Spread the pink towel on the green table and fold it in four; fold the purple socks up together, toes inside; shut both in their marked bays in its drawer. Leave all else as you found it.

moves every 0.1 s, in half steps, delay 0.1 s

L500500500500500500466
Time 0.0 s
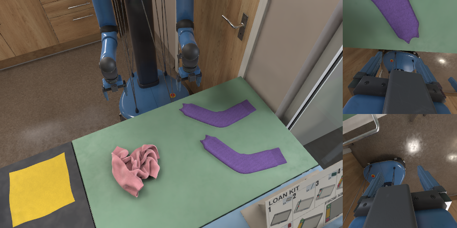C555 R425767464500600500405500469094e414717543 L520746462500600500405500470094e518711538

R500488500 L498500496498506500500
R502472500500500500460 L496498492496514498500
R514456501500508500460 L491498484494528496500
R532446500500520500460 L487498475492544494500
R558452501500534500500 L484498469490554495500
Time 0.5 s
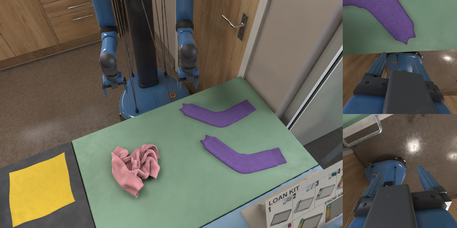C555 R427760465500600500403500474087e414717542 L519746459502600496401501486065e517711538

R584468503500548500465 L482500467488558495500
R600478504500556498500 L480500465488560493500
R606484502498560496500 L480498465488560493500
R604486502498560494500 L480496465486560493500
R600486502498558494500 L480498465486560493500
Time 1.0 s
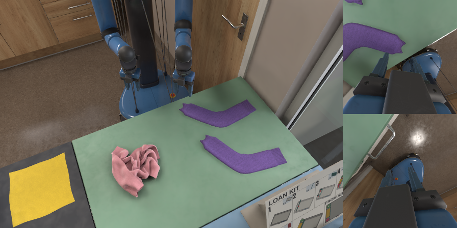C555 R452752465500600498403501523045e416717535 L514746449502599484409509541060e516710536

R582488503498548494500 L478498467488560495500
R558492503500534496500 L478498467488560495500
R532496500502520498500 L478498467488560493500
R512498499 L476498467488560493500
L476496467488560493500
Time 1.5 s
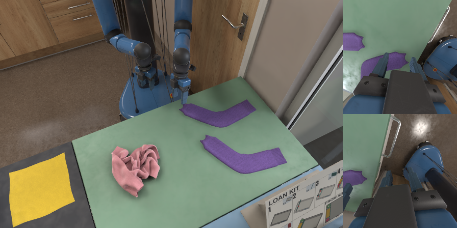C555 R468750466502600497416503554045e422716529 L508746440496596473448521582060e515709534

L476498467488560495500
L478498467486560495500
L478498469486560493500
L478498469488560493500
L476498469488560495500
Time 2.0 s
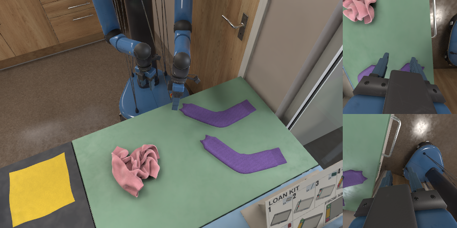C555 R468750466502600497416503554045e422716529 L501745431484593467503534594060e515707529

L476496469488560495500
L478496471488560493500
L478498471488558493500
L478498473488556495500
L483498479490544497500
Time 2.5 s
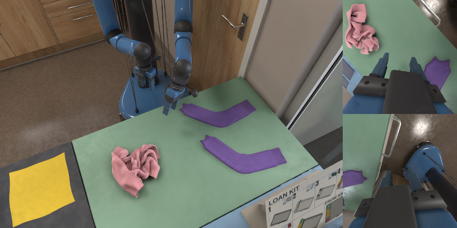C555 R468750466502600497416504554045e422716529 L495745422471591470554542573060e515701520

L489498485492530496500
L494498492496518498500
hold
hold
hold
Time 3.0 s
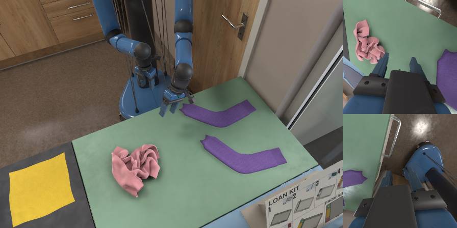C555 R468750466502600497416503554045e422716529 L493745419467590472569544558060e515698515

B501498500
B505494501
B510488503
B514483505
B518477506
B522472506
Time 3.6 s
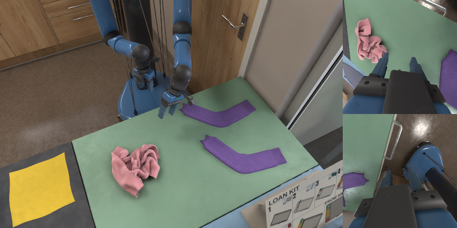C555 R466749461502600497415504553045e419716523 L491744415467590471568544559060e512698511

B526468507
B529464509
B532460510
B533458510
B535457510
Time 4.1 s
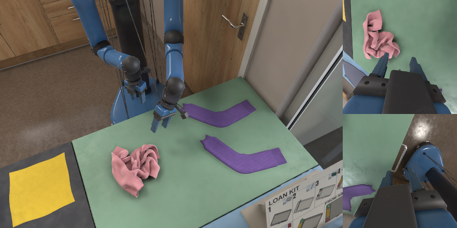C555 R456749441502600497414503550045e407716502 L483744396468590470566544561060e501698492

B536455511
B537455511
B536456510
B535457510
B533458510
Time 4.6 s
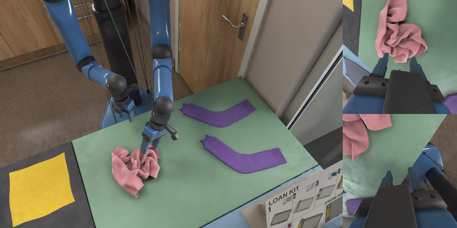C555 R444750414503600497412504547045e393716473 L473745370469590469564544564060e487698467

B531461510
B528465509
B525469507
B522473506
B518478505
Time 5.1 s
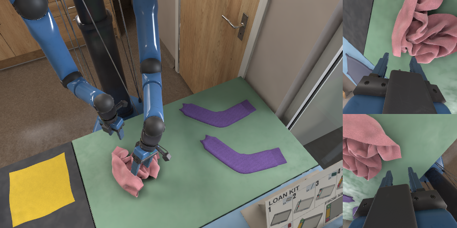C555 R435750391503600498410504544045e382716448 L465745348470590468561543566060e476698446

B513483504
B508489503
B504495502
hold
hold
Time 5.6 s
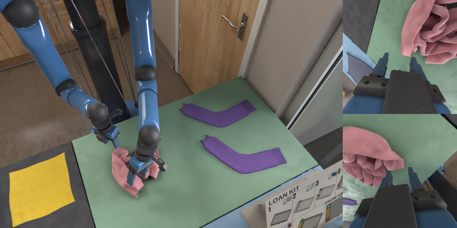C555 R432750382503600498410504542045e378716439 L463745339471590468561543567060e472698438

hold
hold
hold
R500510500 L502510500
R502522504500502500500 L506522500
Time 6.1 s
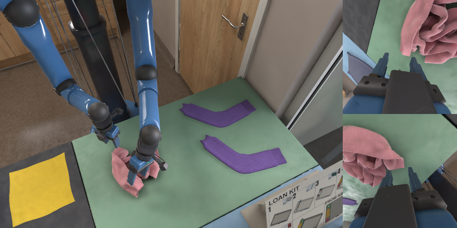C555 R432750383503600497409504542045e378716439 L463745339471590468560544567060e473698438

R504538506502504502500 L508540499
R506552504502504502500 L504550494
R506560504502504502500 L499550490
R504560506502504502500 L493544489
R502552506502502500500 L491532489
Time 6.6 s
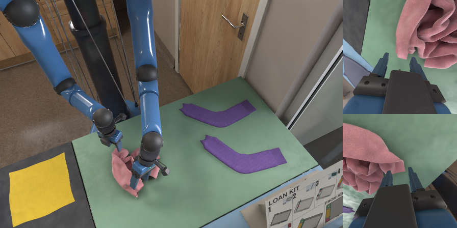C555 R434761384501600499411501545045e377717440 L464756338470590468560544567060e473697436

R502540504502502500500 L492520493
R502526502 L496510496
R502514500500500500460 L498504498500498500460
R500506500500500500460 L498502498500498500460
R500508500500500500490 L498504500500500500460
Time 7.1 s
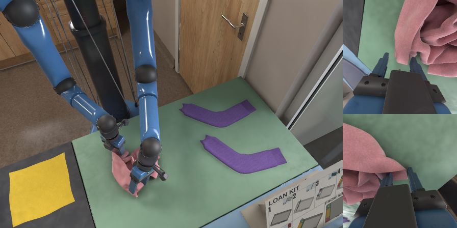C555 R434771384500600500412500547044e377717440 L462761336471590468560544567060e472694434

R500508500500500500490
R498506502502500502490 L502502500500500500460
R496506504502500502490 L502500498500500500490
R496506502502500500494 L500498500500500500490
R498506500500500500490 L500498500500500500490
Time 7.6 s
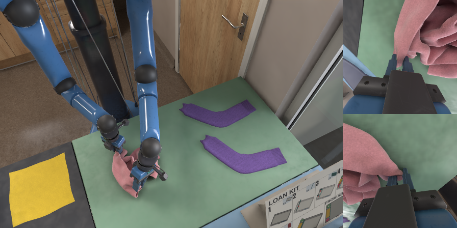C555 R434771385500600500412500547024e377717441 L462762336471590468560544567020e472694433

R498506502500500502495 L500502500500500500491
L500500498500500500490
R498506500502500502494 L500500498500500500495
R498506500502500502493 L500500500
hold
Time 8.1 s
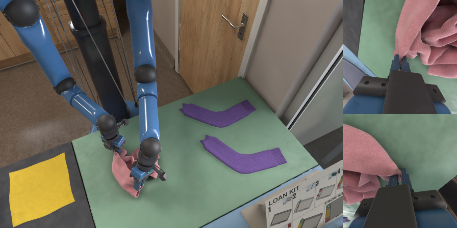C555 R434771384501600500412501547007e377717440 L462762336471590468560544567008e472694433

hold
hold
hold
R496496500500496500490 L502494498504498494500
R494480496498490500500 L506488498507494486500
R495458490496484500500 L512478497512490477500
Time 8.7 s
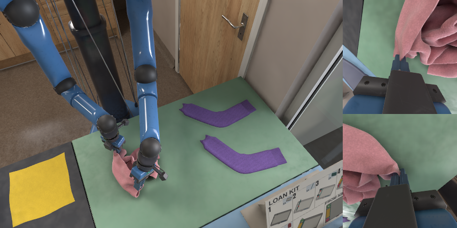C555 R434771384500600500411500546006e377717441 L462761336472591469560542568004e472694433

R495440486494480498500 L516472499518488471500
R495432480492474497500 L518464497520486469500
R496432476492472499500 L520462495518484469500
R500436466492468501500 L527458492512482477500
R505442454490464503500 L533456488505482486500
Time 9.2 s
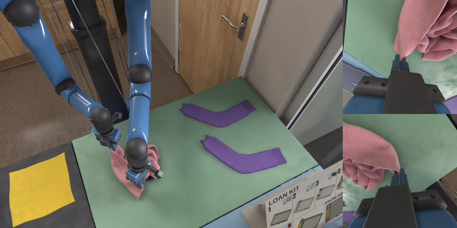C555 R433755380503600494404504526004e378716439 L467753335499598481559516579004e467687426

R512448445490460505500 L539454487498480494500
R514452441489458507500 L541452485494480500500
R514452439489456507500 L541452483494480504500
R515452437489456507500 L541452481492480503500
R513452437489458507500 L539452483492480501500
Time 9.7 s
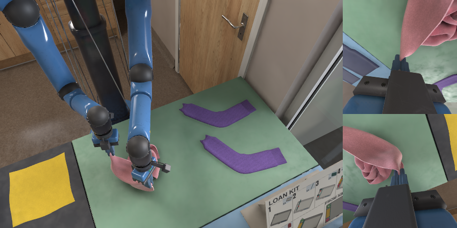C555 R436740364502599485401500487004e386714429 L478740331507598480544515589004e470683423

R515452437487458507500 L539452483492480501500
R515452437487456507500 L541452483492480503500
R514452439489456507500 L541452483492478503500
R516452439490458505500 L541452485492478503500
R516452439490458505500 L539450483492480501500
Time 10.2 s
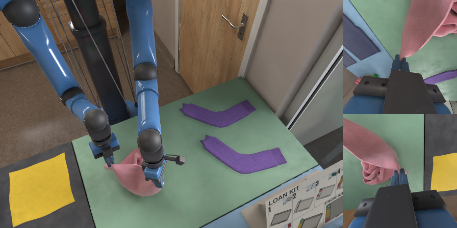C555 R440727347504597476415491449004e394708416 L489727327510596474525523594004e475680421

R514452439489456507500 L541452483492480501500
R514450439487456507500 L541452483492480503500
R516450439488456505500 L541450483492480503500
R516452439489458507500 L541452485492480501500
R517452437489458507500 L539452485492480501500
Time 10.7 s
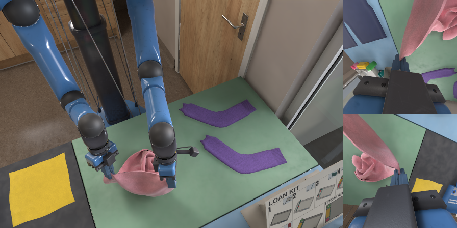C555 R445714329509595469443480420004e400700404 L501714322513594469506531595004e480674417

R516450439488456505500 L541450483492480503500
R519446437485458507500 L539448481490480503500
R523442435481462507500 L537442481486482501500
R529432434475464506500 L536434479480484499500
R533426430471466508500 L534426476476484498500
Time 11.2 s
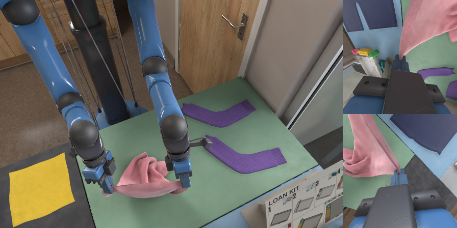C555 R450699311517591463480466408004e405688391 L512699317517591463488539591004e485667414

R535422428469468508500 L532424476474484498500
R537420429467470508500 L532422476472484498500
R535418430468470506500 L532418478472486498500
R533416436468472506500 L530416480472486498500
R524408450469476506500 L521410487474488496500
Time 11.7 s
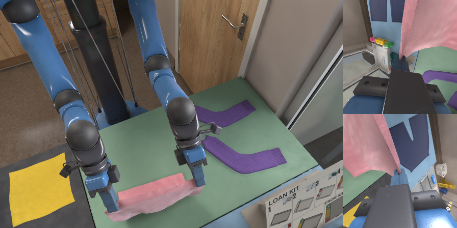C555 R460678292525580445510441420004e410674382 L521678310525579445477560576004e488664413

R515400463472482504500 L512400497476490496500
R506396478474486502500 L504396504478492496500
R501400488478490502500 L499400510482494497500
R498422494484494503500 L499424510486496497500
R496448496488496501500 L502450506492498497500
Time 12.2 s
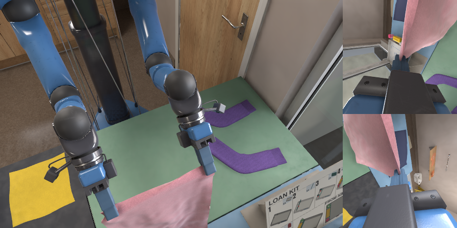C555 R465652283533566432525425439004e413662376 L523651309532565432473576560004e488660412

R496476496 L502476502496498498500
hold
L502502502500500500500
L502502502
hold
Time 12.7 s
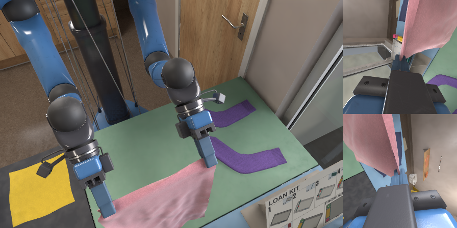C555 R465645282535562430527422444004e413660376 L523645310534562429473578556004e488659411

hold
hold
hold
hold
hold
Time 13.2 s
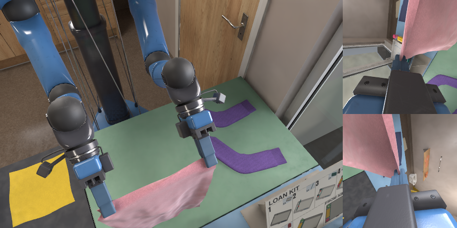C555 R465645282535562430527422444004e413660376 L523645310533562429473578556004e488659411

hold
hold
hold
hold
hold
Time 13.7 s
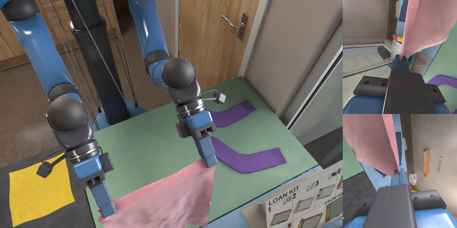C555 R465645282535562430527422444004e413660376 L523645310533562429473578556004e488659411

hold
hold
hold
hold
hold
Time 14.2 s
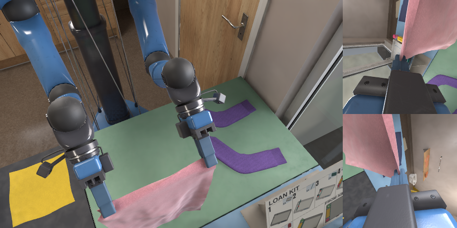C555 R465645282535562430527422444004e413660376 L523645310533562429473578556004e488659411

hold
hold
hold
hold
hold
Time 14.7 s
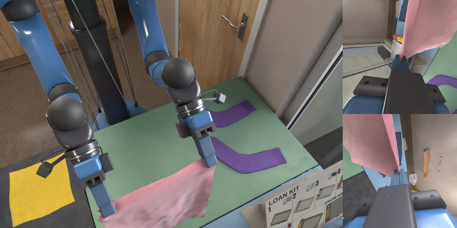C555 R465645282535562430527422444004e413660376 L523645310533562429473578556004e488659411

hold
hold
hold
hold
hold
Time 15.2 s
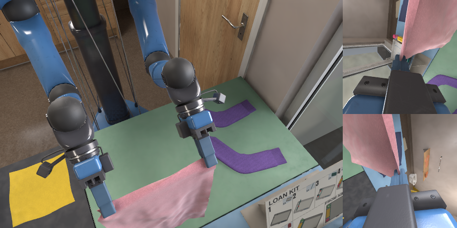C555 R465645282535562430527422444004e413660376 L523645310533562429473578556004e488659411

hold
hold
hold
hold
hold
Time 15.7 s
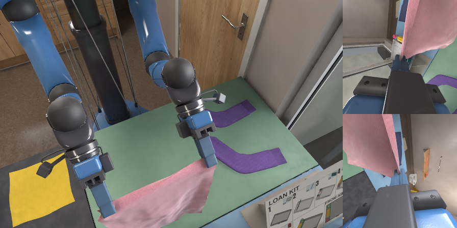C555 R465645282535562430527422444004e413660376 L523645310533562429473578556004e488659411

hold
hold
R494512504504502502500 L502512504504500500500
R491526507508502505500 L499526510508500503500
R487540517512502507500 L492542522514500505500
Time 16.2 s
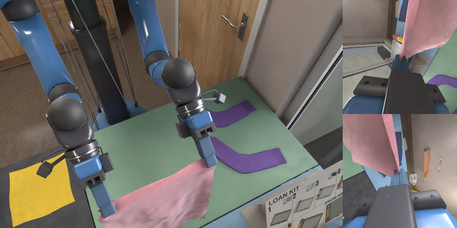C555 R465645282534563430528423443004e413660376 L523645310533563430473578557004e488659411

R482550531516502507500 L487552535516498507500
R472552550514502507500 L478552551514498507500
R465550566512502505500 L471550566512500505500
R463548571510502505500 L469548574512500503500
R463550573510502505500 L468550576512500505500
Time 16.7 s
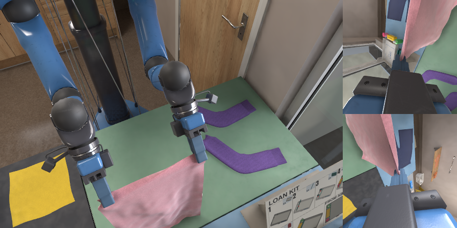C555 R460658293530572438531431435004e411669380 L518658320529572437469570565004e486669416

R463558571512502505500 L469558574512500505500
R465568570512502507500 L469568570514500505500
R465578566512502507500 L471580566516498505500
R465586564512502505500 L471586566516498505500
R465588566512500505500 L471588566516500507500
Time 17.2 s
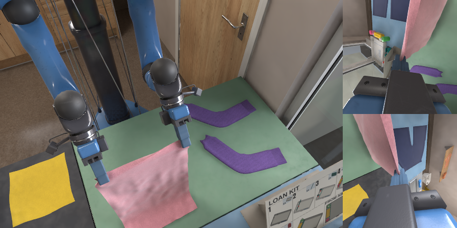C555 R451674312527578444534438429004e406687390 L509674339526579444466561571004e482685426

R467588566512500507500 L471588566516500507500
R467588566514502507500 L473590566516500507500
R467588566514502507500 L473590566518500507500
R467588566516502507500 L471590566518500507500
R465590566517502509500 L469590568518500507500
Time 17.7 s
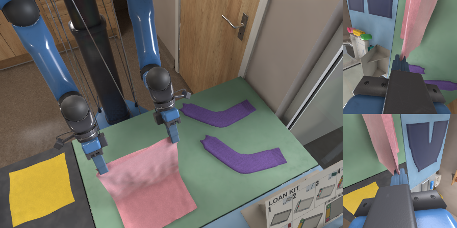C555 R443698329523585453537447424004e397702406 L501698357521587455462550578004e477700442

R465590566519502509500 L469588568518500507500
R465588568519502509500 L471588568520500507500
R465586568519502509500 L471590568520500507500
R467588568519502509500 L471590568518500507500
R467588568519502509500 L469588568518500507500
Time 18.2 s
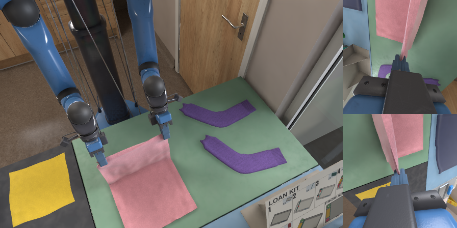C555 R434722347516593468541464416004e388711421 L493722374515594469459534585004e473710459

R465584568519502509500 L469584568518500507500
R463580569519502509500 L469580570520502507500
R463576571517500509500 L469578572520502507500
R465570572517500509500 L467574574518500507500
R463568573517502509500 L466568576517500509500
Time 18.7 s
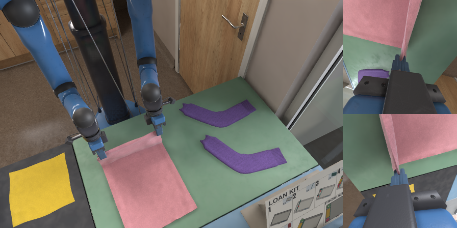C555 R426744365509598484543482412004e378716435 L484744392508598484458518589004e469715476

R463566573515502509500 L466566576517500509500
R465564574516502507500 L469566574518500507500
R465556570514502507500 L469558570514500505500
R467544564510502507500 L471546564510500505500
R470532556 L476534558508502503500
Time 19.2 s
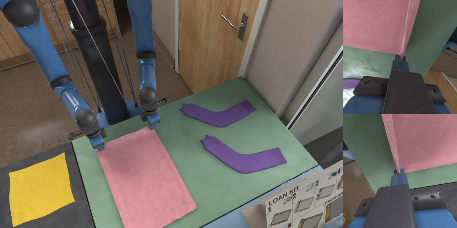C555 R417762384502600497543497410004e369717449 L475761411501600497456504590004e467717492

R474522550504500502540 L478524553504502500540
R477516544502500502540 L481518547
R479512539500502500540 L483514541
R484506529502502500540 L488508531
R488502521502500502540 L492502522
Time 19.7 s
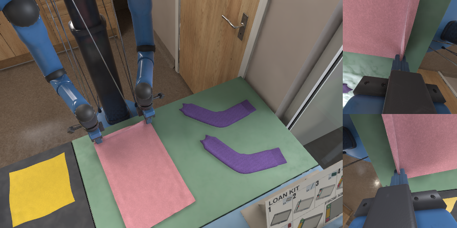C555 R411768396501600499543499410004e361716459 L469767424501600499457501590011e467717504

R493498516500500502540 L493500516502500502500
R493498512500502500540 L493498512
R495498510502502500533 L495498510
R498498506
L498500504
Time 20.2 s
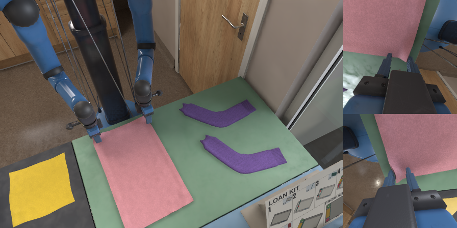C555 R409768400500600500543500410040e358715462 L467767428500600500457500590044e467716508

hold
L500500500
hold
hold
hold
R496482500 L504482502
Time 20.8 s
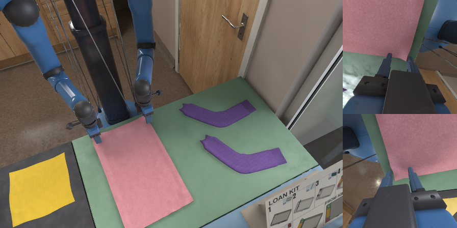C555 R409768400500600500543500410045e358715462 L467767428500600500457500590044e467716508

R494464496 L508464501
R499450480 L515450487
R507446460 L524446468
R523462435 L535462438
R540484413 L542484415
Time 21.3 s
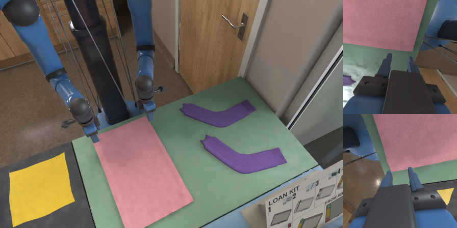C555 R409756394500600500543500410045e362716458 L471756424500600499457500590044e466717503

R549496399 L545496399
R552500395 L546500393
R552500397 L546500393
R551500399 L546500395
R549500403 L543500399
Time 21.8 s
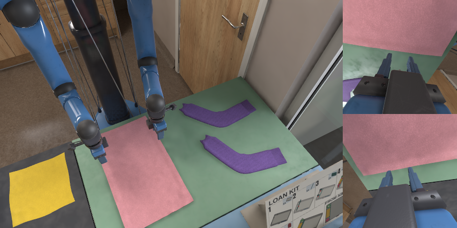C555 R423756366500600501543501410045e379716433 L484756395499600500457499590044e470715475

R545500409 L541500407
R535500430 L529500430
R523500458 L519500455
R509498481 L509498481
hold
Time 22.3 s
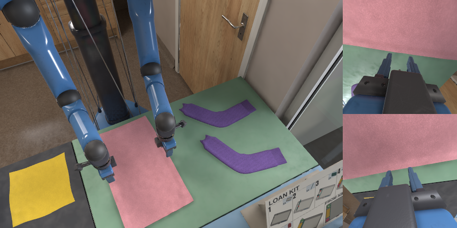C555 R433756347500600501543501410045e390708414 L493756376499600501457499590044e476708454

L498498502
hold
R502502500 L498502500
R500512502500498500500 L496512502
R496524504 L492524505500498500500
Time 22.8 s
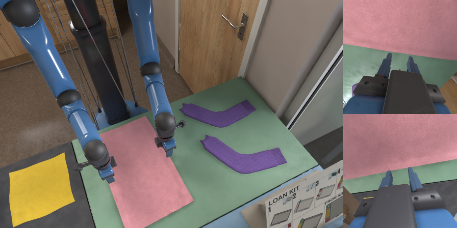C555 R433756347500600500543500410045e391708414 L493756376500600500457500590044e476707453

R494540504500498500500 L487540509500496500500
R492552505 L487552511
R492552505498498500500 L489554509500498500500
R494544504 L494546504
R498530502500498500500 L498528502
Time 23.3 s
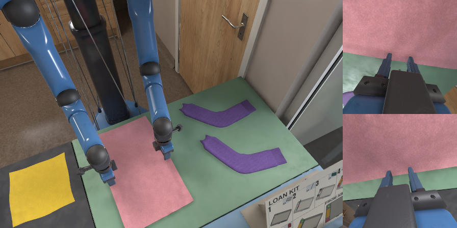C555 R431768348500600500545500411045e389709416 L490769378500600500455500589044e475709456

R500516500500498500460 L500514500500500500460
R500508500500500500490 L500508500500500500490
R500508500500500500490 L500508500500500500490
R500508500500500500490 L500508500500500500490
R500508500500500500490 L500506500500500500490
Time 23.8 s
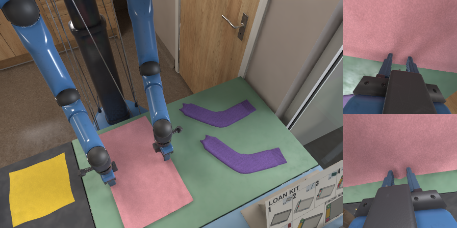C555 R431771348500600500546500411029e389709416 L490771378500600500455500589033e474709456

R500508500502500500490 L500506500500500500490
R498508502502500500490 L500508502502500500490
R498508502500500500490 L500508502502500500492
R498508502500500500491 L500506500500500500492
R498508502502500500491 L500506500500500500492
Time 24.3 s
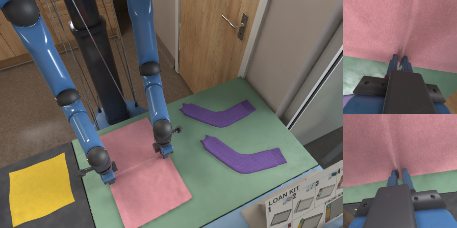C555 R431771348501600499546499411017e389709416 L490771378500600500455500589016e474709456

R498508500502500500490
R500508500500500502490 L500508502502500500490
R500508500500502502495 L500508502502500500495
L500506500502500500495
R500508502502500500494 L500508500500500500495
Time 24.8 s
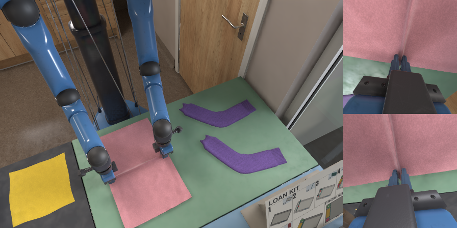C555 R431771348500600500545500411011e389709416 L490771378500600500455500589009e474709456

hold
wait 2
R500508500500500500490 L502506500502500500490
hold
hold
R500492502 L500492500
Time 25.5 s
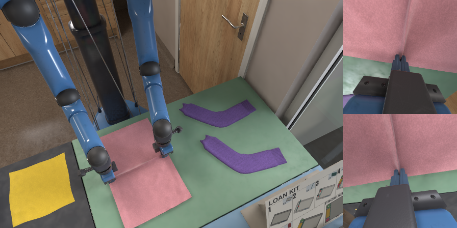C555 R431771348500600499545499411004e389709416 L490771378500600500455500589004e474709456

R500474500 L500472500
R504444498 L502444500500498500500
R508418497498498500500 L504418500496498500500
R523406490494492500500 L512406501490494497500
R540402479492488497500 L522404500486488495500
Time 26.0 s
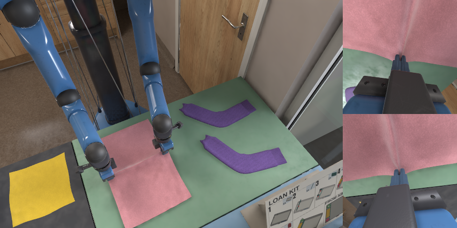C555 R432760348500600499546499411004e389709416 L490759378500600498454502589004e474709457

R556402468488484497500 L534404496480484495500
R567402461484482495500 L542404495472482494500
R571402457482480495500 L544404495471480492500
R573402457482478495500 L546402495471478490500
R571404459480478495500 L546402497471478492500
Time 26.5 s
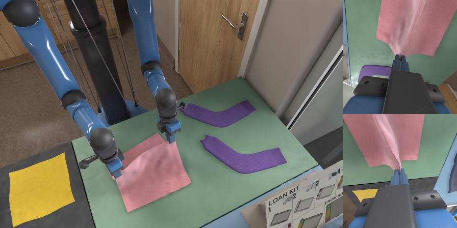C555 R448732339505599487559486420004e400702407 L499732377508597478442523578004e476710460

R571406461480480495500 L546406497471480492500
R571420461480482495500 L544420495474480494500
R573436461478482494500 L547436491478482496500
R571458465478484496500 L547458489484486499500
R571474467476486496500 L547474489488486501500
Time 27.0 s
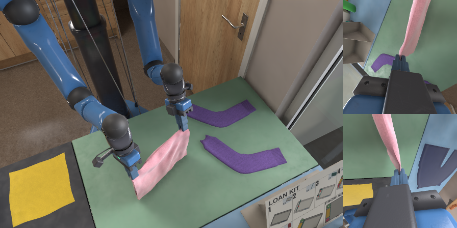C555 R468709328513595471571470436004e413689399 L512709376520588457431544558004e480709458

R571482467476486494500 L547482487488486503500
R568484469476488494500 L543484487490488503500
R560490474476488494500 L537488491490490501500
R547498481478490494500 L528498496490490501500
R519514493482494495500 L508514505490492499500
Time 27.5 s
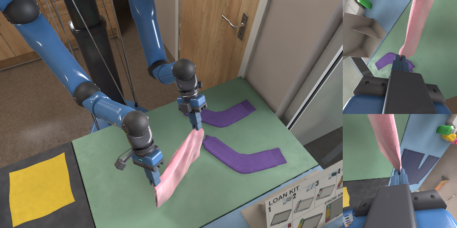C555 R487704319521586454577456453004e421683398 L525704373523584450424548545004e485707456

R493530510488496495500 L485528515492496497500
R468540524492496495500 L466538526494498496500
R452542533496498496500 L452542533498498496500
R441544538502498494500 L441542540502498496500
R435542541506498494500 L435542541504498496500
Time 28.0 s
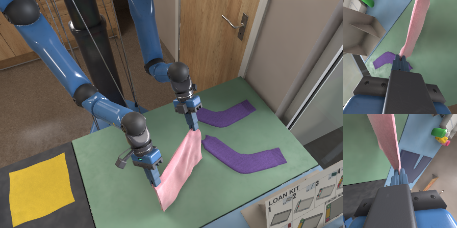C555 R484712323527580447576449461004e414693406 L520712377527580447424551539004e478713467

R433542543506498496500 L433542543506498496500
R433544543506498496500 L433542543506496494500
R435550543506498494500 L435548543506496494500
R437556544507496492500 L437554544507498492500
R437566542505496490500 L437564544505496490500
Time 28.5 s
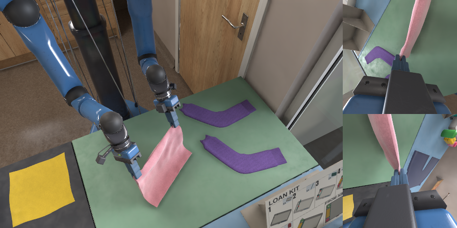C555 R466725334532582452575447459004e397707417 L501725389532582452425553540004e469717485

R439572542503496488500 L437574542503496490500
R439576542503496486500 L439578540503496488500
R439578540503496486500 L439578540503496488500
R441574538503496488500 L441574540503498488500
R445570538503496488500 L445570538503498488500
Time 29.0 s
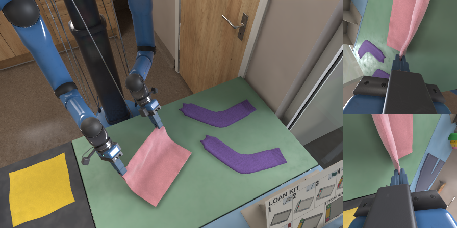C555 R448745346543580457570441460004e378716435 L484745400543580457430559540004e468717503

R447560534503496488500 L449560534503496488500
R452552533503498488500 L452552531503496488500
R456546529503498488500 L454546531505496490500
R458542527503496488528 L458540529505498490528
R462530525501498490500 L464530523503498492500
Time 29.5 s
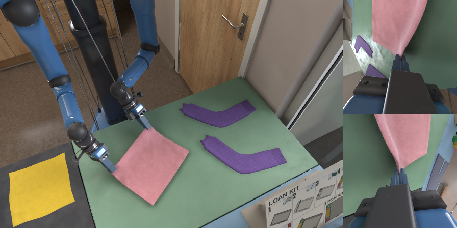C555 R434761355552576461564435460004e368717450 L469761410553575461436566539004e472716505

R470518522500498494500 L468520520502498494500
R479504515 L477504514
R485494511502500498500 L485494511
R487488507 L489488507500500500500
R490488505 L489488507
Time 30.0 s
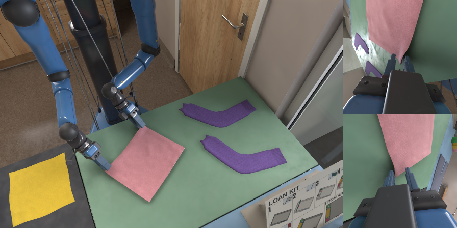C555 R426765360557573463561432460032e366717457 L462765415557573463438568540032e473717503

R494490506 L492490505
R496492504 L496492504
hold
hold
hold
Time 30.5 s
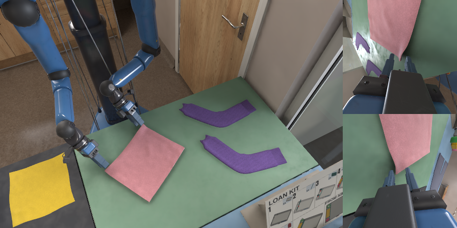C555 R424763361557573463561432460032e366717459 L460762416557573463439568540032e473717502

R498482496 L502482502
R496464494500502500524 L504464504502502500524
R498450496504508500500 L510452497504508500500
R504448502510516503500 L517448483510516501500
R513466511516530503500 L525466460518530503500
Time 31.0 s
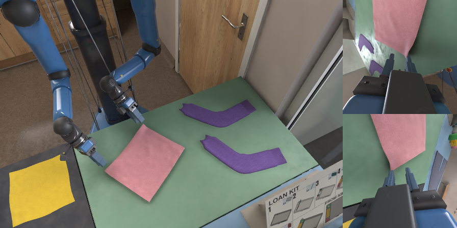C555 R424754361555574462560433456032e366717458 L462754416555574462440567544038e474716504

R519488519522542504500 L528488440522542504500
R524502524528548506500 L531500430524548504500
R526506526528550506500 L532504424526550506500
R526506530528550506500 L532506424528550506500
R526506530530550504500 L533506426528552506500
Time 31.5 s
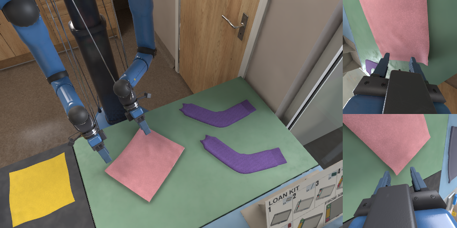C555 R430752367535585461536450422056e365717455 L470752398535586462463550579056e468717498

R528508530530552504500 L533506426528552506500
R528508532528552506500 L533506428528552504500
R528506534528550506500 L533504428526552504500
R528504534530550506500 L533504430528552506500
R528504534530552504500 L533504430528550506500
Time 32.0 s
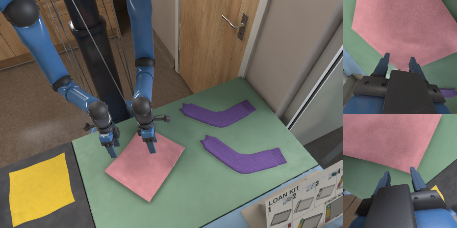C555 R437754376513596474494475403056e372717445 L479754378513596475506525597056e468715474

R530506534528552504500 L535504430526550506500
R528506532528548506500 L535504434526548504500
R526502530526544506500 L532502442524544504500
R520502524520534503500 L523500458518534503500
R513502517512522501500 L514498473512522503500
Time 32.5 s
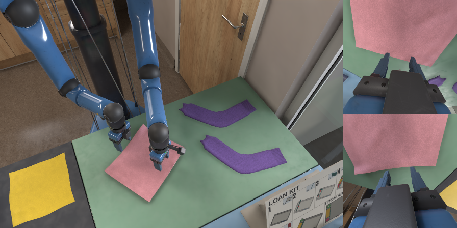C555 R445755385500600496452497413056e383716437 L489755360501600497548503588056e475702443

R505500508506510500500 L505498488504512500500
L500498498500504500500
hold
hold
R500510500 L502512500
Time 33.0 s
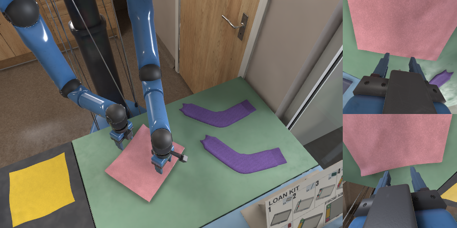C555 R446755386500600500446500416056e385715435 L490755358500600500555500584056e477696436

R500524498 L502524498500498500500
R502540496500498500500 L502540498
R502552496 L502552498500498500500
R500552496 L502552500
R500544498 L502544498
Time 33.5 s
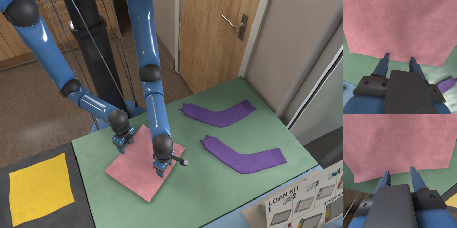C555 R446766385500600500446500416056e385715435 L491766357500600501554500584056e477695435

R502530500500498498500 L502528498
R500516500500498498460 L500514500498500500460
R500508500500500500490 L500510502498500500490
R500510500500500502490 L500510502500500500490
R500510500500500502490 L500510502502500500490
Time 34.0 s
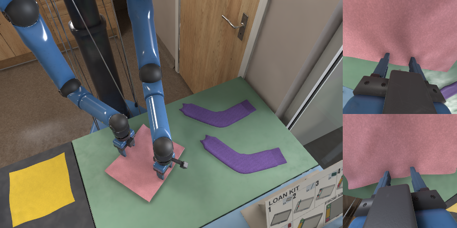C555 R446770385500600500447500415056e385715436 L491770357500600499553501585056e478694434

R500510500502500500490 L500510502502500500490
R498510500502500500490 L500510502502500500490
R498510500500500502490 L500510502500500500490
R498510500500500502490 L500510502500500500490
R498510500502500502490 L500510502502500500490
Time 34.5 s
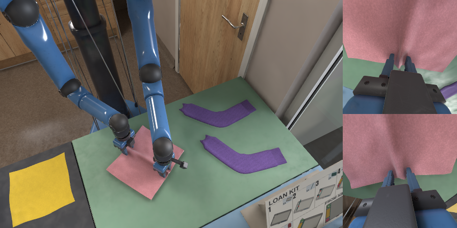C555 R447770385501600499447500415029e385715436 L491770357500600499553501585028e477694434

R498510500502500502490 L500510502502500500490
R498510500502500500490 L500510502502500500490
R498510500502500500490 L500512502502498500490
R498510500500500502491 L502512502500498500492
R498510502500500502494 L502512502500500500494
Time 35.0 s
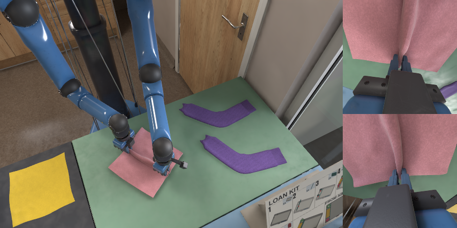C555 R447770385501600500447500415012e384715435 L491770357500600500553500585010e477693433

R498510502502500502494 L502512502502500500495
R498510500502500502494 L502512502502500500495
R498508500 L502510502500500500495
R498496502502500502495 L502498502
R498480500502498502495 L502482504
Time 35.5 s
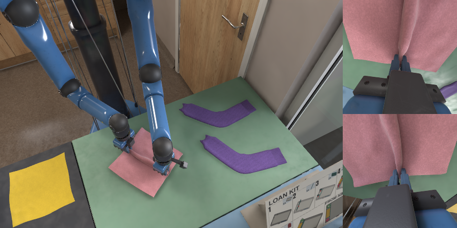C555 R447770385501600499447500415010e384715436 L491770357500600499553500585009e477694434

R501456492498494502495 L502458506498494500500
R501434482494486500500 L505436510494486500500
R500430474488474499500 L509430517488474499500
R499432464484466499500 L512430523484466499500
R499434456482462499500 L516434525482460499500
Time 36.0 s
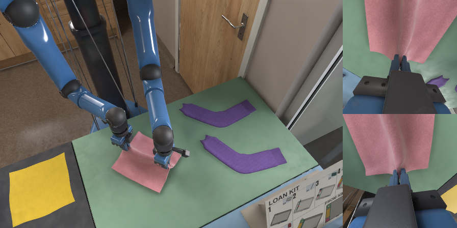C555 R447756380502600493460495408009e386715434 L492756360502600493540506591009e477700441

R501436452480458499500 L518438525482458499500
R501438452478458498500 L520438526482456499500
R501438454478458498500 L520436526480456499500
R503442454478458498500 L516442525478458498500
R507450454476462500500 L512450523476460498500
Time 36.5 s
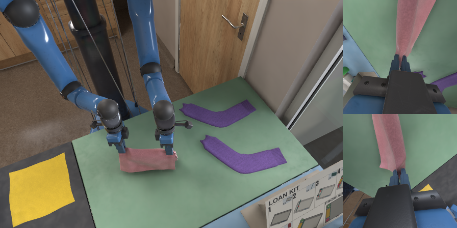C555 R447738367510597477498477403009e388714431 L497738367509597476503524597009e476707453

R513462455472464502500 L511462521472464500500
R517472455468466502500 L507472519470466502500
R517478459466468500500 L505480518468468502500
R516484467468472500500 L503484518470470502500
R507500482474478500500 L498498522474478500500
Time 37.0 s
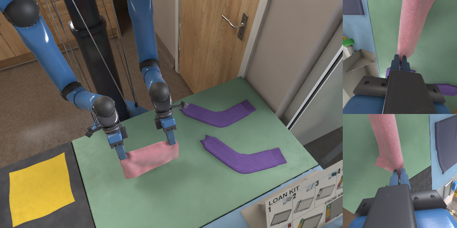C555 R451729355520587456528451417008e388714430 L499729372520587455472549583009e473713467

R500514500480486499500 L492514525480486499500
R491528519486492497500 L486530533488492497500
R483536537 L483538539492498497500
R476538550 L476538548496500500500
R474536558 L472536558
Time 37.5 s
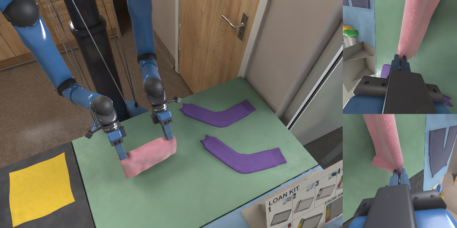C555 R449736359526581447535441427008e379716439 L496736381526580446466560573009e469717484

R471534564502500502500 L471534564502500502500
R469536566 L471536566504500502500
R469542566 L469542566
R469550564 L469548564
R471558562496500498500 L471556562496498498500
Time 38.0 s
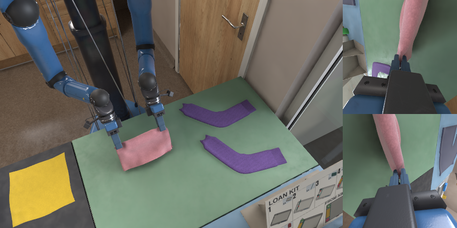C555 R441747377525581448535442426008e364717452 L488747399525582448465558574009e466717505

R472562560492500495500 L472564560492498497500
R474560556492498495500 L472562556490500497500
R474554554490498495500 L474554554490500495500
R476542548490500495500 L478542549490500495500
R481532543492500495524 L481530543490502495523
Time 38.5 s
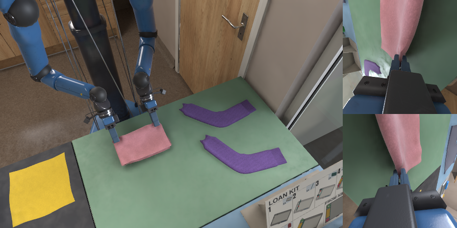C555 R433763393528577442533436431008e345713459 L480762415528577443467564569009e469711526

R486518533494500498500 L483518535492500497500
R488506525494500500500 L488506525494500498500
R491496517 L493496518
R493490514 L495490514
R495488512 L495486510
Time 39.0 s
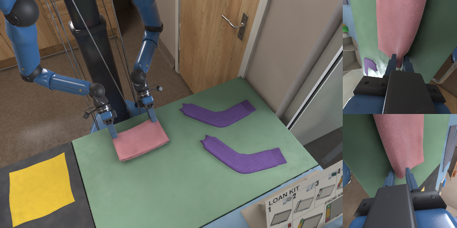C555 R430765400529573438532432434032e336711457 L476765423530573438469568566029e476707535

R495488510 L495488510
R495490508 L495492508
R498494506 L498494506
hold
hold
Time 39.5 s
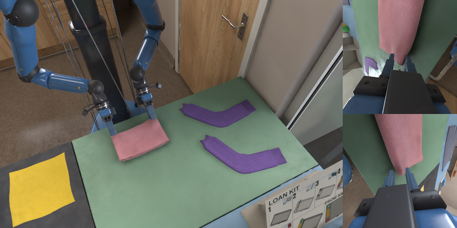C555 R429763402529573438532432434032e334710456 L475762425530573438469568566032e479706537

hold
R496482498 L502482500
R494464496500502498508 L508464501500498502509
R497448492502508496500 L521448491498494506500
R499446486505518492500 L536444477497488510500
R510462479509534489500 L553460454497480516500
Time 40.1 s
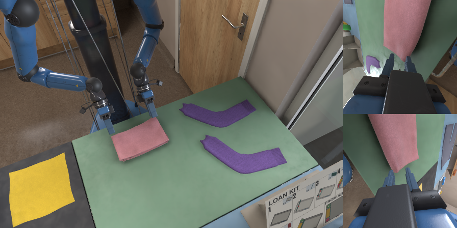C555 R428756401528573438529432433032e333709457 L478756424529573439466568565032e476705538

R520480473511548485500 L569480431492472522500
R526496472511556483500 L578496421492470525500
R530504472513558483500 L580500416494468528500
R530504472513558483500 L580502416494466528500
R528502474513558481500 L580500418492466527500
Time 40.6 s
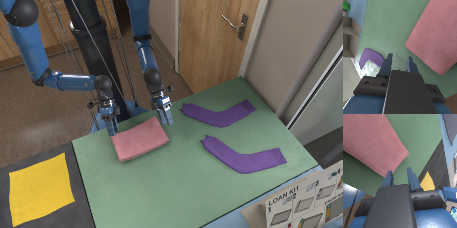C555 R433751395511577437486439422040e350715453 L496750406528576442437561549041e461714517

R530502476513558481500 L578500417492466527500
R530502476513556481500 L578500417492466527500
R530502476515556481500 L578498417492466527500
R530502476515558481500 L578500417494468528500
R532502476513558483500 L578500417494468528500
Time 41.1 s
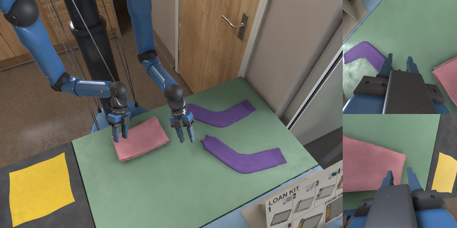C555 R441752388493585447436456437040e372717447 L519751382526579445412542520041e470717486

R532502478513558483500 L578498417492466527500
R532502478513558481500 L576498415492466527500
R532502478513556481500 L574500417492468527500
R534502478513556481500 L570498425494470524500
R536500479514558479500 L559498434494474522500
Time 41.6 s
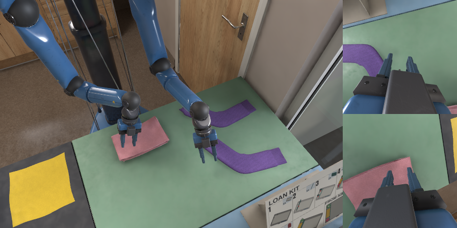C555 R450753381484593466405476479040e390714437 L541751359521582446402517488041e488708459

R536500479514558479500 L539498455495482516500
R534502478513556481500 L522500478497490508500
R536500479513558481500 L507500492
R536500479513558481500
R536500479513554481500
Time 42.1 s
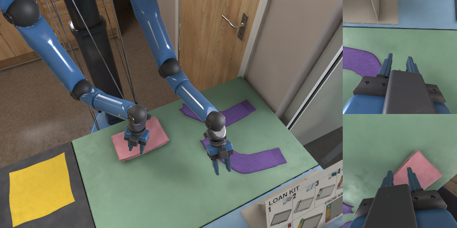C555 R461753375489599487406493532040e402709426 L552751348518582447404504473041e497698447

R534500478511550483500
R525500484509538487500
R517500491507524490500
R508498495502512494500
hold
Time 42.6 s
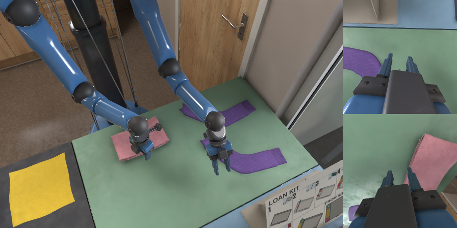C555 R468754370500600500426500567040e406704419 L551751348519582446404504473041e497698447

hold
hold
B500501500
B500505500
B501514500
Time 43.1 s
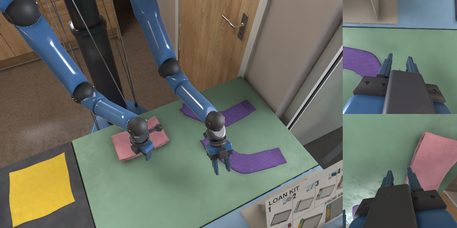C555 R469753370501600500427500568040e406704419 L551751349519582447404504473041e497698447

B501525500
B502534501
L508502503 B502542501
B503549501
B503554500
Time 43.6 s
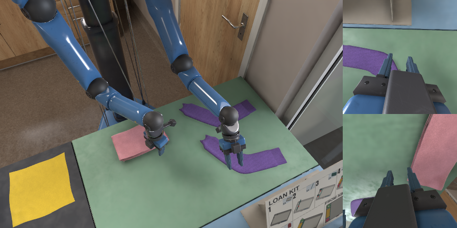C555 R485753377501600500427500568040e420704425 L568751355519582447404504473041e511698453

B503557500
B503559500
B504559501
B504557501
B503553501
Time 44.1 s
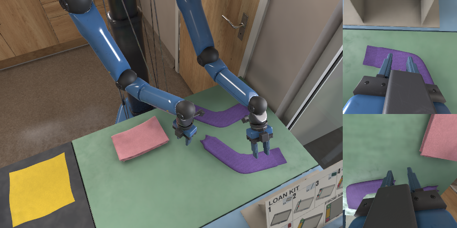C555 R516753389500600500426500568040e450704437 L599751368519582447404504473041e541698465

B502548500
B502541500
B502533500
B502524500
B501514500
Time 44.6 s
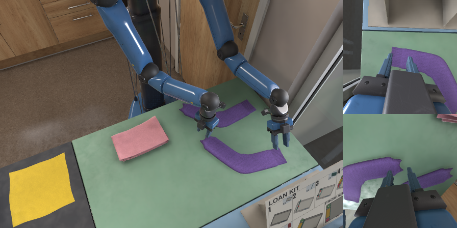C555 R538753398500600500426500568040e473704446 L620751377519582446404504473041e564698475

hold
hold
B500500500
R498502500 L500502500
R504514502 L506514500500496496500
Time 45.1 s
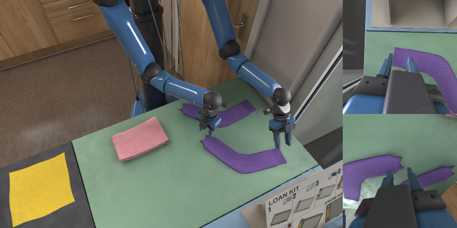C555 R539753398501600500426500568040e477704447 L622751377519582447404504473041e567698476

R504530502500502500500 L508530499503492490500
R502548500 L506548496505488484500
R498560500500502500500 L506556494504486480500
R498558500500502500500 L504554494503488482500
R500548500500502500500 L504544498503492488500
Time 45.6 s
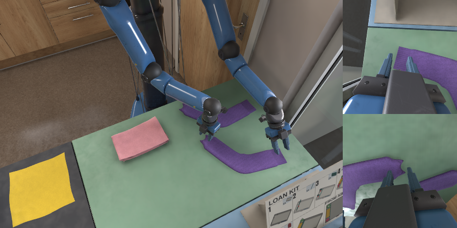C555 R540765399500600500427500569040e476705448 L624762377534581452408517464041e566697473

R502530500 L502528500
R502516502498500500460 L500516502500498498460
R500506502 L500506500
R498502502 L500502500
hold
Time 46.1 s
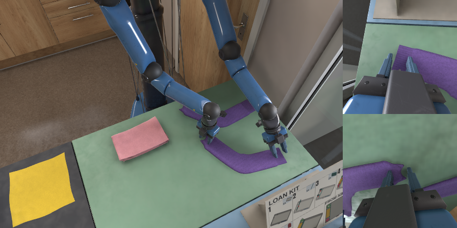C555 R540771399500600499428500569038e477704448 L624768376539580453410521461041e566695470

hold
hold
hold
hold
hold
hold
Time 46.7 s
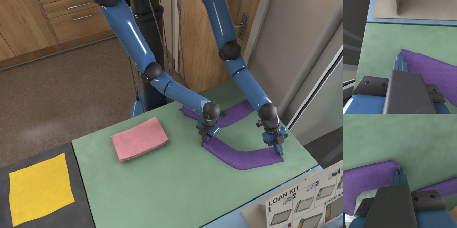C555 R540771399500600499428501569003e477704448 L624768376539580453410521461000e566695470

L500496500
L500492500500502502540
L498490502500504504500
L496492504497508508500
L492496503495514514500
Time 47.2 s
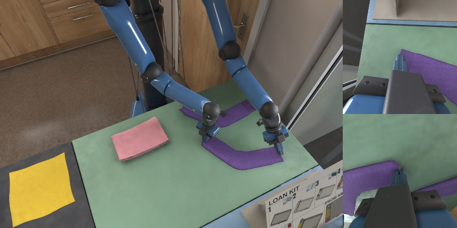C555 R540771399500600500428501569003e477704448 L624766377536580452409519463003e566696471

L492500505493518515500
L492502505493518515500
L492502503495516516500
L494506504495512514500
L496512504497508508500
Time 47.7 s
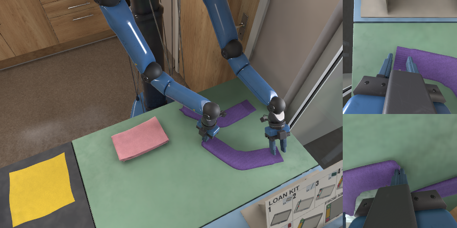C555 R540771399500600499428501569003e477704448 L622767378516581444403504477040e569697474

L498512502500504504500
L498510500500502502460
hold
L500504500
hold
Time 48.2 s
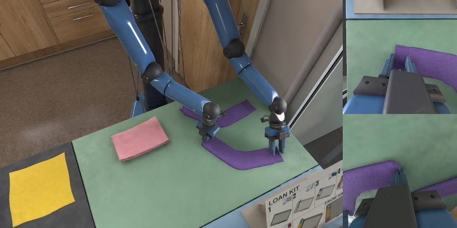C555 R540771399500600500428501569003e477704448 L621769378512581442402500480027e571695474

hold
R500504500
hold
hold
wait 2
R498492502 L496490506
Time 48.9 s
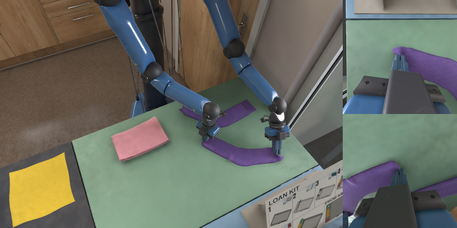C555 R540771399500600500428500569003e477704448 L621769378512581442402500480003e571695474

R496478504 L491476511
R494456506 L483458517
R493440508 L476440524
R491432509 L472430530
R489430511500500500500 L471428534
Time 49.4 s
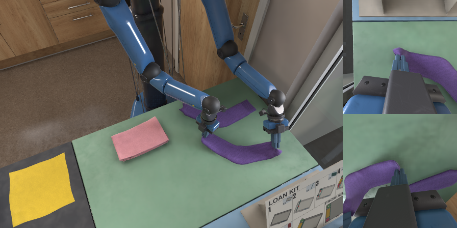C555 R539761400500600499428501569003e475706449 L617759383512581442402501480003e566702481

R485436513498496500500 L471436538506496502500
R481444517492492497500 L469446542512490505500
R474454520486486497500 L466458552517486507500
R468464522482482497500 L463468559523482510500
R466468525480482494500 L461470561525478512500
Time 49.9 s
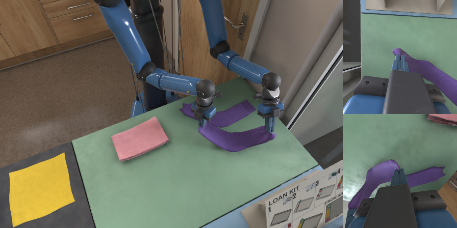C555 R533745405503600492423508563003e470709454 L608744395513587452404499472003e559708489

R466468525480480494500 L461472563527476512500
R466468525480480496500 L461474563527478512500
R468472528482482497500 L463478563527480512500
R475488532488484497500 L471490562523482510500
R481506537496488500500 L477506558519486510500
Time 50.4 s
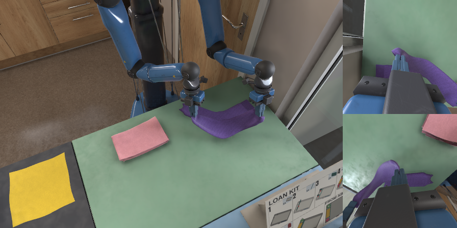C555 R524737412511596475414522545003e458715465 L598737412511596476412498453003e555710491

R489526543506494504500 L488528555517492507500
R494542550513498507500 L498544556515498507500
R496550554515498507500 L500548554513500507500
R496550554517500507500 L502550554515498507500
R496548554517500507500 L502548554514498505500
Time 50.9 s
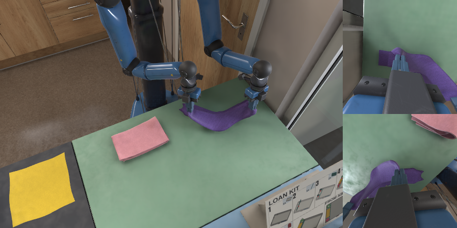C555 R521747425508598484411514543003e451716470 L595746428504599491414499448003e553712497

R494548554516500505500 L502548554510500505500
R492546552514500505500 L502546550508500503500
R494544550512500505500 L504544550506500502500
R494540546510500505500 L504540546
R493536544508500503500 L503538542502500500500
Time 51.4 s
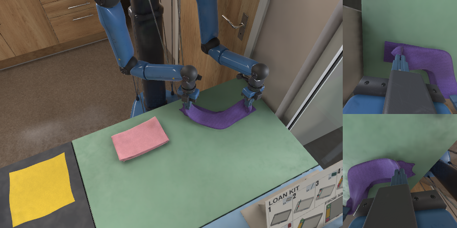C555 R519760440502600497410503544003e447717473 L596759442501600499414500448003e550715505

R493534540 L503534540
R495530536502500500537 L503530536502500500537
R496522530 L504522528
R492516523 L504516524
R491508515 L507508517
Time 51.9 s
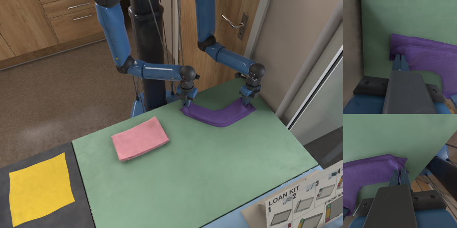C555 R518768449501600500410501544017e443717475 L597768452500600500414500448009e546716512

R491502507 L507502509
R492498505 L510498507
R492498505 L510496505
R494498504 L506498502
R496498502 L502498502
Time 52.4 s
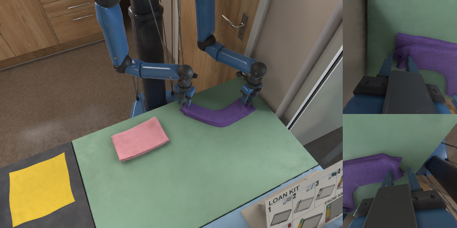C555 R515768451501600500410501544040e439717476 L599768454500600500414500448040e545716513

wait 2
L500500500
hold
R500496500 L502498500
R496482502 L504482502
R492464501500498500500 L502464502500500500520
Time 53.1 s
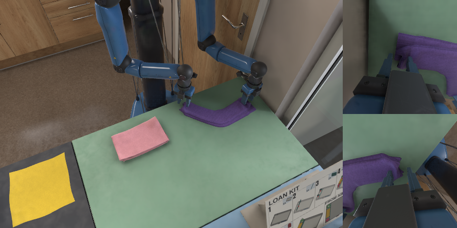C555 R515767452501600500410501544040e439717477 L599767455500600500414501448040e546716513

R479448490498492500500 L490450495500506500500
R464440473498486502500 L473446488500512500500
R448450448494476502500 L442460471500522500500
R436464425492466501500 L415478457500532500500
R429474412490460501500 L402490450500536500500
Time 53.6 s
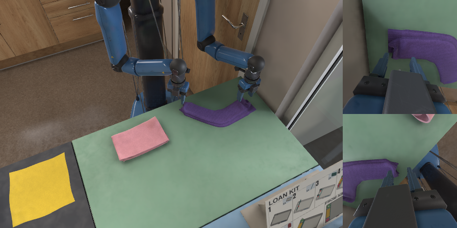C555 R505754443501600497405502530040e436717478 L591755450501600500408501460060e545716513

R427478408490458501500 L396498448500536502500
R427478406490458501500 L394498446500536502500
R427478406488458501500 L396498446500536500500
R425480406488458501500 L404498448500534502500
R425480406488458503500 L417500457500530502500
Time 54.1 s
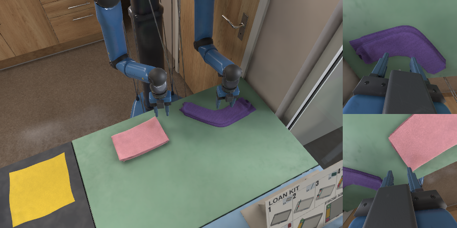C555 R486747418505599489401504491040e435717482 L562754436501600500400501494060e541716510

R429480408488460501500 L442500469500522502500
R436480417490464501500 L467500483500512502500
R453486438492472503500 L487500493
R469490459494482502500
R484494479496492502500
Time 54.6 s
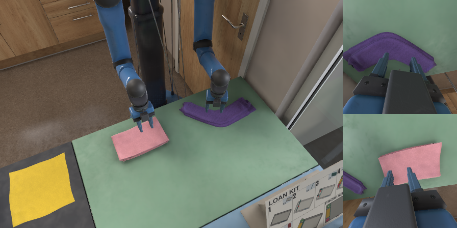C555 R469743397509598483409501459040e440717476 L551754430500600501400500507060e540716506

hold
hold
R500500500500500500500
L500502500
L500510502
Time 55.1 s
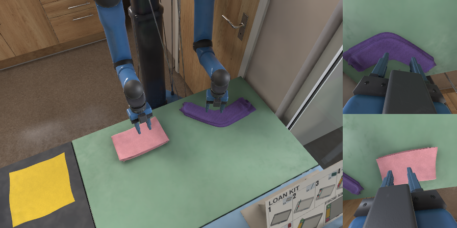C555 R468742395509598482410500457040e440717475 L551754430500600500400500507060e540716506

L500524504
L502542506
L502556506
L502556506
L500548504
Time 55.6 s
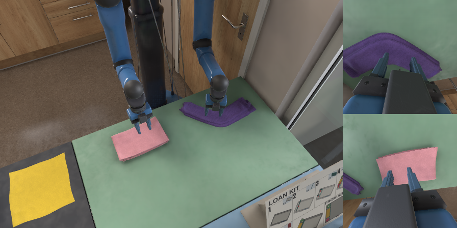C555 R468742395509598482410500457040e440717475 L551765431500600501400500507060e539716509

L500534502
L500518502498500500460
L500508502498500500490
L500506502500500500490
L500506502502500500490
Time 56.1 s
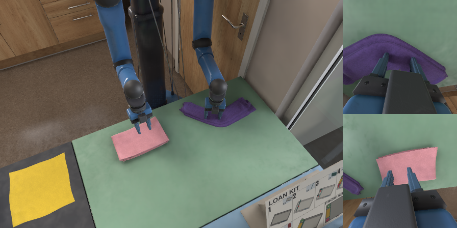C555 R468742395509598482410500457040e440717475 L551771431500600499400500507060e539716510

L500506502500500500490
L500506500500500500490
L502506502502500500490
L502506502500500500490
L500506502500500500490
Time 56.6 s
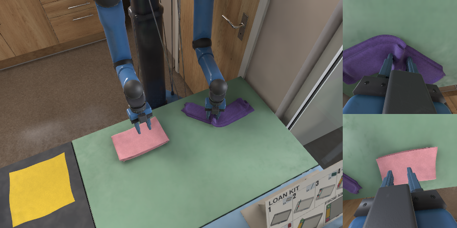C555 R468742395509598482410500457040e440717475 L551771431500600500400500507032e539716510

L500506502502500500490
L500506502502500500490
L500506502500500500490
L500506502500500500490
L500504502500500500494
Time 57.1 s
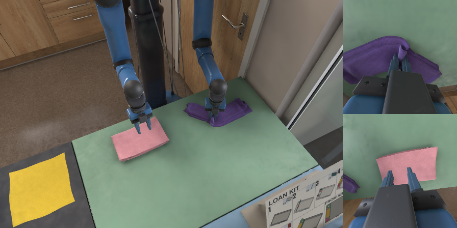C555 R468742395509598482410500457040e440717475 L551771431500600500400500507010e539716510

L502494502498500500495
L504476502494500500500
L506450502488500499500
L506430502482500499500
L508418505480502498500
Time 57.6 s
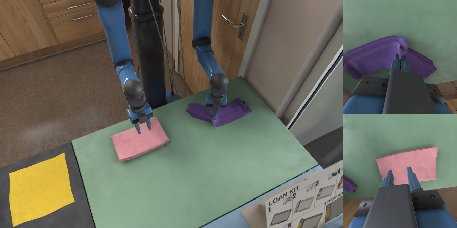C555 R468742395509598482410500457040e440717475 L552763432501600493400501507007e539717513

L510412505478502498500
L514408505476500500500
L520404506476500500500
L522400506476500498500
L523398508476500498500
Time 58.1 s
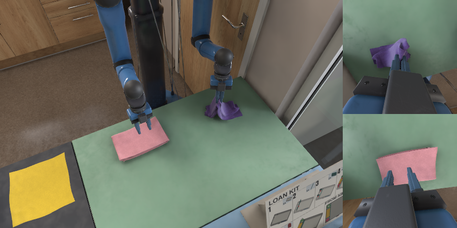C555 R468742395509598482410500457040e440717475 L556738433502596471400504507007e538717520

L527402508474500498500
L529410508476500496500
L525436508484500497500
L516468503492500497500
L496506496502500500500
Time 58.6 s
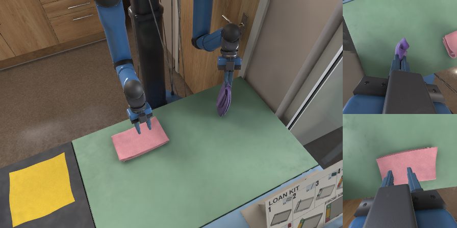C555 R468742395509598482410500457040e440717475 L563715435504588452400507506007e539717519

L475534488510500503500
L457544483512500503500
L444546478510500501500
L436546475510500501500
L432544475510500501500
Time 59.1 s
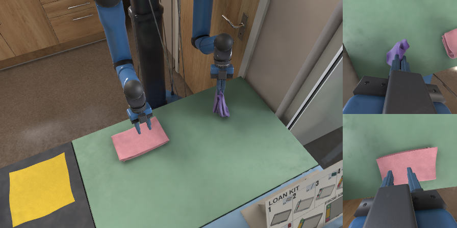C555 R468742395509598482410500457040e440717475 L553725431503592460400506506007e538717519

L432544473508500501500
L434546473510500501500
L438550475512502501500
L442556477514502501500
L444560478514500501500
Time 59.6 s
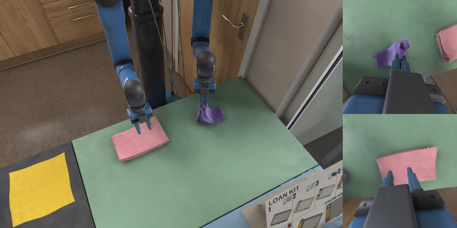C555 R468742395509598482410500457040e440717475 L535739423502595470400505507007e537717514

L446562478514500501500
L447560480516500503500
L449556480514500503500
L455550482512500501500
L459546485512500501500
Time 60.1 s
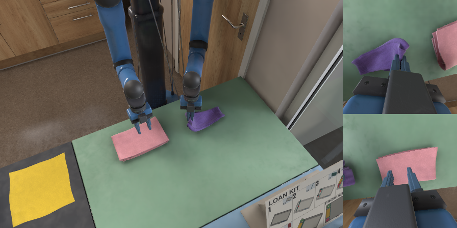C555 R468742395509598482410500457040e440717475 L520756417501599484400502507007e534715504

L463540485512500501500
L467534487510500501538
L471526488508500501500
L475520490506502500500
L479510492
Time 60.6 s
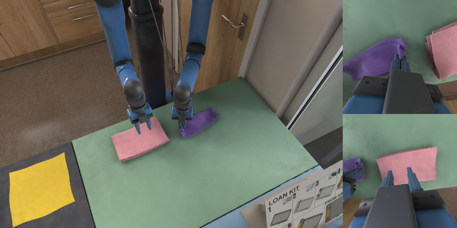C555 R468742395509598482410500457040e440717475 L511766413501600494400502507009e530713495

L484504495
L488498495
L490496497
L492498497
L494500498
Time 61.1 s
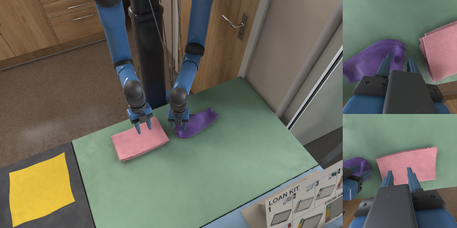C555 R468742395509598482410500457040e440717475 L507766412501600495400501508045e528712492

hold
hold
hold
L500482502
L502464502502498500525
L512450505502492500500
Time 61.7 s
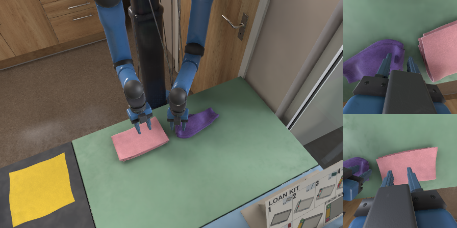C555 R468742395509598482410500457040e440717475 L506765412501600495400501508045e528711492

L527444510502486500500
L553456520502474502500
L574474530504462502500
L584484535506458500500
L582490534506458500500
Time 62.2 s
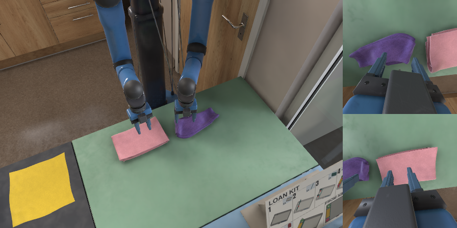C555 R468742395509598482410500457040e440717475 L517753416500600497401500488070e532713495

L564496525504466500500
L541498517502478498500
L519498508500490498500
hold
hold
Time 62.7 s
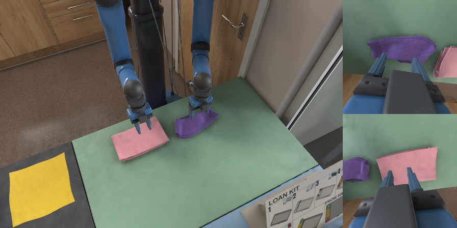C555 R468742395509598482410500457040e440717475 L532751422500600500407500462070e536714499

hold
L498508500500498500500
L496520502500494500500
L494536502500490500500
L490548501500488500500
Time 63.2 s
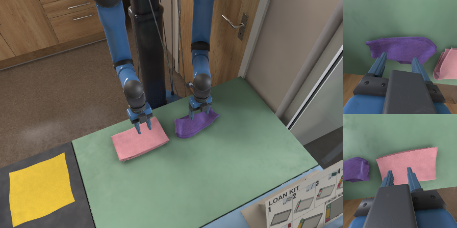C555 R468742395509598482410500457040e440717475 L532754422501600500408500460070e536714500

L488552501500488500500
L490552501500488500500
L492546501500490500500
L494536502500494500500
L498524502
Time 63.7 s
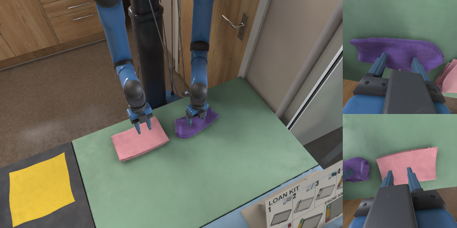C555 R468742395509598482410500457040e440717475 L529768423501600500413501450070e535715502

L500514502500498502490
L500510502500500500490
L500510500500500500490
hold
L504510502502500498490
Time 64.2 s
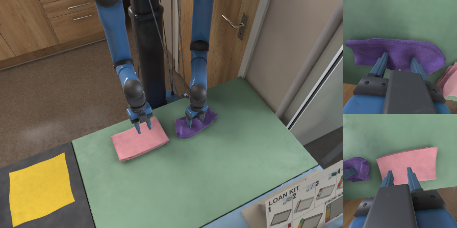C555 R468742395509598482410500457040e440717475 L528770422499600499414499449060e535715502

L504510504502500496490
L504510504502500498490
L502510502502500498500
L502510502502500498490
L504510504502500498490
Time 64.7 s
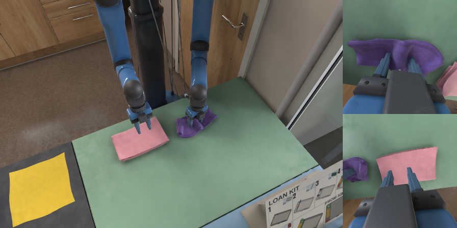C555 R468742395509598482410500457040e440717475 L528770422499600499414499449051e535715502

L504510504502500498490
L502510504502500496490
L502510504502500496490
L504510504502500498490
L504510504502500498490
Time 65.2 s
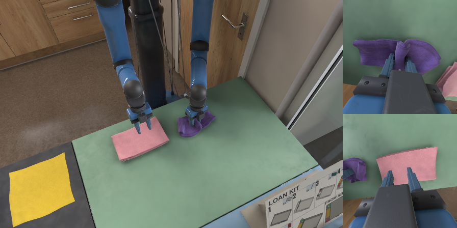C555 R468742395509598482410500457040e440717475 L528770422500600499414499449033e535715502

L504510504502500498490
L502510504502500498490
L502510504502500500490
L502512502502500500491
L502512502502500498492
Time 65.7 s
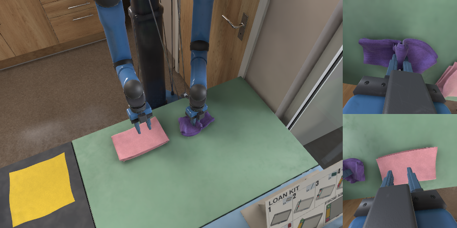C555 R468742395509598482410500457040e440717475 L528770422500600499414499449017e535715502

L502512504502500498493
L502510504502500500493
L502500504502500500493
L502488502
L502464502
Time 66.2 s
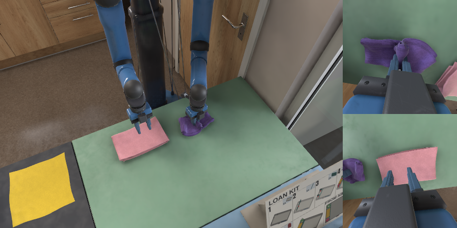C555 R468742395509598482410500457040e440717475 L528770423500600499414500449012e535715502

L500440502
L500428500500502500500
L504428500500506500500
L514442505498514498500
L525458508496526496500
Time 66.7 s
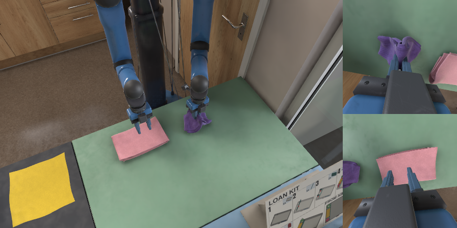C555 R468742395509598482410500457040e440717475 L529754423500600499413500451012e535715501

L539476511496540494500
L547488516499550492500
L551492518499554492500
L551492516499554490500
L551494514499554490500
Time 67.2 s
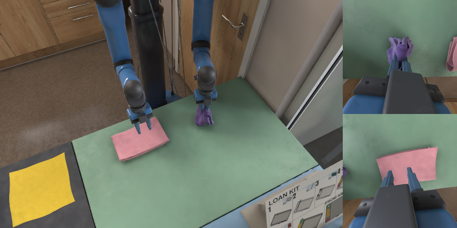C555 R468742395509598482410500457040e440717475 L540747426505600495401504487012e537715504

L549494514501554492500
L551494516503554492500
L551494516501554492500
L551492516499556492500
L549492516499556492500
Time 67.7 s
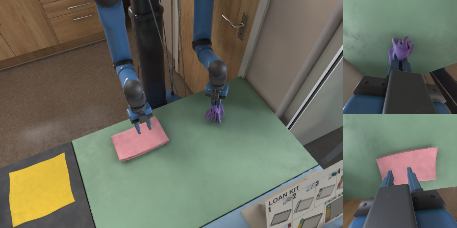C555 R468742395509598482410500457040e440717475 L554746431509599492408511537012e539716509

L549494516499554492500
L549492514497554492500
L547492514497554492500
L543494513499550492500
L533496511500538494500
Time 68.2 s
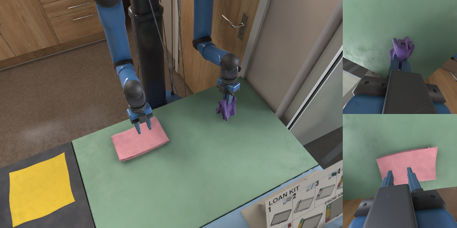C555 R468742395509598482410500457040e440717475 L568744435509598484440518578012e540717514

L521496508500526496500
L510498503
L504500502500504498500
hold
hold
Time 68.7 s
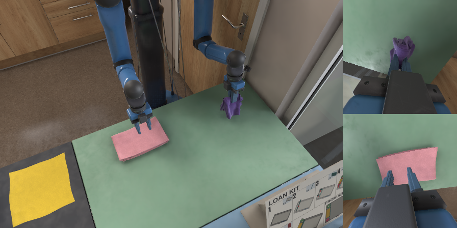C555 R468742395509598482410500457040e440717475 L573743437509598482457520588012e540717515

hold
hold
B498499500
B496498500
L498498500498502500500 B495497500
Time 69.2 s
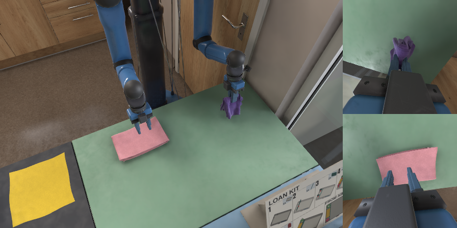C555 R468742395509598482410500457040e440717475 L573743437509598483457520588012e540717516

B495497500
B494496500
B492496500
B492496500
B492496500
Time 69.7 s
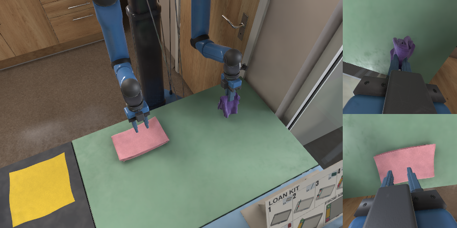C555 R465742397509598482410500457040e437717477 L570743439509598482458520588012e537717518

B491495500
B491495500
B492495500
R500500500 B492495500
B492496500
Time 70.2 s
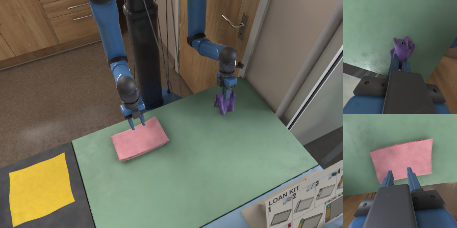C555 R460742401509598482410500457040e432717481 L565743442509598482458521588012e532717521

B494497500
B495497500
B496497500
B497498500
hold
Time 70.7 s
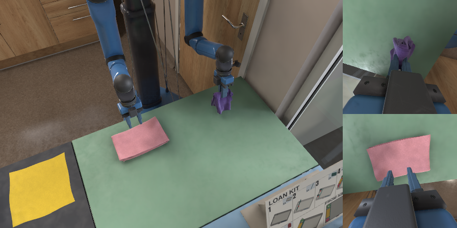C555 R457742403509598482410500457040e429717483 L562743445509598482458521588012e529717523

B498499500
B494497500
B487493500
B479488500
B472484500
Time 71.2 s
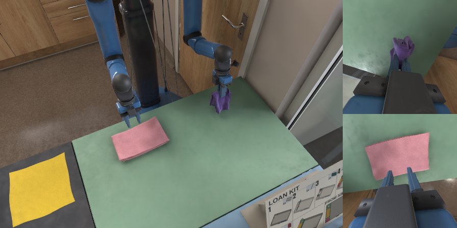C555 R455742405508598482410500457040e426717485 L560744446509598482458520588012e526717525

B466481500
B461479500
B457476500
B454474500
B451472500
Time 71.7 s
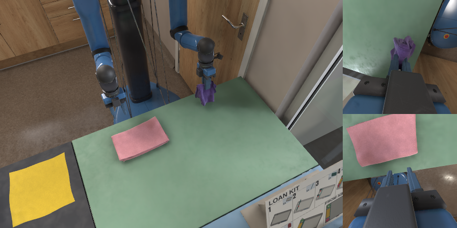C555 R436742418509598482410500457040e408717498 L541743460509598482458520588012e508717538

B449471499
B448471499
B449472500
B451473500
B454474500
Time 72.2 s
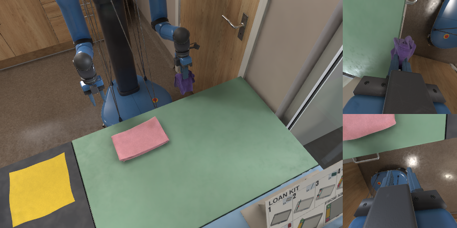C555 R409742437509598482410500457040e381717517 L514743478509598482458521588012e481717557

B458476500
B462479500
B467482500
B474485500
B481489500
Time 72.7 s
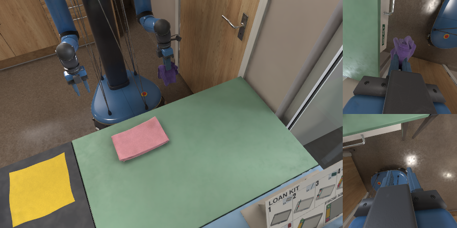C555 R388742452509598482410501457040e360717532 L493743493509598482458521588012e460717572

B488493500
B495497500
hold
hold
hold
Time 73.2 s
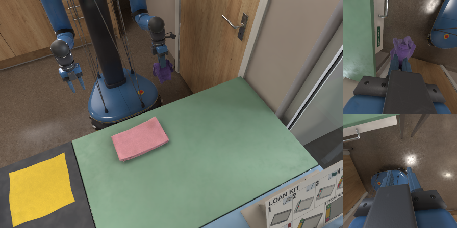C555 R382742456509598482410500457040e355717535 L487743497509598482458521588012e455717576

hold
hold
R508504499496492500504
R522510498490484501500
R538520497482472501500
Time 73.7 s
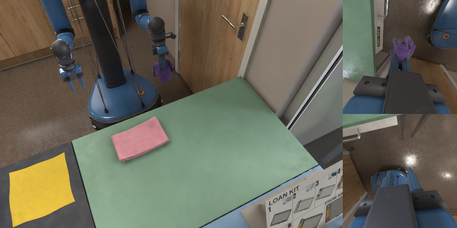C555 R383743455509598481411500455040e355717536 L487743497509598482458521588012e455717576

R550526496476460500500
R556528496472454500500
R561530495470452500500
R563532495468450500500
R564530497468450500500
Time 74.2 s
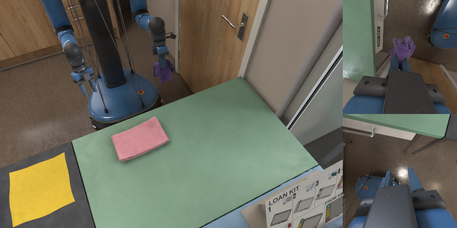C555 R397750454519592465433486427044e351717543 L487743497509598482458521588012e455717576

R564530497470450500500
R564530499470450500500
R564530499468450498500
R564530499468450498500
R566530499468450500500
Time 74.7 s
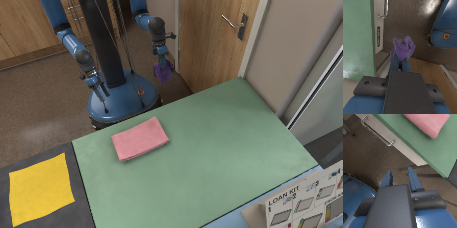C555 R415759454539579453472462412044e347716547 L488743497509598482458521588012e455717576

R566528501470450500500
R564528501470450500500
R564530501470450500500
R562532501472454500500
R560536497474460500500
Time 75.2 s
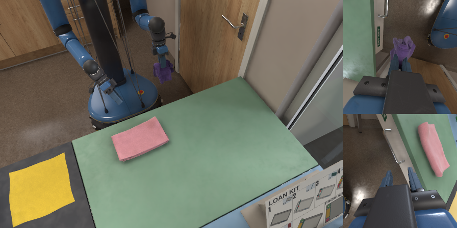C555 R433767454561566456513437423044e350717543 L488743497509598482458521588012e455717576

R559548490482470499500
R555558484490482499500
R552562478494492500500
R548564474
R544556475
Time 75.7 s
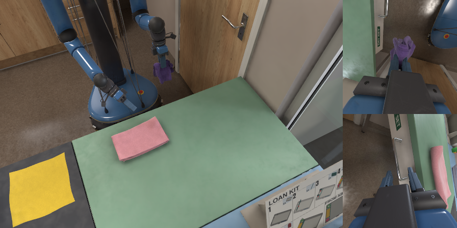C555 R449782451571560462529427439044e360717530 L488743497509598482458521588012e455717576

R538546479
R533536482
R529526484
R521518488
R513512493502500502460
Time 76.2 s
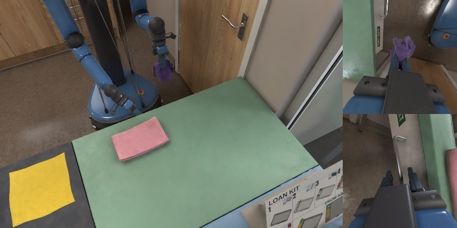C555 R460794445571559462529426439044e374713516 L488743497509598482458521588012e455717576

R504506496502500502460
R500502498500500500460
R500500500
R500498500500500500466
hold
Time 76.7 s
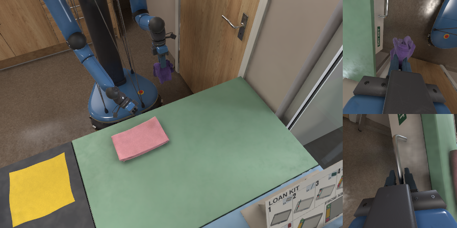C555 R461795444571560463529427438020e377711513 L488743497509598482458521588012e455717576

hold
hold
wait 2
R495502510
R493502519
R485502533
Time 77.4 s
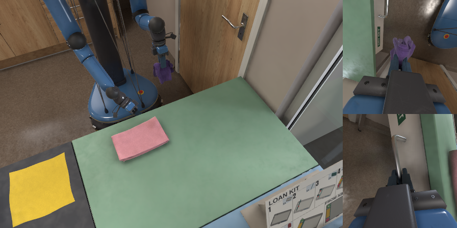C555 R461795444571560463529427439016e376712513 L488743497509598482458520588012e455717576

R478502546
R473502560
R469502570
R464502577
R464502579
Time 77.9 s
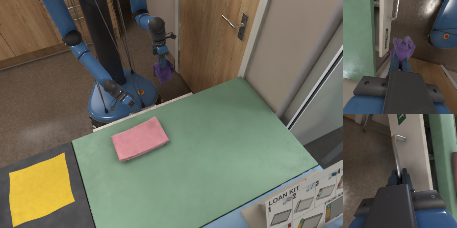C555 R455795457570560462530427439016e366716526 L488743497509598482458520588012e455717576

R464502579
R464502579
R462502579
R462502577
R464502572
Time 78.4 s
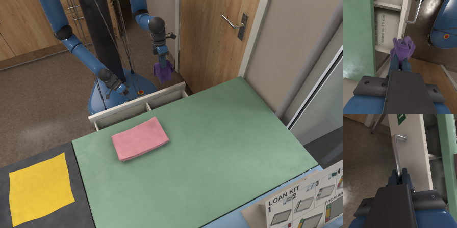C555 R445795478571560462530427439016e349717540 L488743497509598482458520588012e455717576

R469502566
R471502560
R474502554
R474502550
R474504548
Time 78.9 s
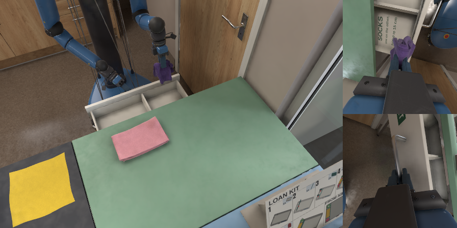C555 R438795495571560462530427439016e336715545 L488743497509598482458520588012e455717576

R474504548
R474504546
R479502537
R486502523500498500524
R491502511
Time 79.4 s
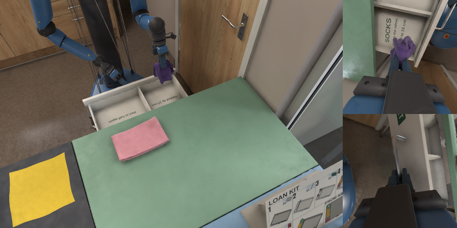C555 R432795506571560462529427439016e328713543 L488743497509598482458521588012e455717576

hold
hold
hold
hold
hold
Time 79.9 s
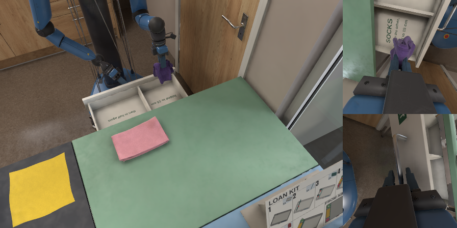C555 R431795507571560463530427439040e326713542 L487743497509598482458521588012e455717576

hold
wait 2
R490488505 L501504484498500498500
R475472508 L505512464494500498500
R462452505 L507524440492502497500
R454436497 L508534426490502495500
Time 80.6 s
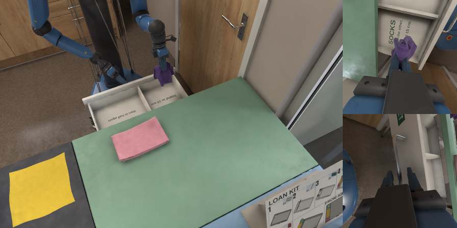C555 R428791509571560463530427439040e323711543 L488745491510597479458523588012e455717574

R459438489 L509534440490500495500
R467448481 L507534464
R473454480 L506534476496502498500
R475454480500502500500 L506534480496502498500
R476454478 L505536482
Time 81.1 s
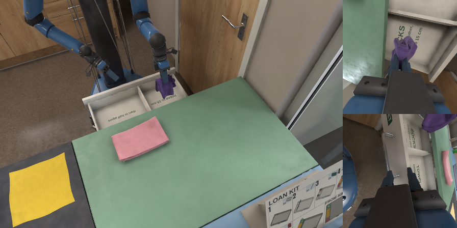C555 R418776505571560463530427439040e312704555 L490755479513596474459529586012e457716568

R476456476 L505540486
R476456474500500502500 L505542488
R476454468502500504522 L505546490
R474454448509502513500 L507562488
R476460426514504521500 L507572488
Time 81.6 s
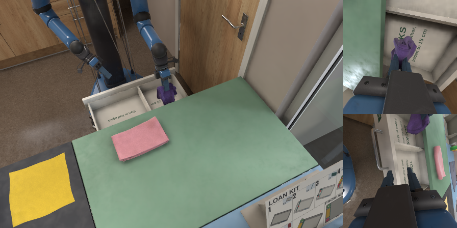C555 R410763497568563463531429437040e319701574 L492768475513596474459529586012e458716566

R477474406522508532500 L502572496
R478484394525512540500 L498566506
R476488390527512542500 L491556517
R476486392527512542500 L486546527
R478484394527514544500 L483538535
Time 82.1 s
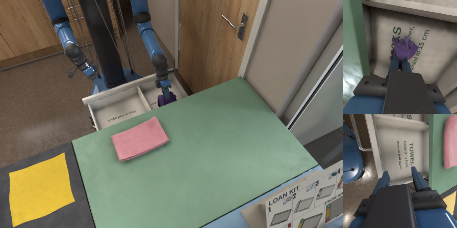C555 R404757470541588475544457421062e343714560 L491786477513596474459529586012e458716566

R480482396527514544500 L483534539
R481482402525512540500 L483532539
R484482415522510534500 L483528535500500500538
R488486441514508523500 L486520531
R492492467507504515500 L488512527
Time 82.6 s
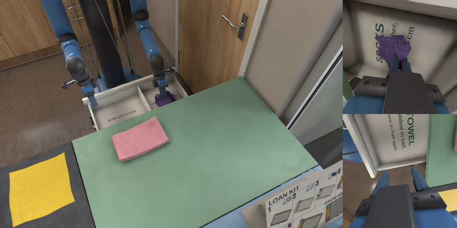C555 R399753444507600494544492411062e362715520 L487795486513596474459529586012e455717574

L491504519
L491500517
R502498500 L493498514
L495498510
L497498508
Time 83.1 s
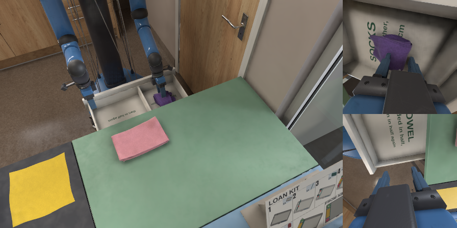C555 R399752442502600496543495410062e365714514 L484796491513595473459530586050e453717580

R500500500 L498500506
hold
hold
L500486500
L500470500
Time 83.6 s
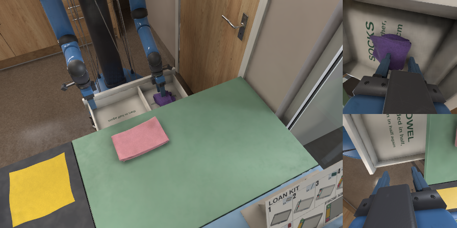C555 R399752442502600496543495410062e365714514 L484796492513596474459530586050e453717581

L500452500
L500432500
L500410500
L500398498
R502500496 L499394492500500502500
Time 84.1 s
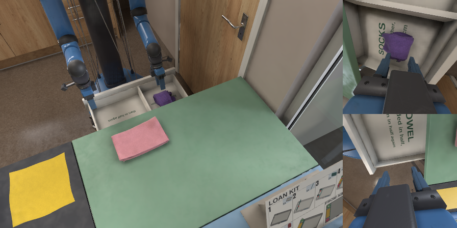C555 R399752442502600496543495410062e365714514 L484777492513595473459530586050e452717584

R509500489498500500496 L497398482500500504508
R524498472496500498500 L494422453498500506500
R538500455492498495500 L488450421495498510500
R547500439490498495500 L484472396495498514500
R553500430488498495500 L481484382493498515500
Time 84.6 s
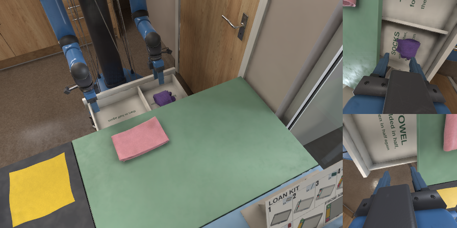C555 R405752434504600492544491411058e368712510 L482756479508595470456530585058e455717574

R558498428488498493500 L481488378491498515500
R560498428486498493500 L479488376491498517500
R558498428486498493500 L479488378491498517500
R557498430486498493500 L481488378491498515500
R555496432488498495500 L481490382491498515500
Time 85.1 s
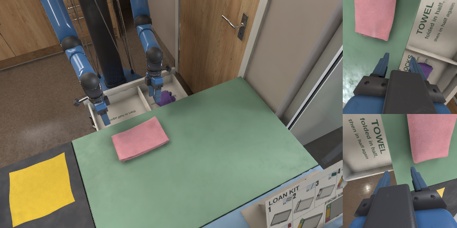C555 R421752414510598481545479413058e376705496 L477753445494593464450529582058e461709546

R551496438488498495500 L482490392493498514500
R538498453490498495500 L486492419493498512500
R524498470494498496500 L492492447
R511498487496500498500 L496496478498500504500
L498496494498500502500
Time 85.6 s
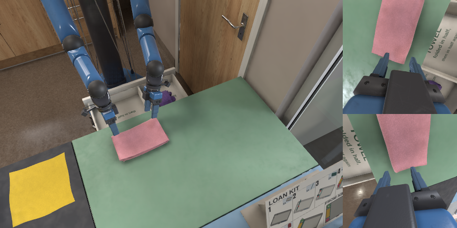C555 R432752401514596474545471416058e384696486 L473751422485590459446528580058e464696525

hold
R500498500
R500502498 L502502500500500500510
R500512498 L502512500500500498500
R500524500 L504524500
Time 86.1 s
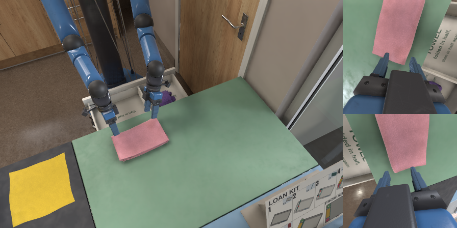C555 R432752401514595474545470416058e384696486 L473751422485590459446528580058e465695525

R500542500500498500500 L506544498502498496500
R500556498 L510556497502498494500
R500556496 L508556497502500494500
R500548498 L508550499
R500532500 L504532498
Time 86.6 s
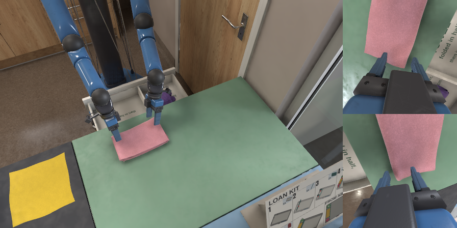C555 R432765400514596474546471416058e385694484 L475765422489591460447528580068e465692522

R500516500500500500460 L502518502500500498460
R500506500500500500460 L500506502500500498460
R500502502500500500460 L500504502500500500460
hold
R500502500 L500502500500498500460
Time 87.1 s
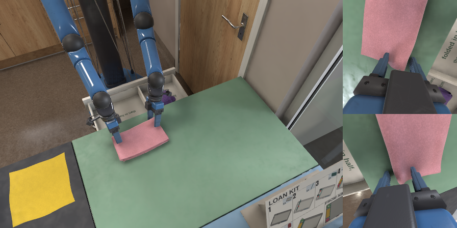C555 R432769400514596474546471416054e386693482 L476768422489591461447528580052e466690519

R500500500500500500460 L500500500500498500490
R498500500500500500490 L498500500500500500490
R498502502500500500491 L500500502500502500490
R498504502500500500495 L500500500500500500490
R500502500500500500490 L500500498500500500490
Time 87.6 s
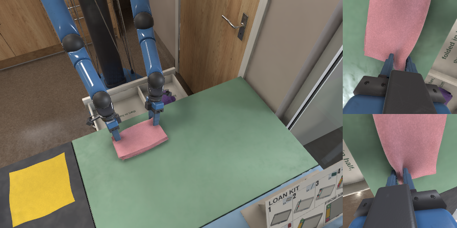C555 R432769400514595474546470416023e385693483 L476768422490591460447529580035e466690519

R500500498500500500490 L500500498500500500490
R500500500500500500490 L500502502502500500492
R500502502500500500493 L500500502500500500490
R500502500500500500493 L500500500500500500490
R500502500502500500493 L500504502502500500494
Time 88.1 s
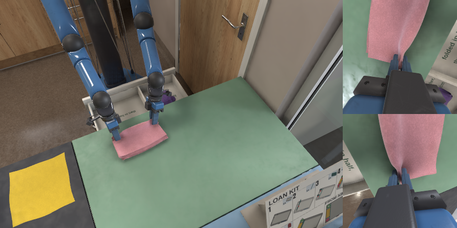C555 R432769400515595473546470416013e385693483 L475768422490591460447529580013e466690519

R500504502502500500495 L500502500500500500494
R498504502500500500495 L500502500500500500492
R498504502500500502495 L502502500500500500493
L502504502502500500494
L500504502502500500493
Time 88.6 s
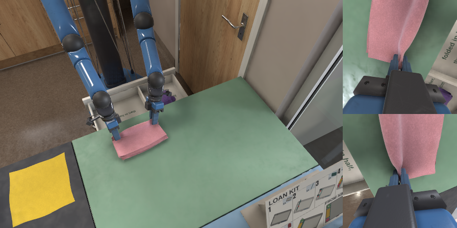C555 R432769400514595473546470417009e385693483 L476768422489591460447529580013e466690519

L500502500500500500493
hold
hold
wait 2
R500494502 L502494502
R500480502 L500480502
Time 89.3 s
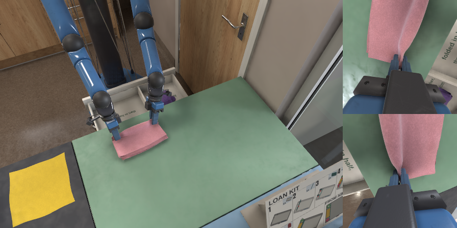C555 R432769400514595473546470416009e385693483 L475768422489591460447529580012e466690519

R498462502502500500500 L500460502502500498500
R496444504502500500500 L498442504504500498500
R489436515506502502500 L489438515510502495500
R482436527512504505500 L482438525517506491500
R475440536517504509500 L475442532525508490500
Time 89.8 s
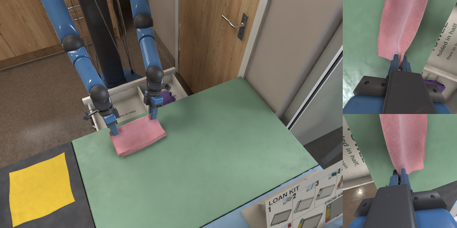C555 R431757402513596476546472415009e384696485 L475757423491593464447526581011e464693522

R469444544519504511500 L469446540531508486500
R464450549519504509500 L466450546533508486500
R462456553519504508500 L464456551531508488500
R457472559512504507500 L457474559523506492500
R455492565 L453494563514504495500
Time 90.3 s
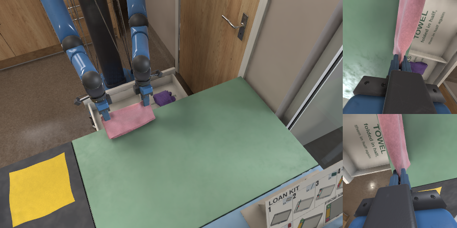C555 R423742414505599491544490411009e381698488 L466742435500599489455510589011e458692520

R459520559 L460520557
R469546544 L468546546
R482572527504500500500 L482572527
R491588513 L491588511
R495594508504500502500 L495594508
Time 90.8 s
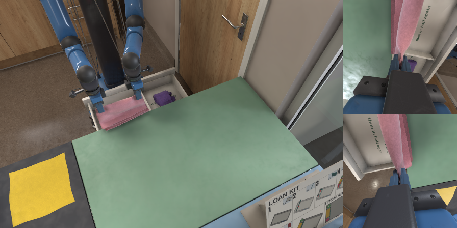C555 R413750427504600493543492410009e374707500 L457750448502600495457505590011e453700530

R495592510 L495592512
R491582519502502500500 L493582519
R486572529 L488572529
R483560537500500500500 L483560539
R481552545 L479554545
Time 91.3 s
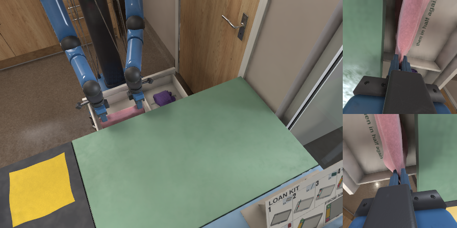C555 R411774431503600495543495410009e372710504 L455775452502600495457505590011e453703534

R478546546 L478546546
R478544546 L478544546
R479542545 L479542545
R479540543 L479540545
R481540543 L481540543
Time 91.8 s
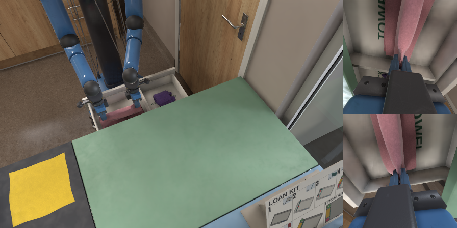C555 R405788444503600495543494410009e366714516 L449788464502600495457505590011e450709544

R483536541500500500540 L483536539500500500539
R483528535500500500540 L483528533
R486518527500500502540 L486520529
R490510521502500502536 L490510523
R493504517 L493504517
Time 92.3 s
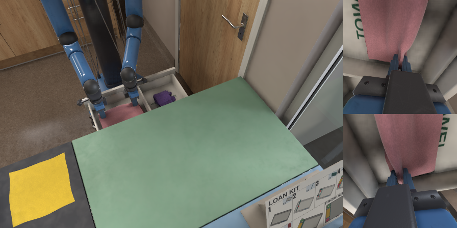C555 R400796454502600495543494410028e361716524 L444797474502600495457506590021e449712553

R493498514 L493500514
R493496512 L495496512
R495498510 L497496510
R498500506 L498498506
L498500504
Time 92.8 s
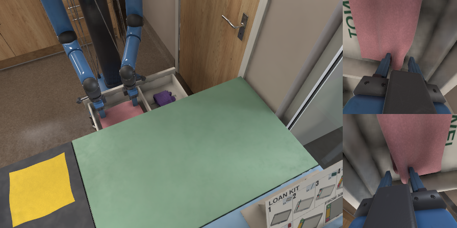C555 R398797457502600496543495410050e360717527 L442797478502600495457506590050e449713557

hold
hold
hold
R500482502 L500482500
R500460502500500500460 L500462500
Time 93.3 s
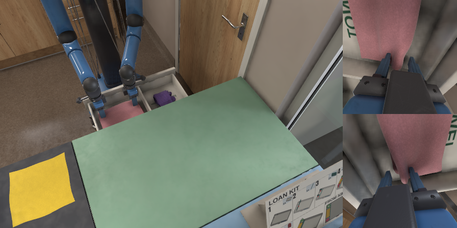C555 R398796458502600496543495410050e360717528 L442796479502600495457505590050e449714557

R500434500500500500460 L500436500
R500414502498500498460 L500412500
R499410508496500496460 L500400500
R499420516492498493500 L504398502
R496446532481496485500 L519410511
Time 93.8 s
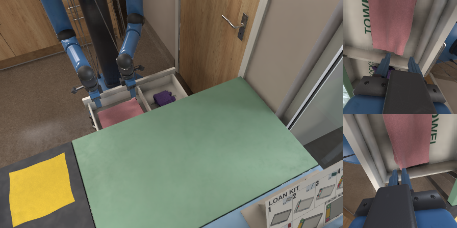C555 R398776459504600493543492410005e357717532 L442774479502600495457506590050e450715561

R494472550472496474500 L538426523
R493488562466494469500 L561448539
R495494568461492465500 L580466550500500498500
R495496572459492463500 L590476555
R495496572461492465500 L594478555498500498500
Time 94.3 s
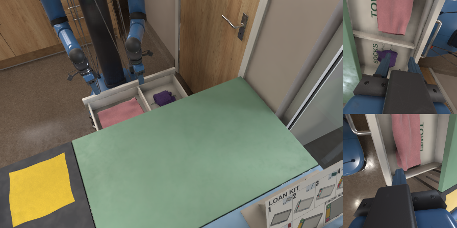C555 R397770474531589466541455421000e341713560 L457758488502600494457506590050e452716568

R497504566462494467500 L594480555
R499514560466496471500 L590482553
R505534544477498480500 L573484542500500498500
R510550529489498489500 L556488532
R514556521494500496500 L542492523500500498500
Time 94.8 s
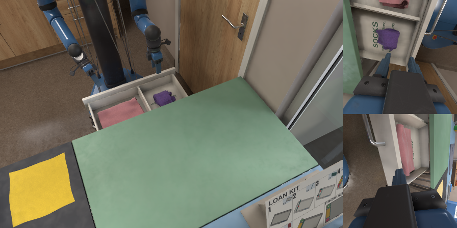C555 R397774489553566446529426439000e325701580 L480753502503600493457508590050e453717578

R517552517498500498500 L527496514
R519548513e476516442 L512498507
R515546511e484516443 L506498504
R515544509e494516447 L506498504
R513540509
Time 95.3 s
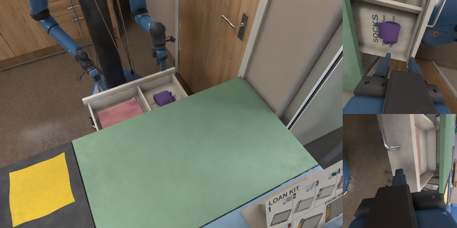C555 R401789493554564445529425441000e317704565 L485752505503600493457508590050e453717579

R512530507
R506514502500500500500
hold
hold
L489508491
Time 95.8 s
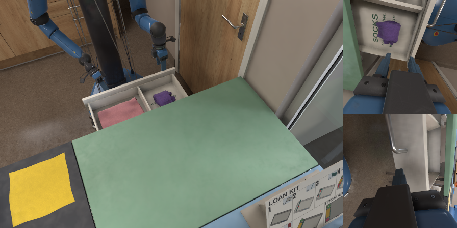C555 R403794494554564445529425441000e317706558 L485752505503600493457508590050e453717579

L476516478
L461528463502500500500
L448538450504500502500
L438544443504500502500
L434546439504500502500
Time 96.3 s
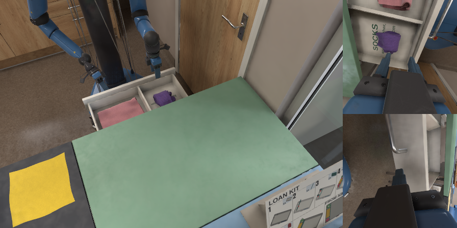C555 R403794495554564445529425441000e317706558 L475760496503600495457505590050e454717575

L432548439504500502500
L432546439502500502500
L436544441502500504500
L440542445504500504500
L455532458
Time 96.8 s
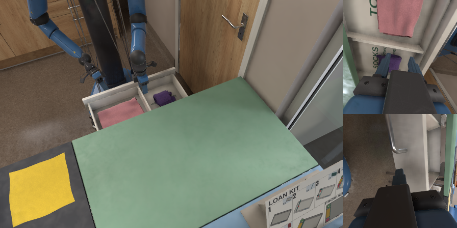C555 R403794494554564445529425441000e317706558 L457773479501600499457501590050e453715561

L472518474
L487508489
hold
L500500500
hold
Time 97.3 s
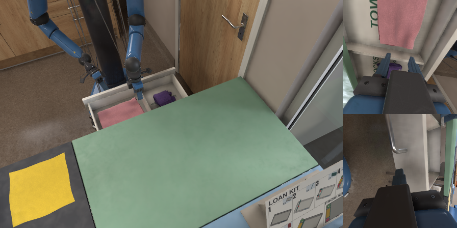C555 R403794495554564445529425441000e317706558 L452777474500600500457500590050e452713554

R498498500 L498500500500500500515
R496484498 L484504505
R492466495 L469510510
R486452493 L465512511
R485444491 L465510511
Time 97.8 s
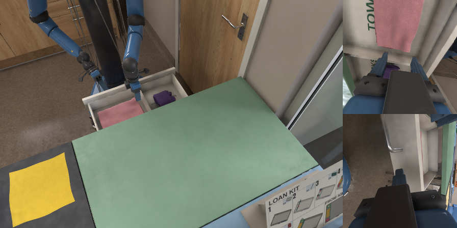C555 R402789494554564445529425440000e316705561 L447778475500600500457500590065e451713555

R485442491500500502540 L465510509
R487444483506502506540 L475508506
R492446475511502509540 L486504503
R496454468519502515540 L494502502
R501470456528502524540
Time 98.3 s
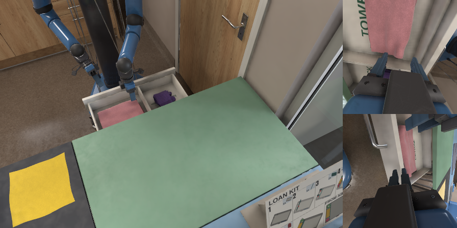C555 R398773489549570449532431435019e320701575 L441780477500600500457500590065e449713556

R504480446538504531538
R504486442541506535500
R503494438539508535500
R501510436537506535500
R499526432536506533500
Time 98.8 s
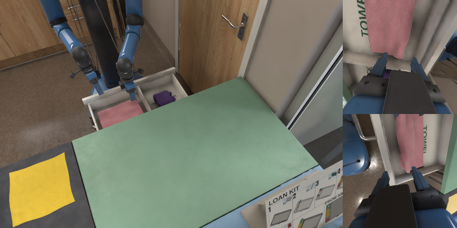C555 R399769474523594476543468416064e340713558 L441780477500600500457500590065e449713556

R499542430532506529500
R499546438524504522500
R499534456517504515500
R498520474509502511500
R499508490 L498498502
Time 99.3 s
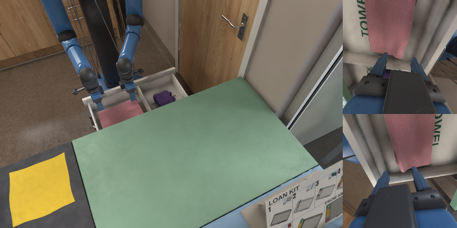C555 R399779458501600499543499410064e358717530 L441780477500600500457500590065e449713556

hold
R500498500
hold
R500504500 L500506500
R500516500 L500516500
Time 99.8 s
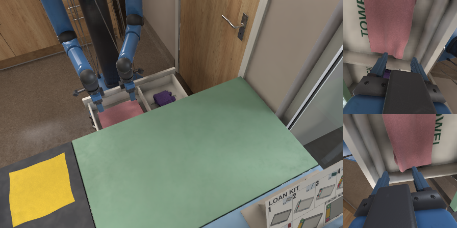C555 R399780457500600499544499410064e360717527 L440780477500600500457500590065e449713556

R500532500 L500530500
R500548500 L500546502
R500554500 L502554502
R500552500 L502552500
R500540502 L500540500
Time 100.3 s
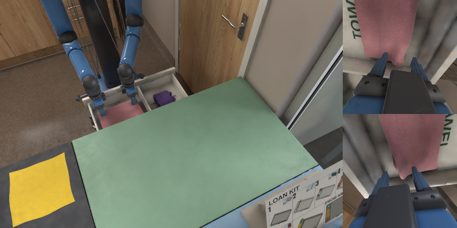C555 R399792457500600500544500410064e360716526 L441792477500600500457500590065e449713555

R500524502 L500526500
R500512500 L500512500
R500504500
L500500500
R500500500500500500460 L500500500500500500460
R500500500500500500460 L500500500500500500460
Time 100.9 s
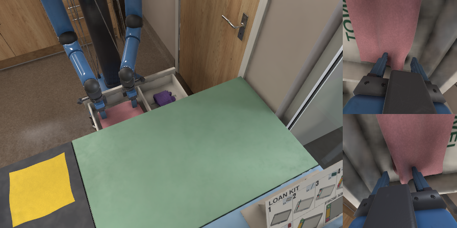C555 R399797458500600499544499410064e361716525 L441797477500600500457500590065e449712552

R500500500500500500460 L500502500500500500460
hold
R500500500500500500460 L500500500500500500460
R500500500500500500464 L500498500500500500490
L500498500500500500490
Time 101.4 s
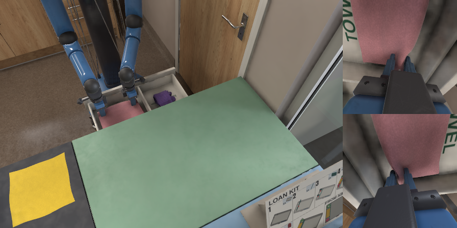C555 R399797458500600499544499410019e361716525 L441797477500600500457500590025e449712552

L500500500500500500490
L500500500500500500490
L500500500500500500491
L500500502500500500492
L500500502500500500494
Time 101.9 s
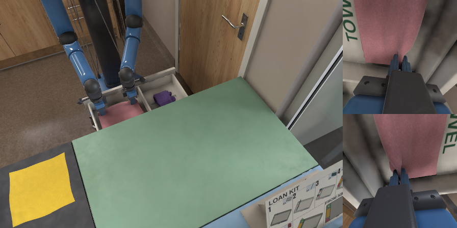C555 R399797458500600500544500410009e361716525 L441797477500600500457500590012e449712552

L500500500500500500494
L500500500500500500494
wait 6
R498498506502500500500 L498498506502500500500
R495498512504500502500 L493498512504500502500
R491500519506500502500 L491500519506500502500
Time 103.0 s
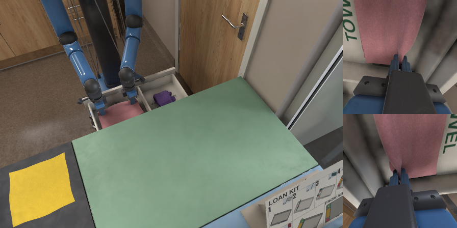C555 R399797458500600500543500410009e361716525 L440797478500600500457500590011e449712553

R488502525508500503527 L488502525508500503525
R488504523508500503500 L490504523508500505500
R491506517506500504500 L493506519506500504500
R495504512 L495506514504500502500
R497502508
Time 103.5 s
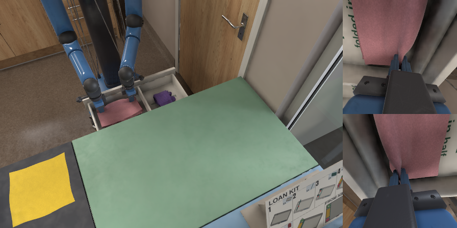C555 R396797463497600506543507410009e360717527 L438798483497600506457493590014e449713555

L498500500
L498498500
R500498500
R500498500 L500498500
hold
hold
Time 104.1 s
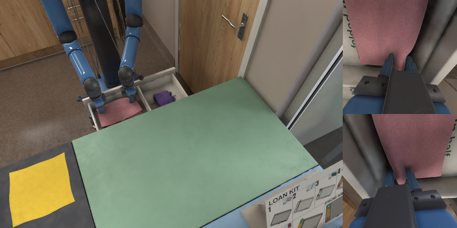C555 R396798465496600507543507410036e360717527 L437798484497600507457492590036e448713555

hold
R500484500 L500484500
R500464500502500500464 L502464500
R500438500 L506440498
R500416502500500500500 L514422495500500498514
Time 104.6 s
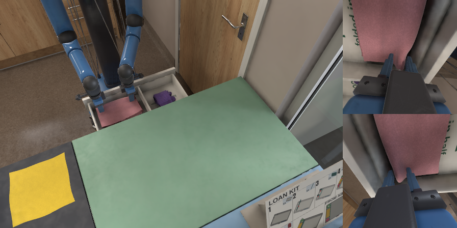C555 R396792464496600507543508410036e359717528 L438792484496600507457492590036e449713556

R500412506496500498500 L531418488496500498500
R499418510492500493500 L547420484494500498500
R498442520485498487500 L556430480494500496500
R498468530476496478500 L552444480494500496500
R499486540466494471500 L537462487494500498500
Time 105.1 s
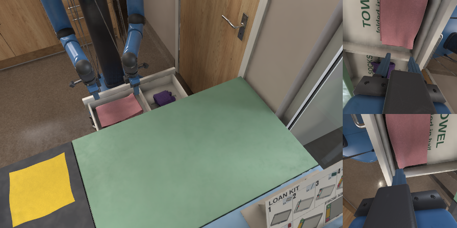C555 R396772467505600497544496410000e355717536 L448771480499600502456498590050e451714559

R499494544462494469500 L519478493
R499496546460496467500 L508490499
R499496546460496467500
R499494546460494467500
R501494546460494467500
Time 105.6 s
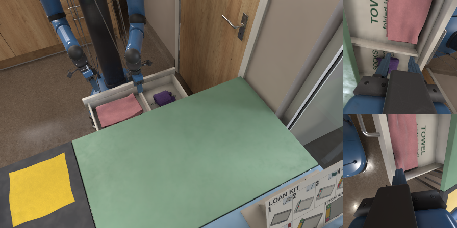C555 R395770480534587465541452422000e337710567 L453767479500600500456500590050e452714558

R503504544464496469500
R505518540470496474500
R508534531481498485500
R512550521490500493500
R519556517494500496500
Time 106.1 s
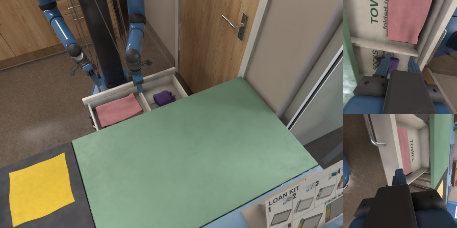C555 R397775490553566446530426439000e325700580 L453767479500600500456500590050e452714558

R519552515
R517546511
R515546511
R515544511
R513538509
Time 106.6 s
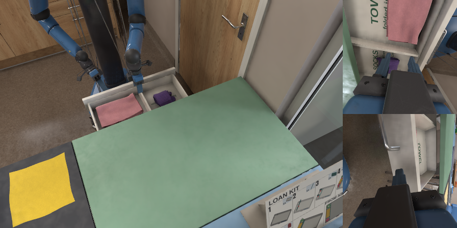C555 R401789494554564445529425441000e317704565 L453767478500600500457500590050e452714558

R510528505
R504512502
L500500500
hold
hold
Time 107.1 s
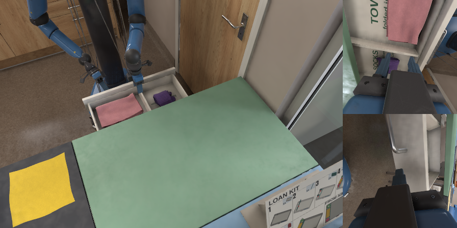C555 R403794495554564445528425441000e317706558 L453767478500600500457500590050e452714558

R502500496
R505500490
R507500485
R512500479
R517500467
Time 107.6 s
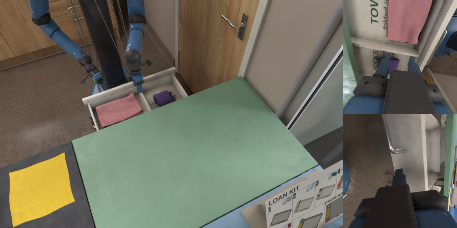C555 R404794492554564445528425441000e319707559 L452767478500600500456500590050e452714558

R519498457
R524498448
R529498438
R533498430
R536498424
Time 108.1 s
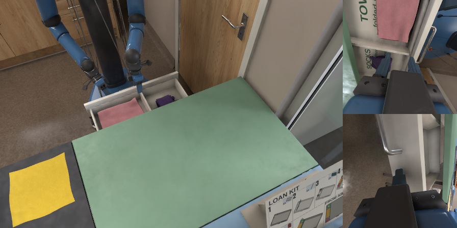C555 R411794479554564445528425440000e332711559 L452767478500600500457500590050e452714558

R536498421
R536498421
R536498423
R536498421
R536498421
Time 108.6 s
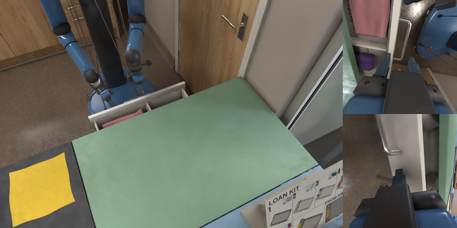C555 R421794457554564445528425440000e347716547 L452767478500600500457500590050e452714558

R536500421
R536500425
R534500428
R531498438
R524498450
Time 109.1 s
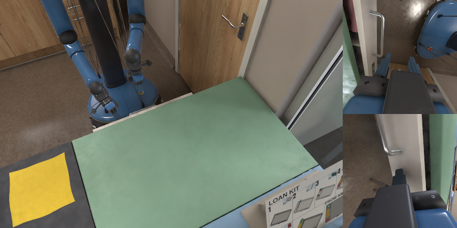C555 R431794436554564445528425440000e360717528 L452767478500600500457500590050e452714558

R517498463
R512498475
hold
R502498496
hold
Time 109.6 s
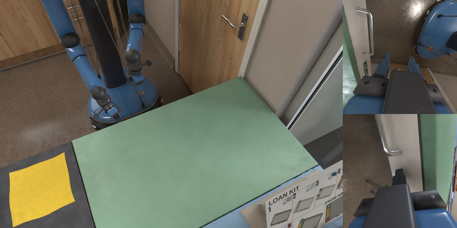C555 R435794429554564445528425440000e366715519 L453767478500600500456500590050e452714558

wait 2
R502500496
R502500494
R502500494
R505500492
R505500492
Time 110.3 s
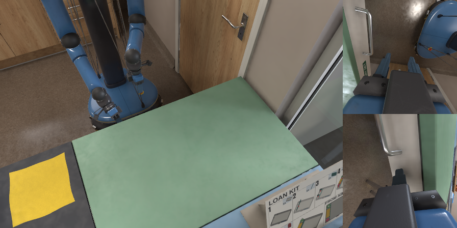C555 R435794428554564445528425441000e367715518 L452767478500600500456500590050e452714558

R502500494
R502500496
R502500494
R504500494
R500500500
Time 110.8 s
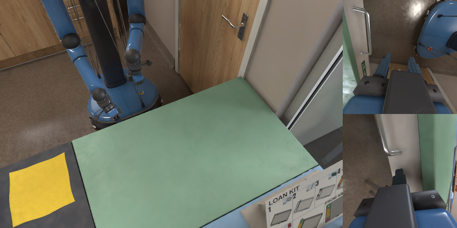C555 R436794427554564445528425440000e368714516 L452767478500600500457500590050e452714558

hold
hold
hold
hold
hold
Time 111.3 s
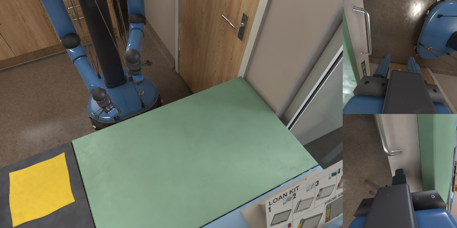C555 R436793427554564445528425441000e367714516 L453767478500600500456500590050e452714558

R497500510
R492500521
R483500539
R474498554500500500540
R467500570500500500540
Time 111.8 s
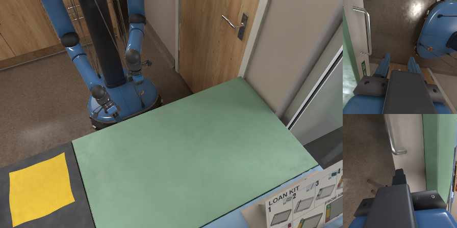C555 R433794433554564445529425440000e364715521 L453767478500600500456500590050e452714558

R464500576500500500540
R471500564500500500540
R481500545498498498540
R490500523498498498540
R498500506500500500540
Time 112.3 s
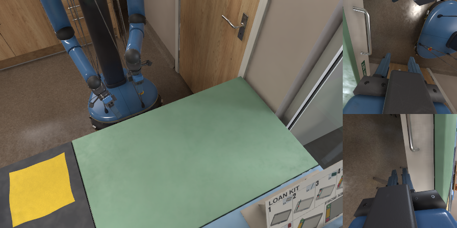C555 R425794449554564445529425441023e354717538 L452767478500600500457500590050e452714558

R500500500502500500527
R500500500500500500500
hold
hold
hold
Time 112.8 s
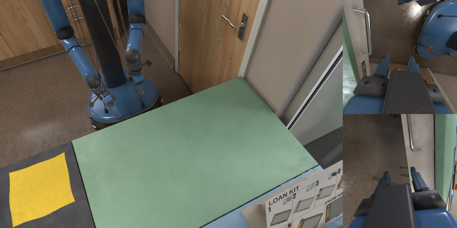C555 R425794449554564445528425441057e353717539 L453767478500600500457500590050e452714558

hold
hold
hold
hold
hold
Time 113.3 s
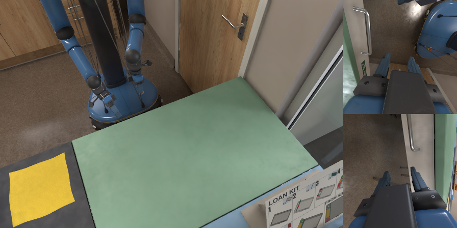C555 R425794449554564445529425441057e353717539 L453767478500600500456500590050e452714558

hold
hold
hold
hold
hold
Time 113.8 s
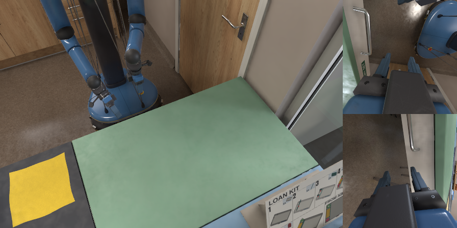C555 R425794449554564445529425441057e353717539 L453767478500600500456500590050e452714558

done
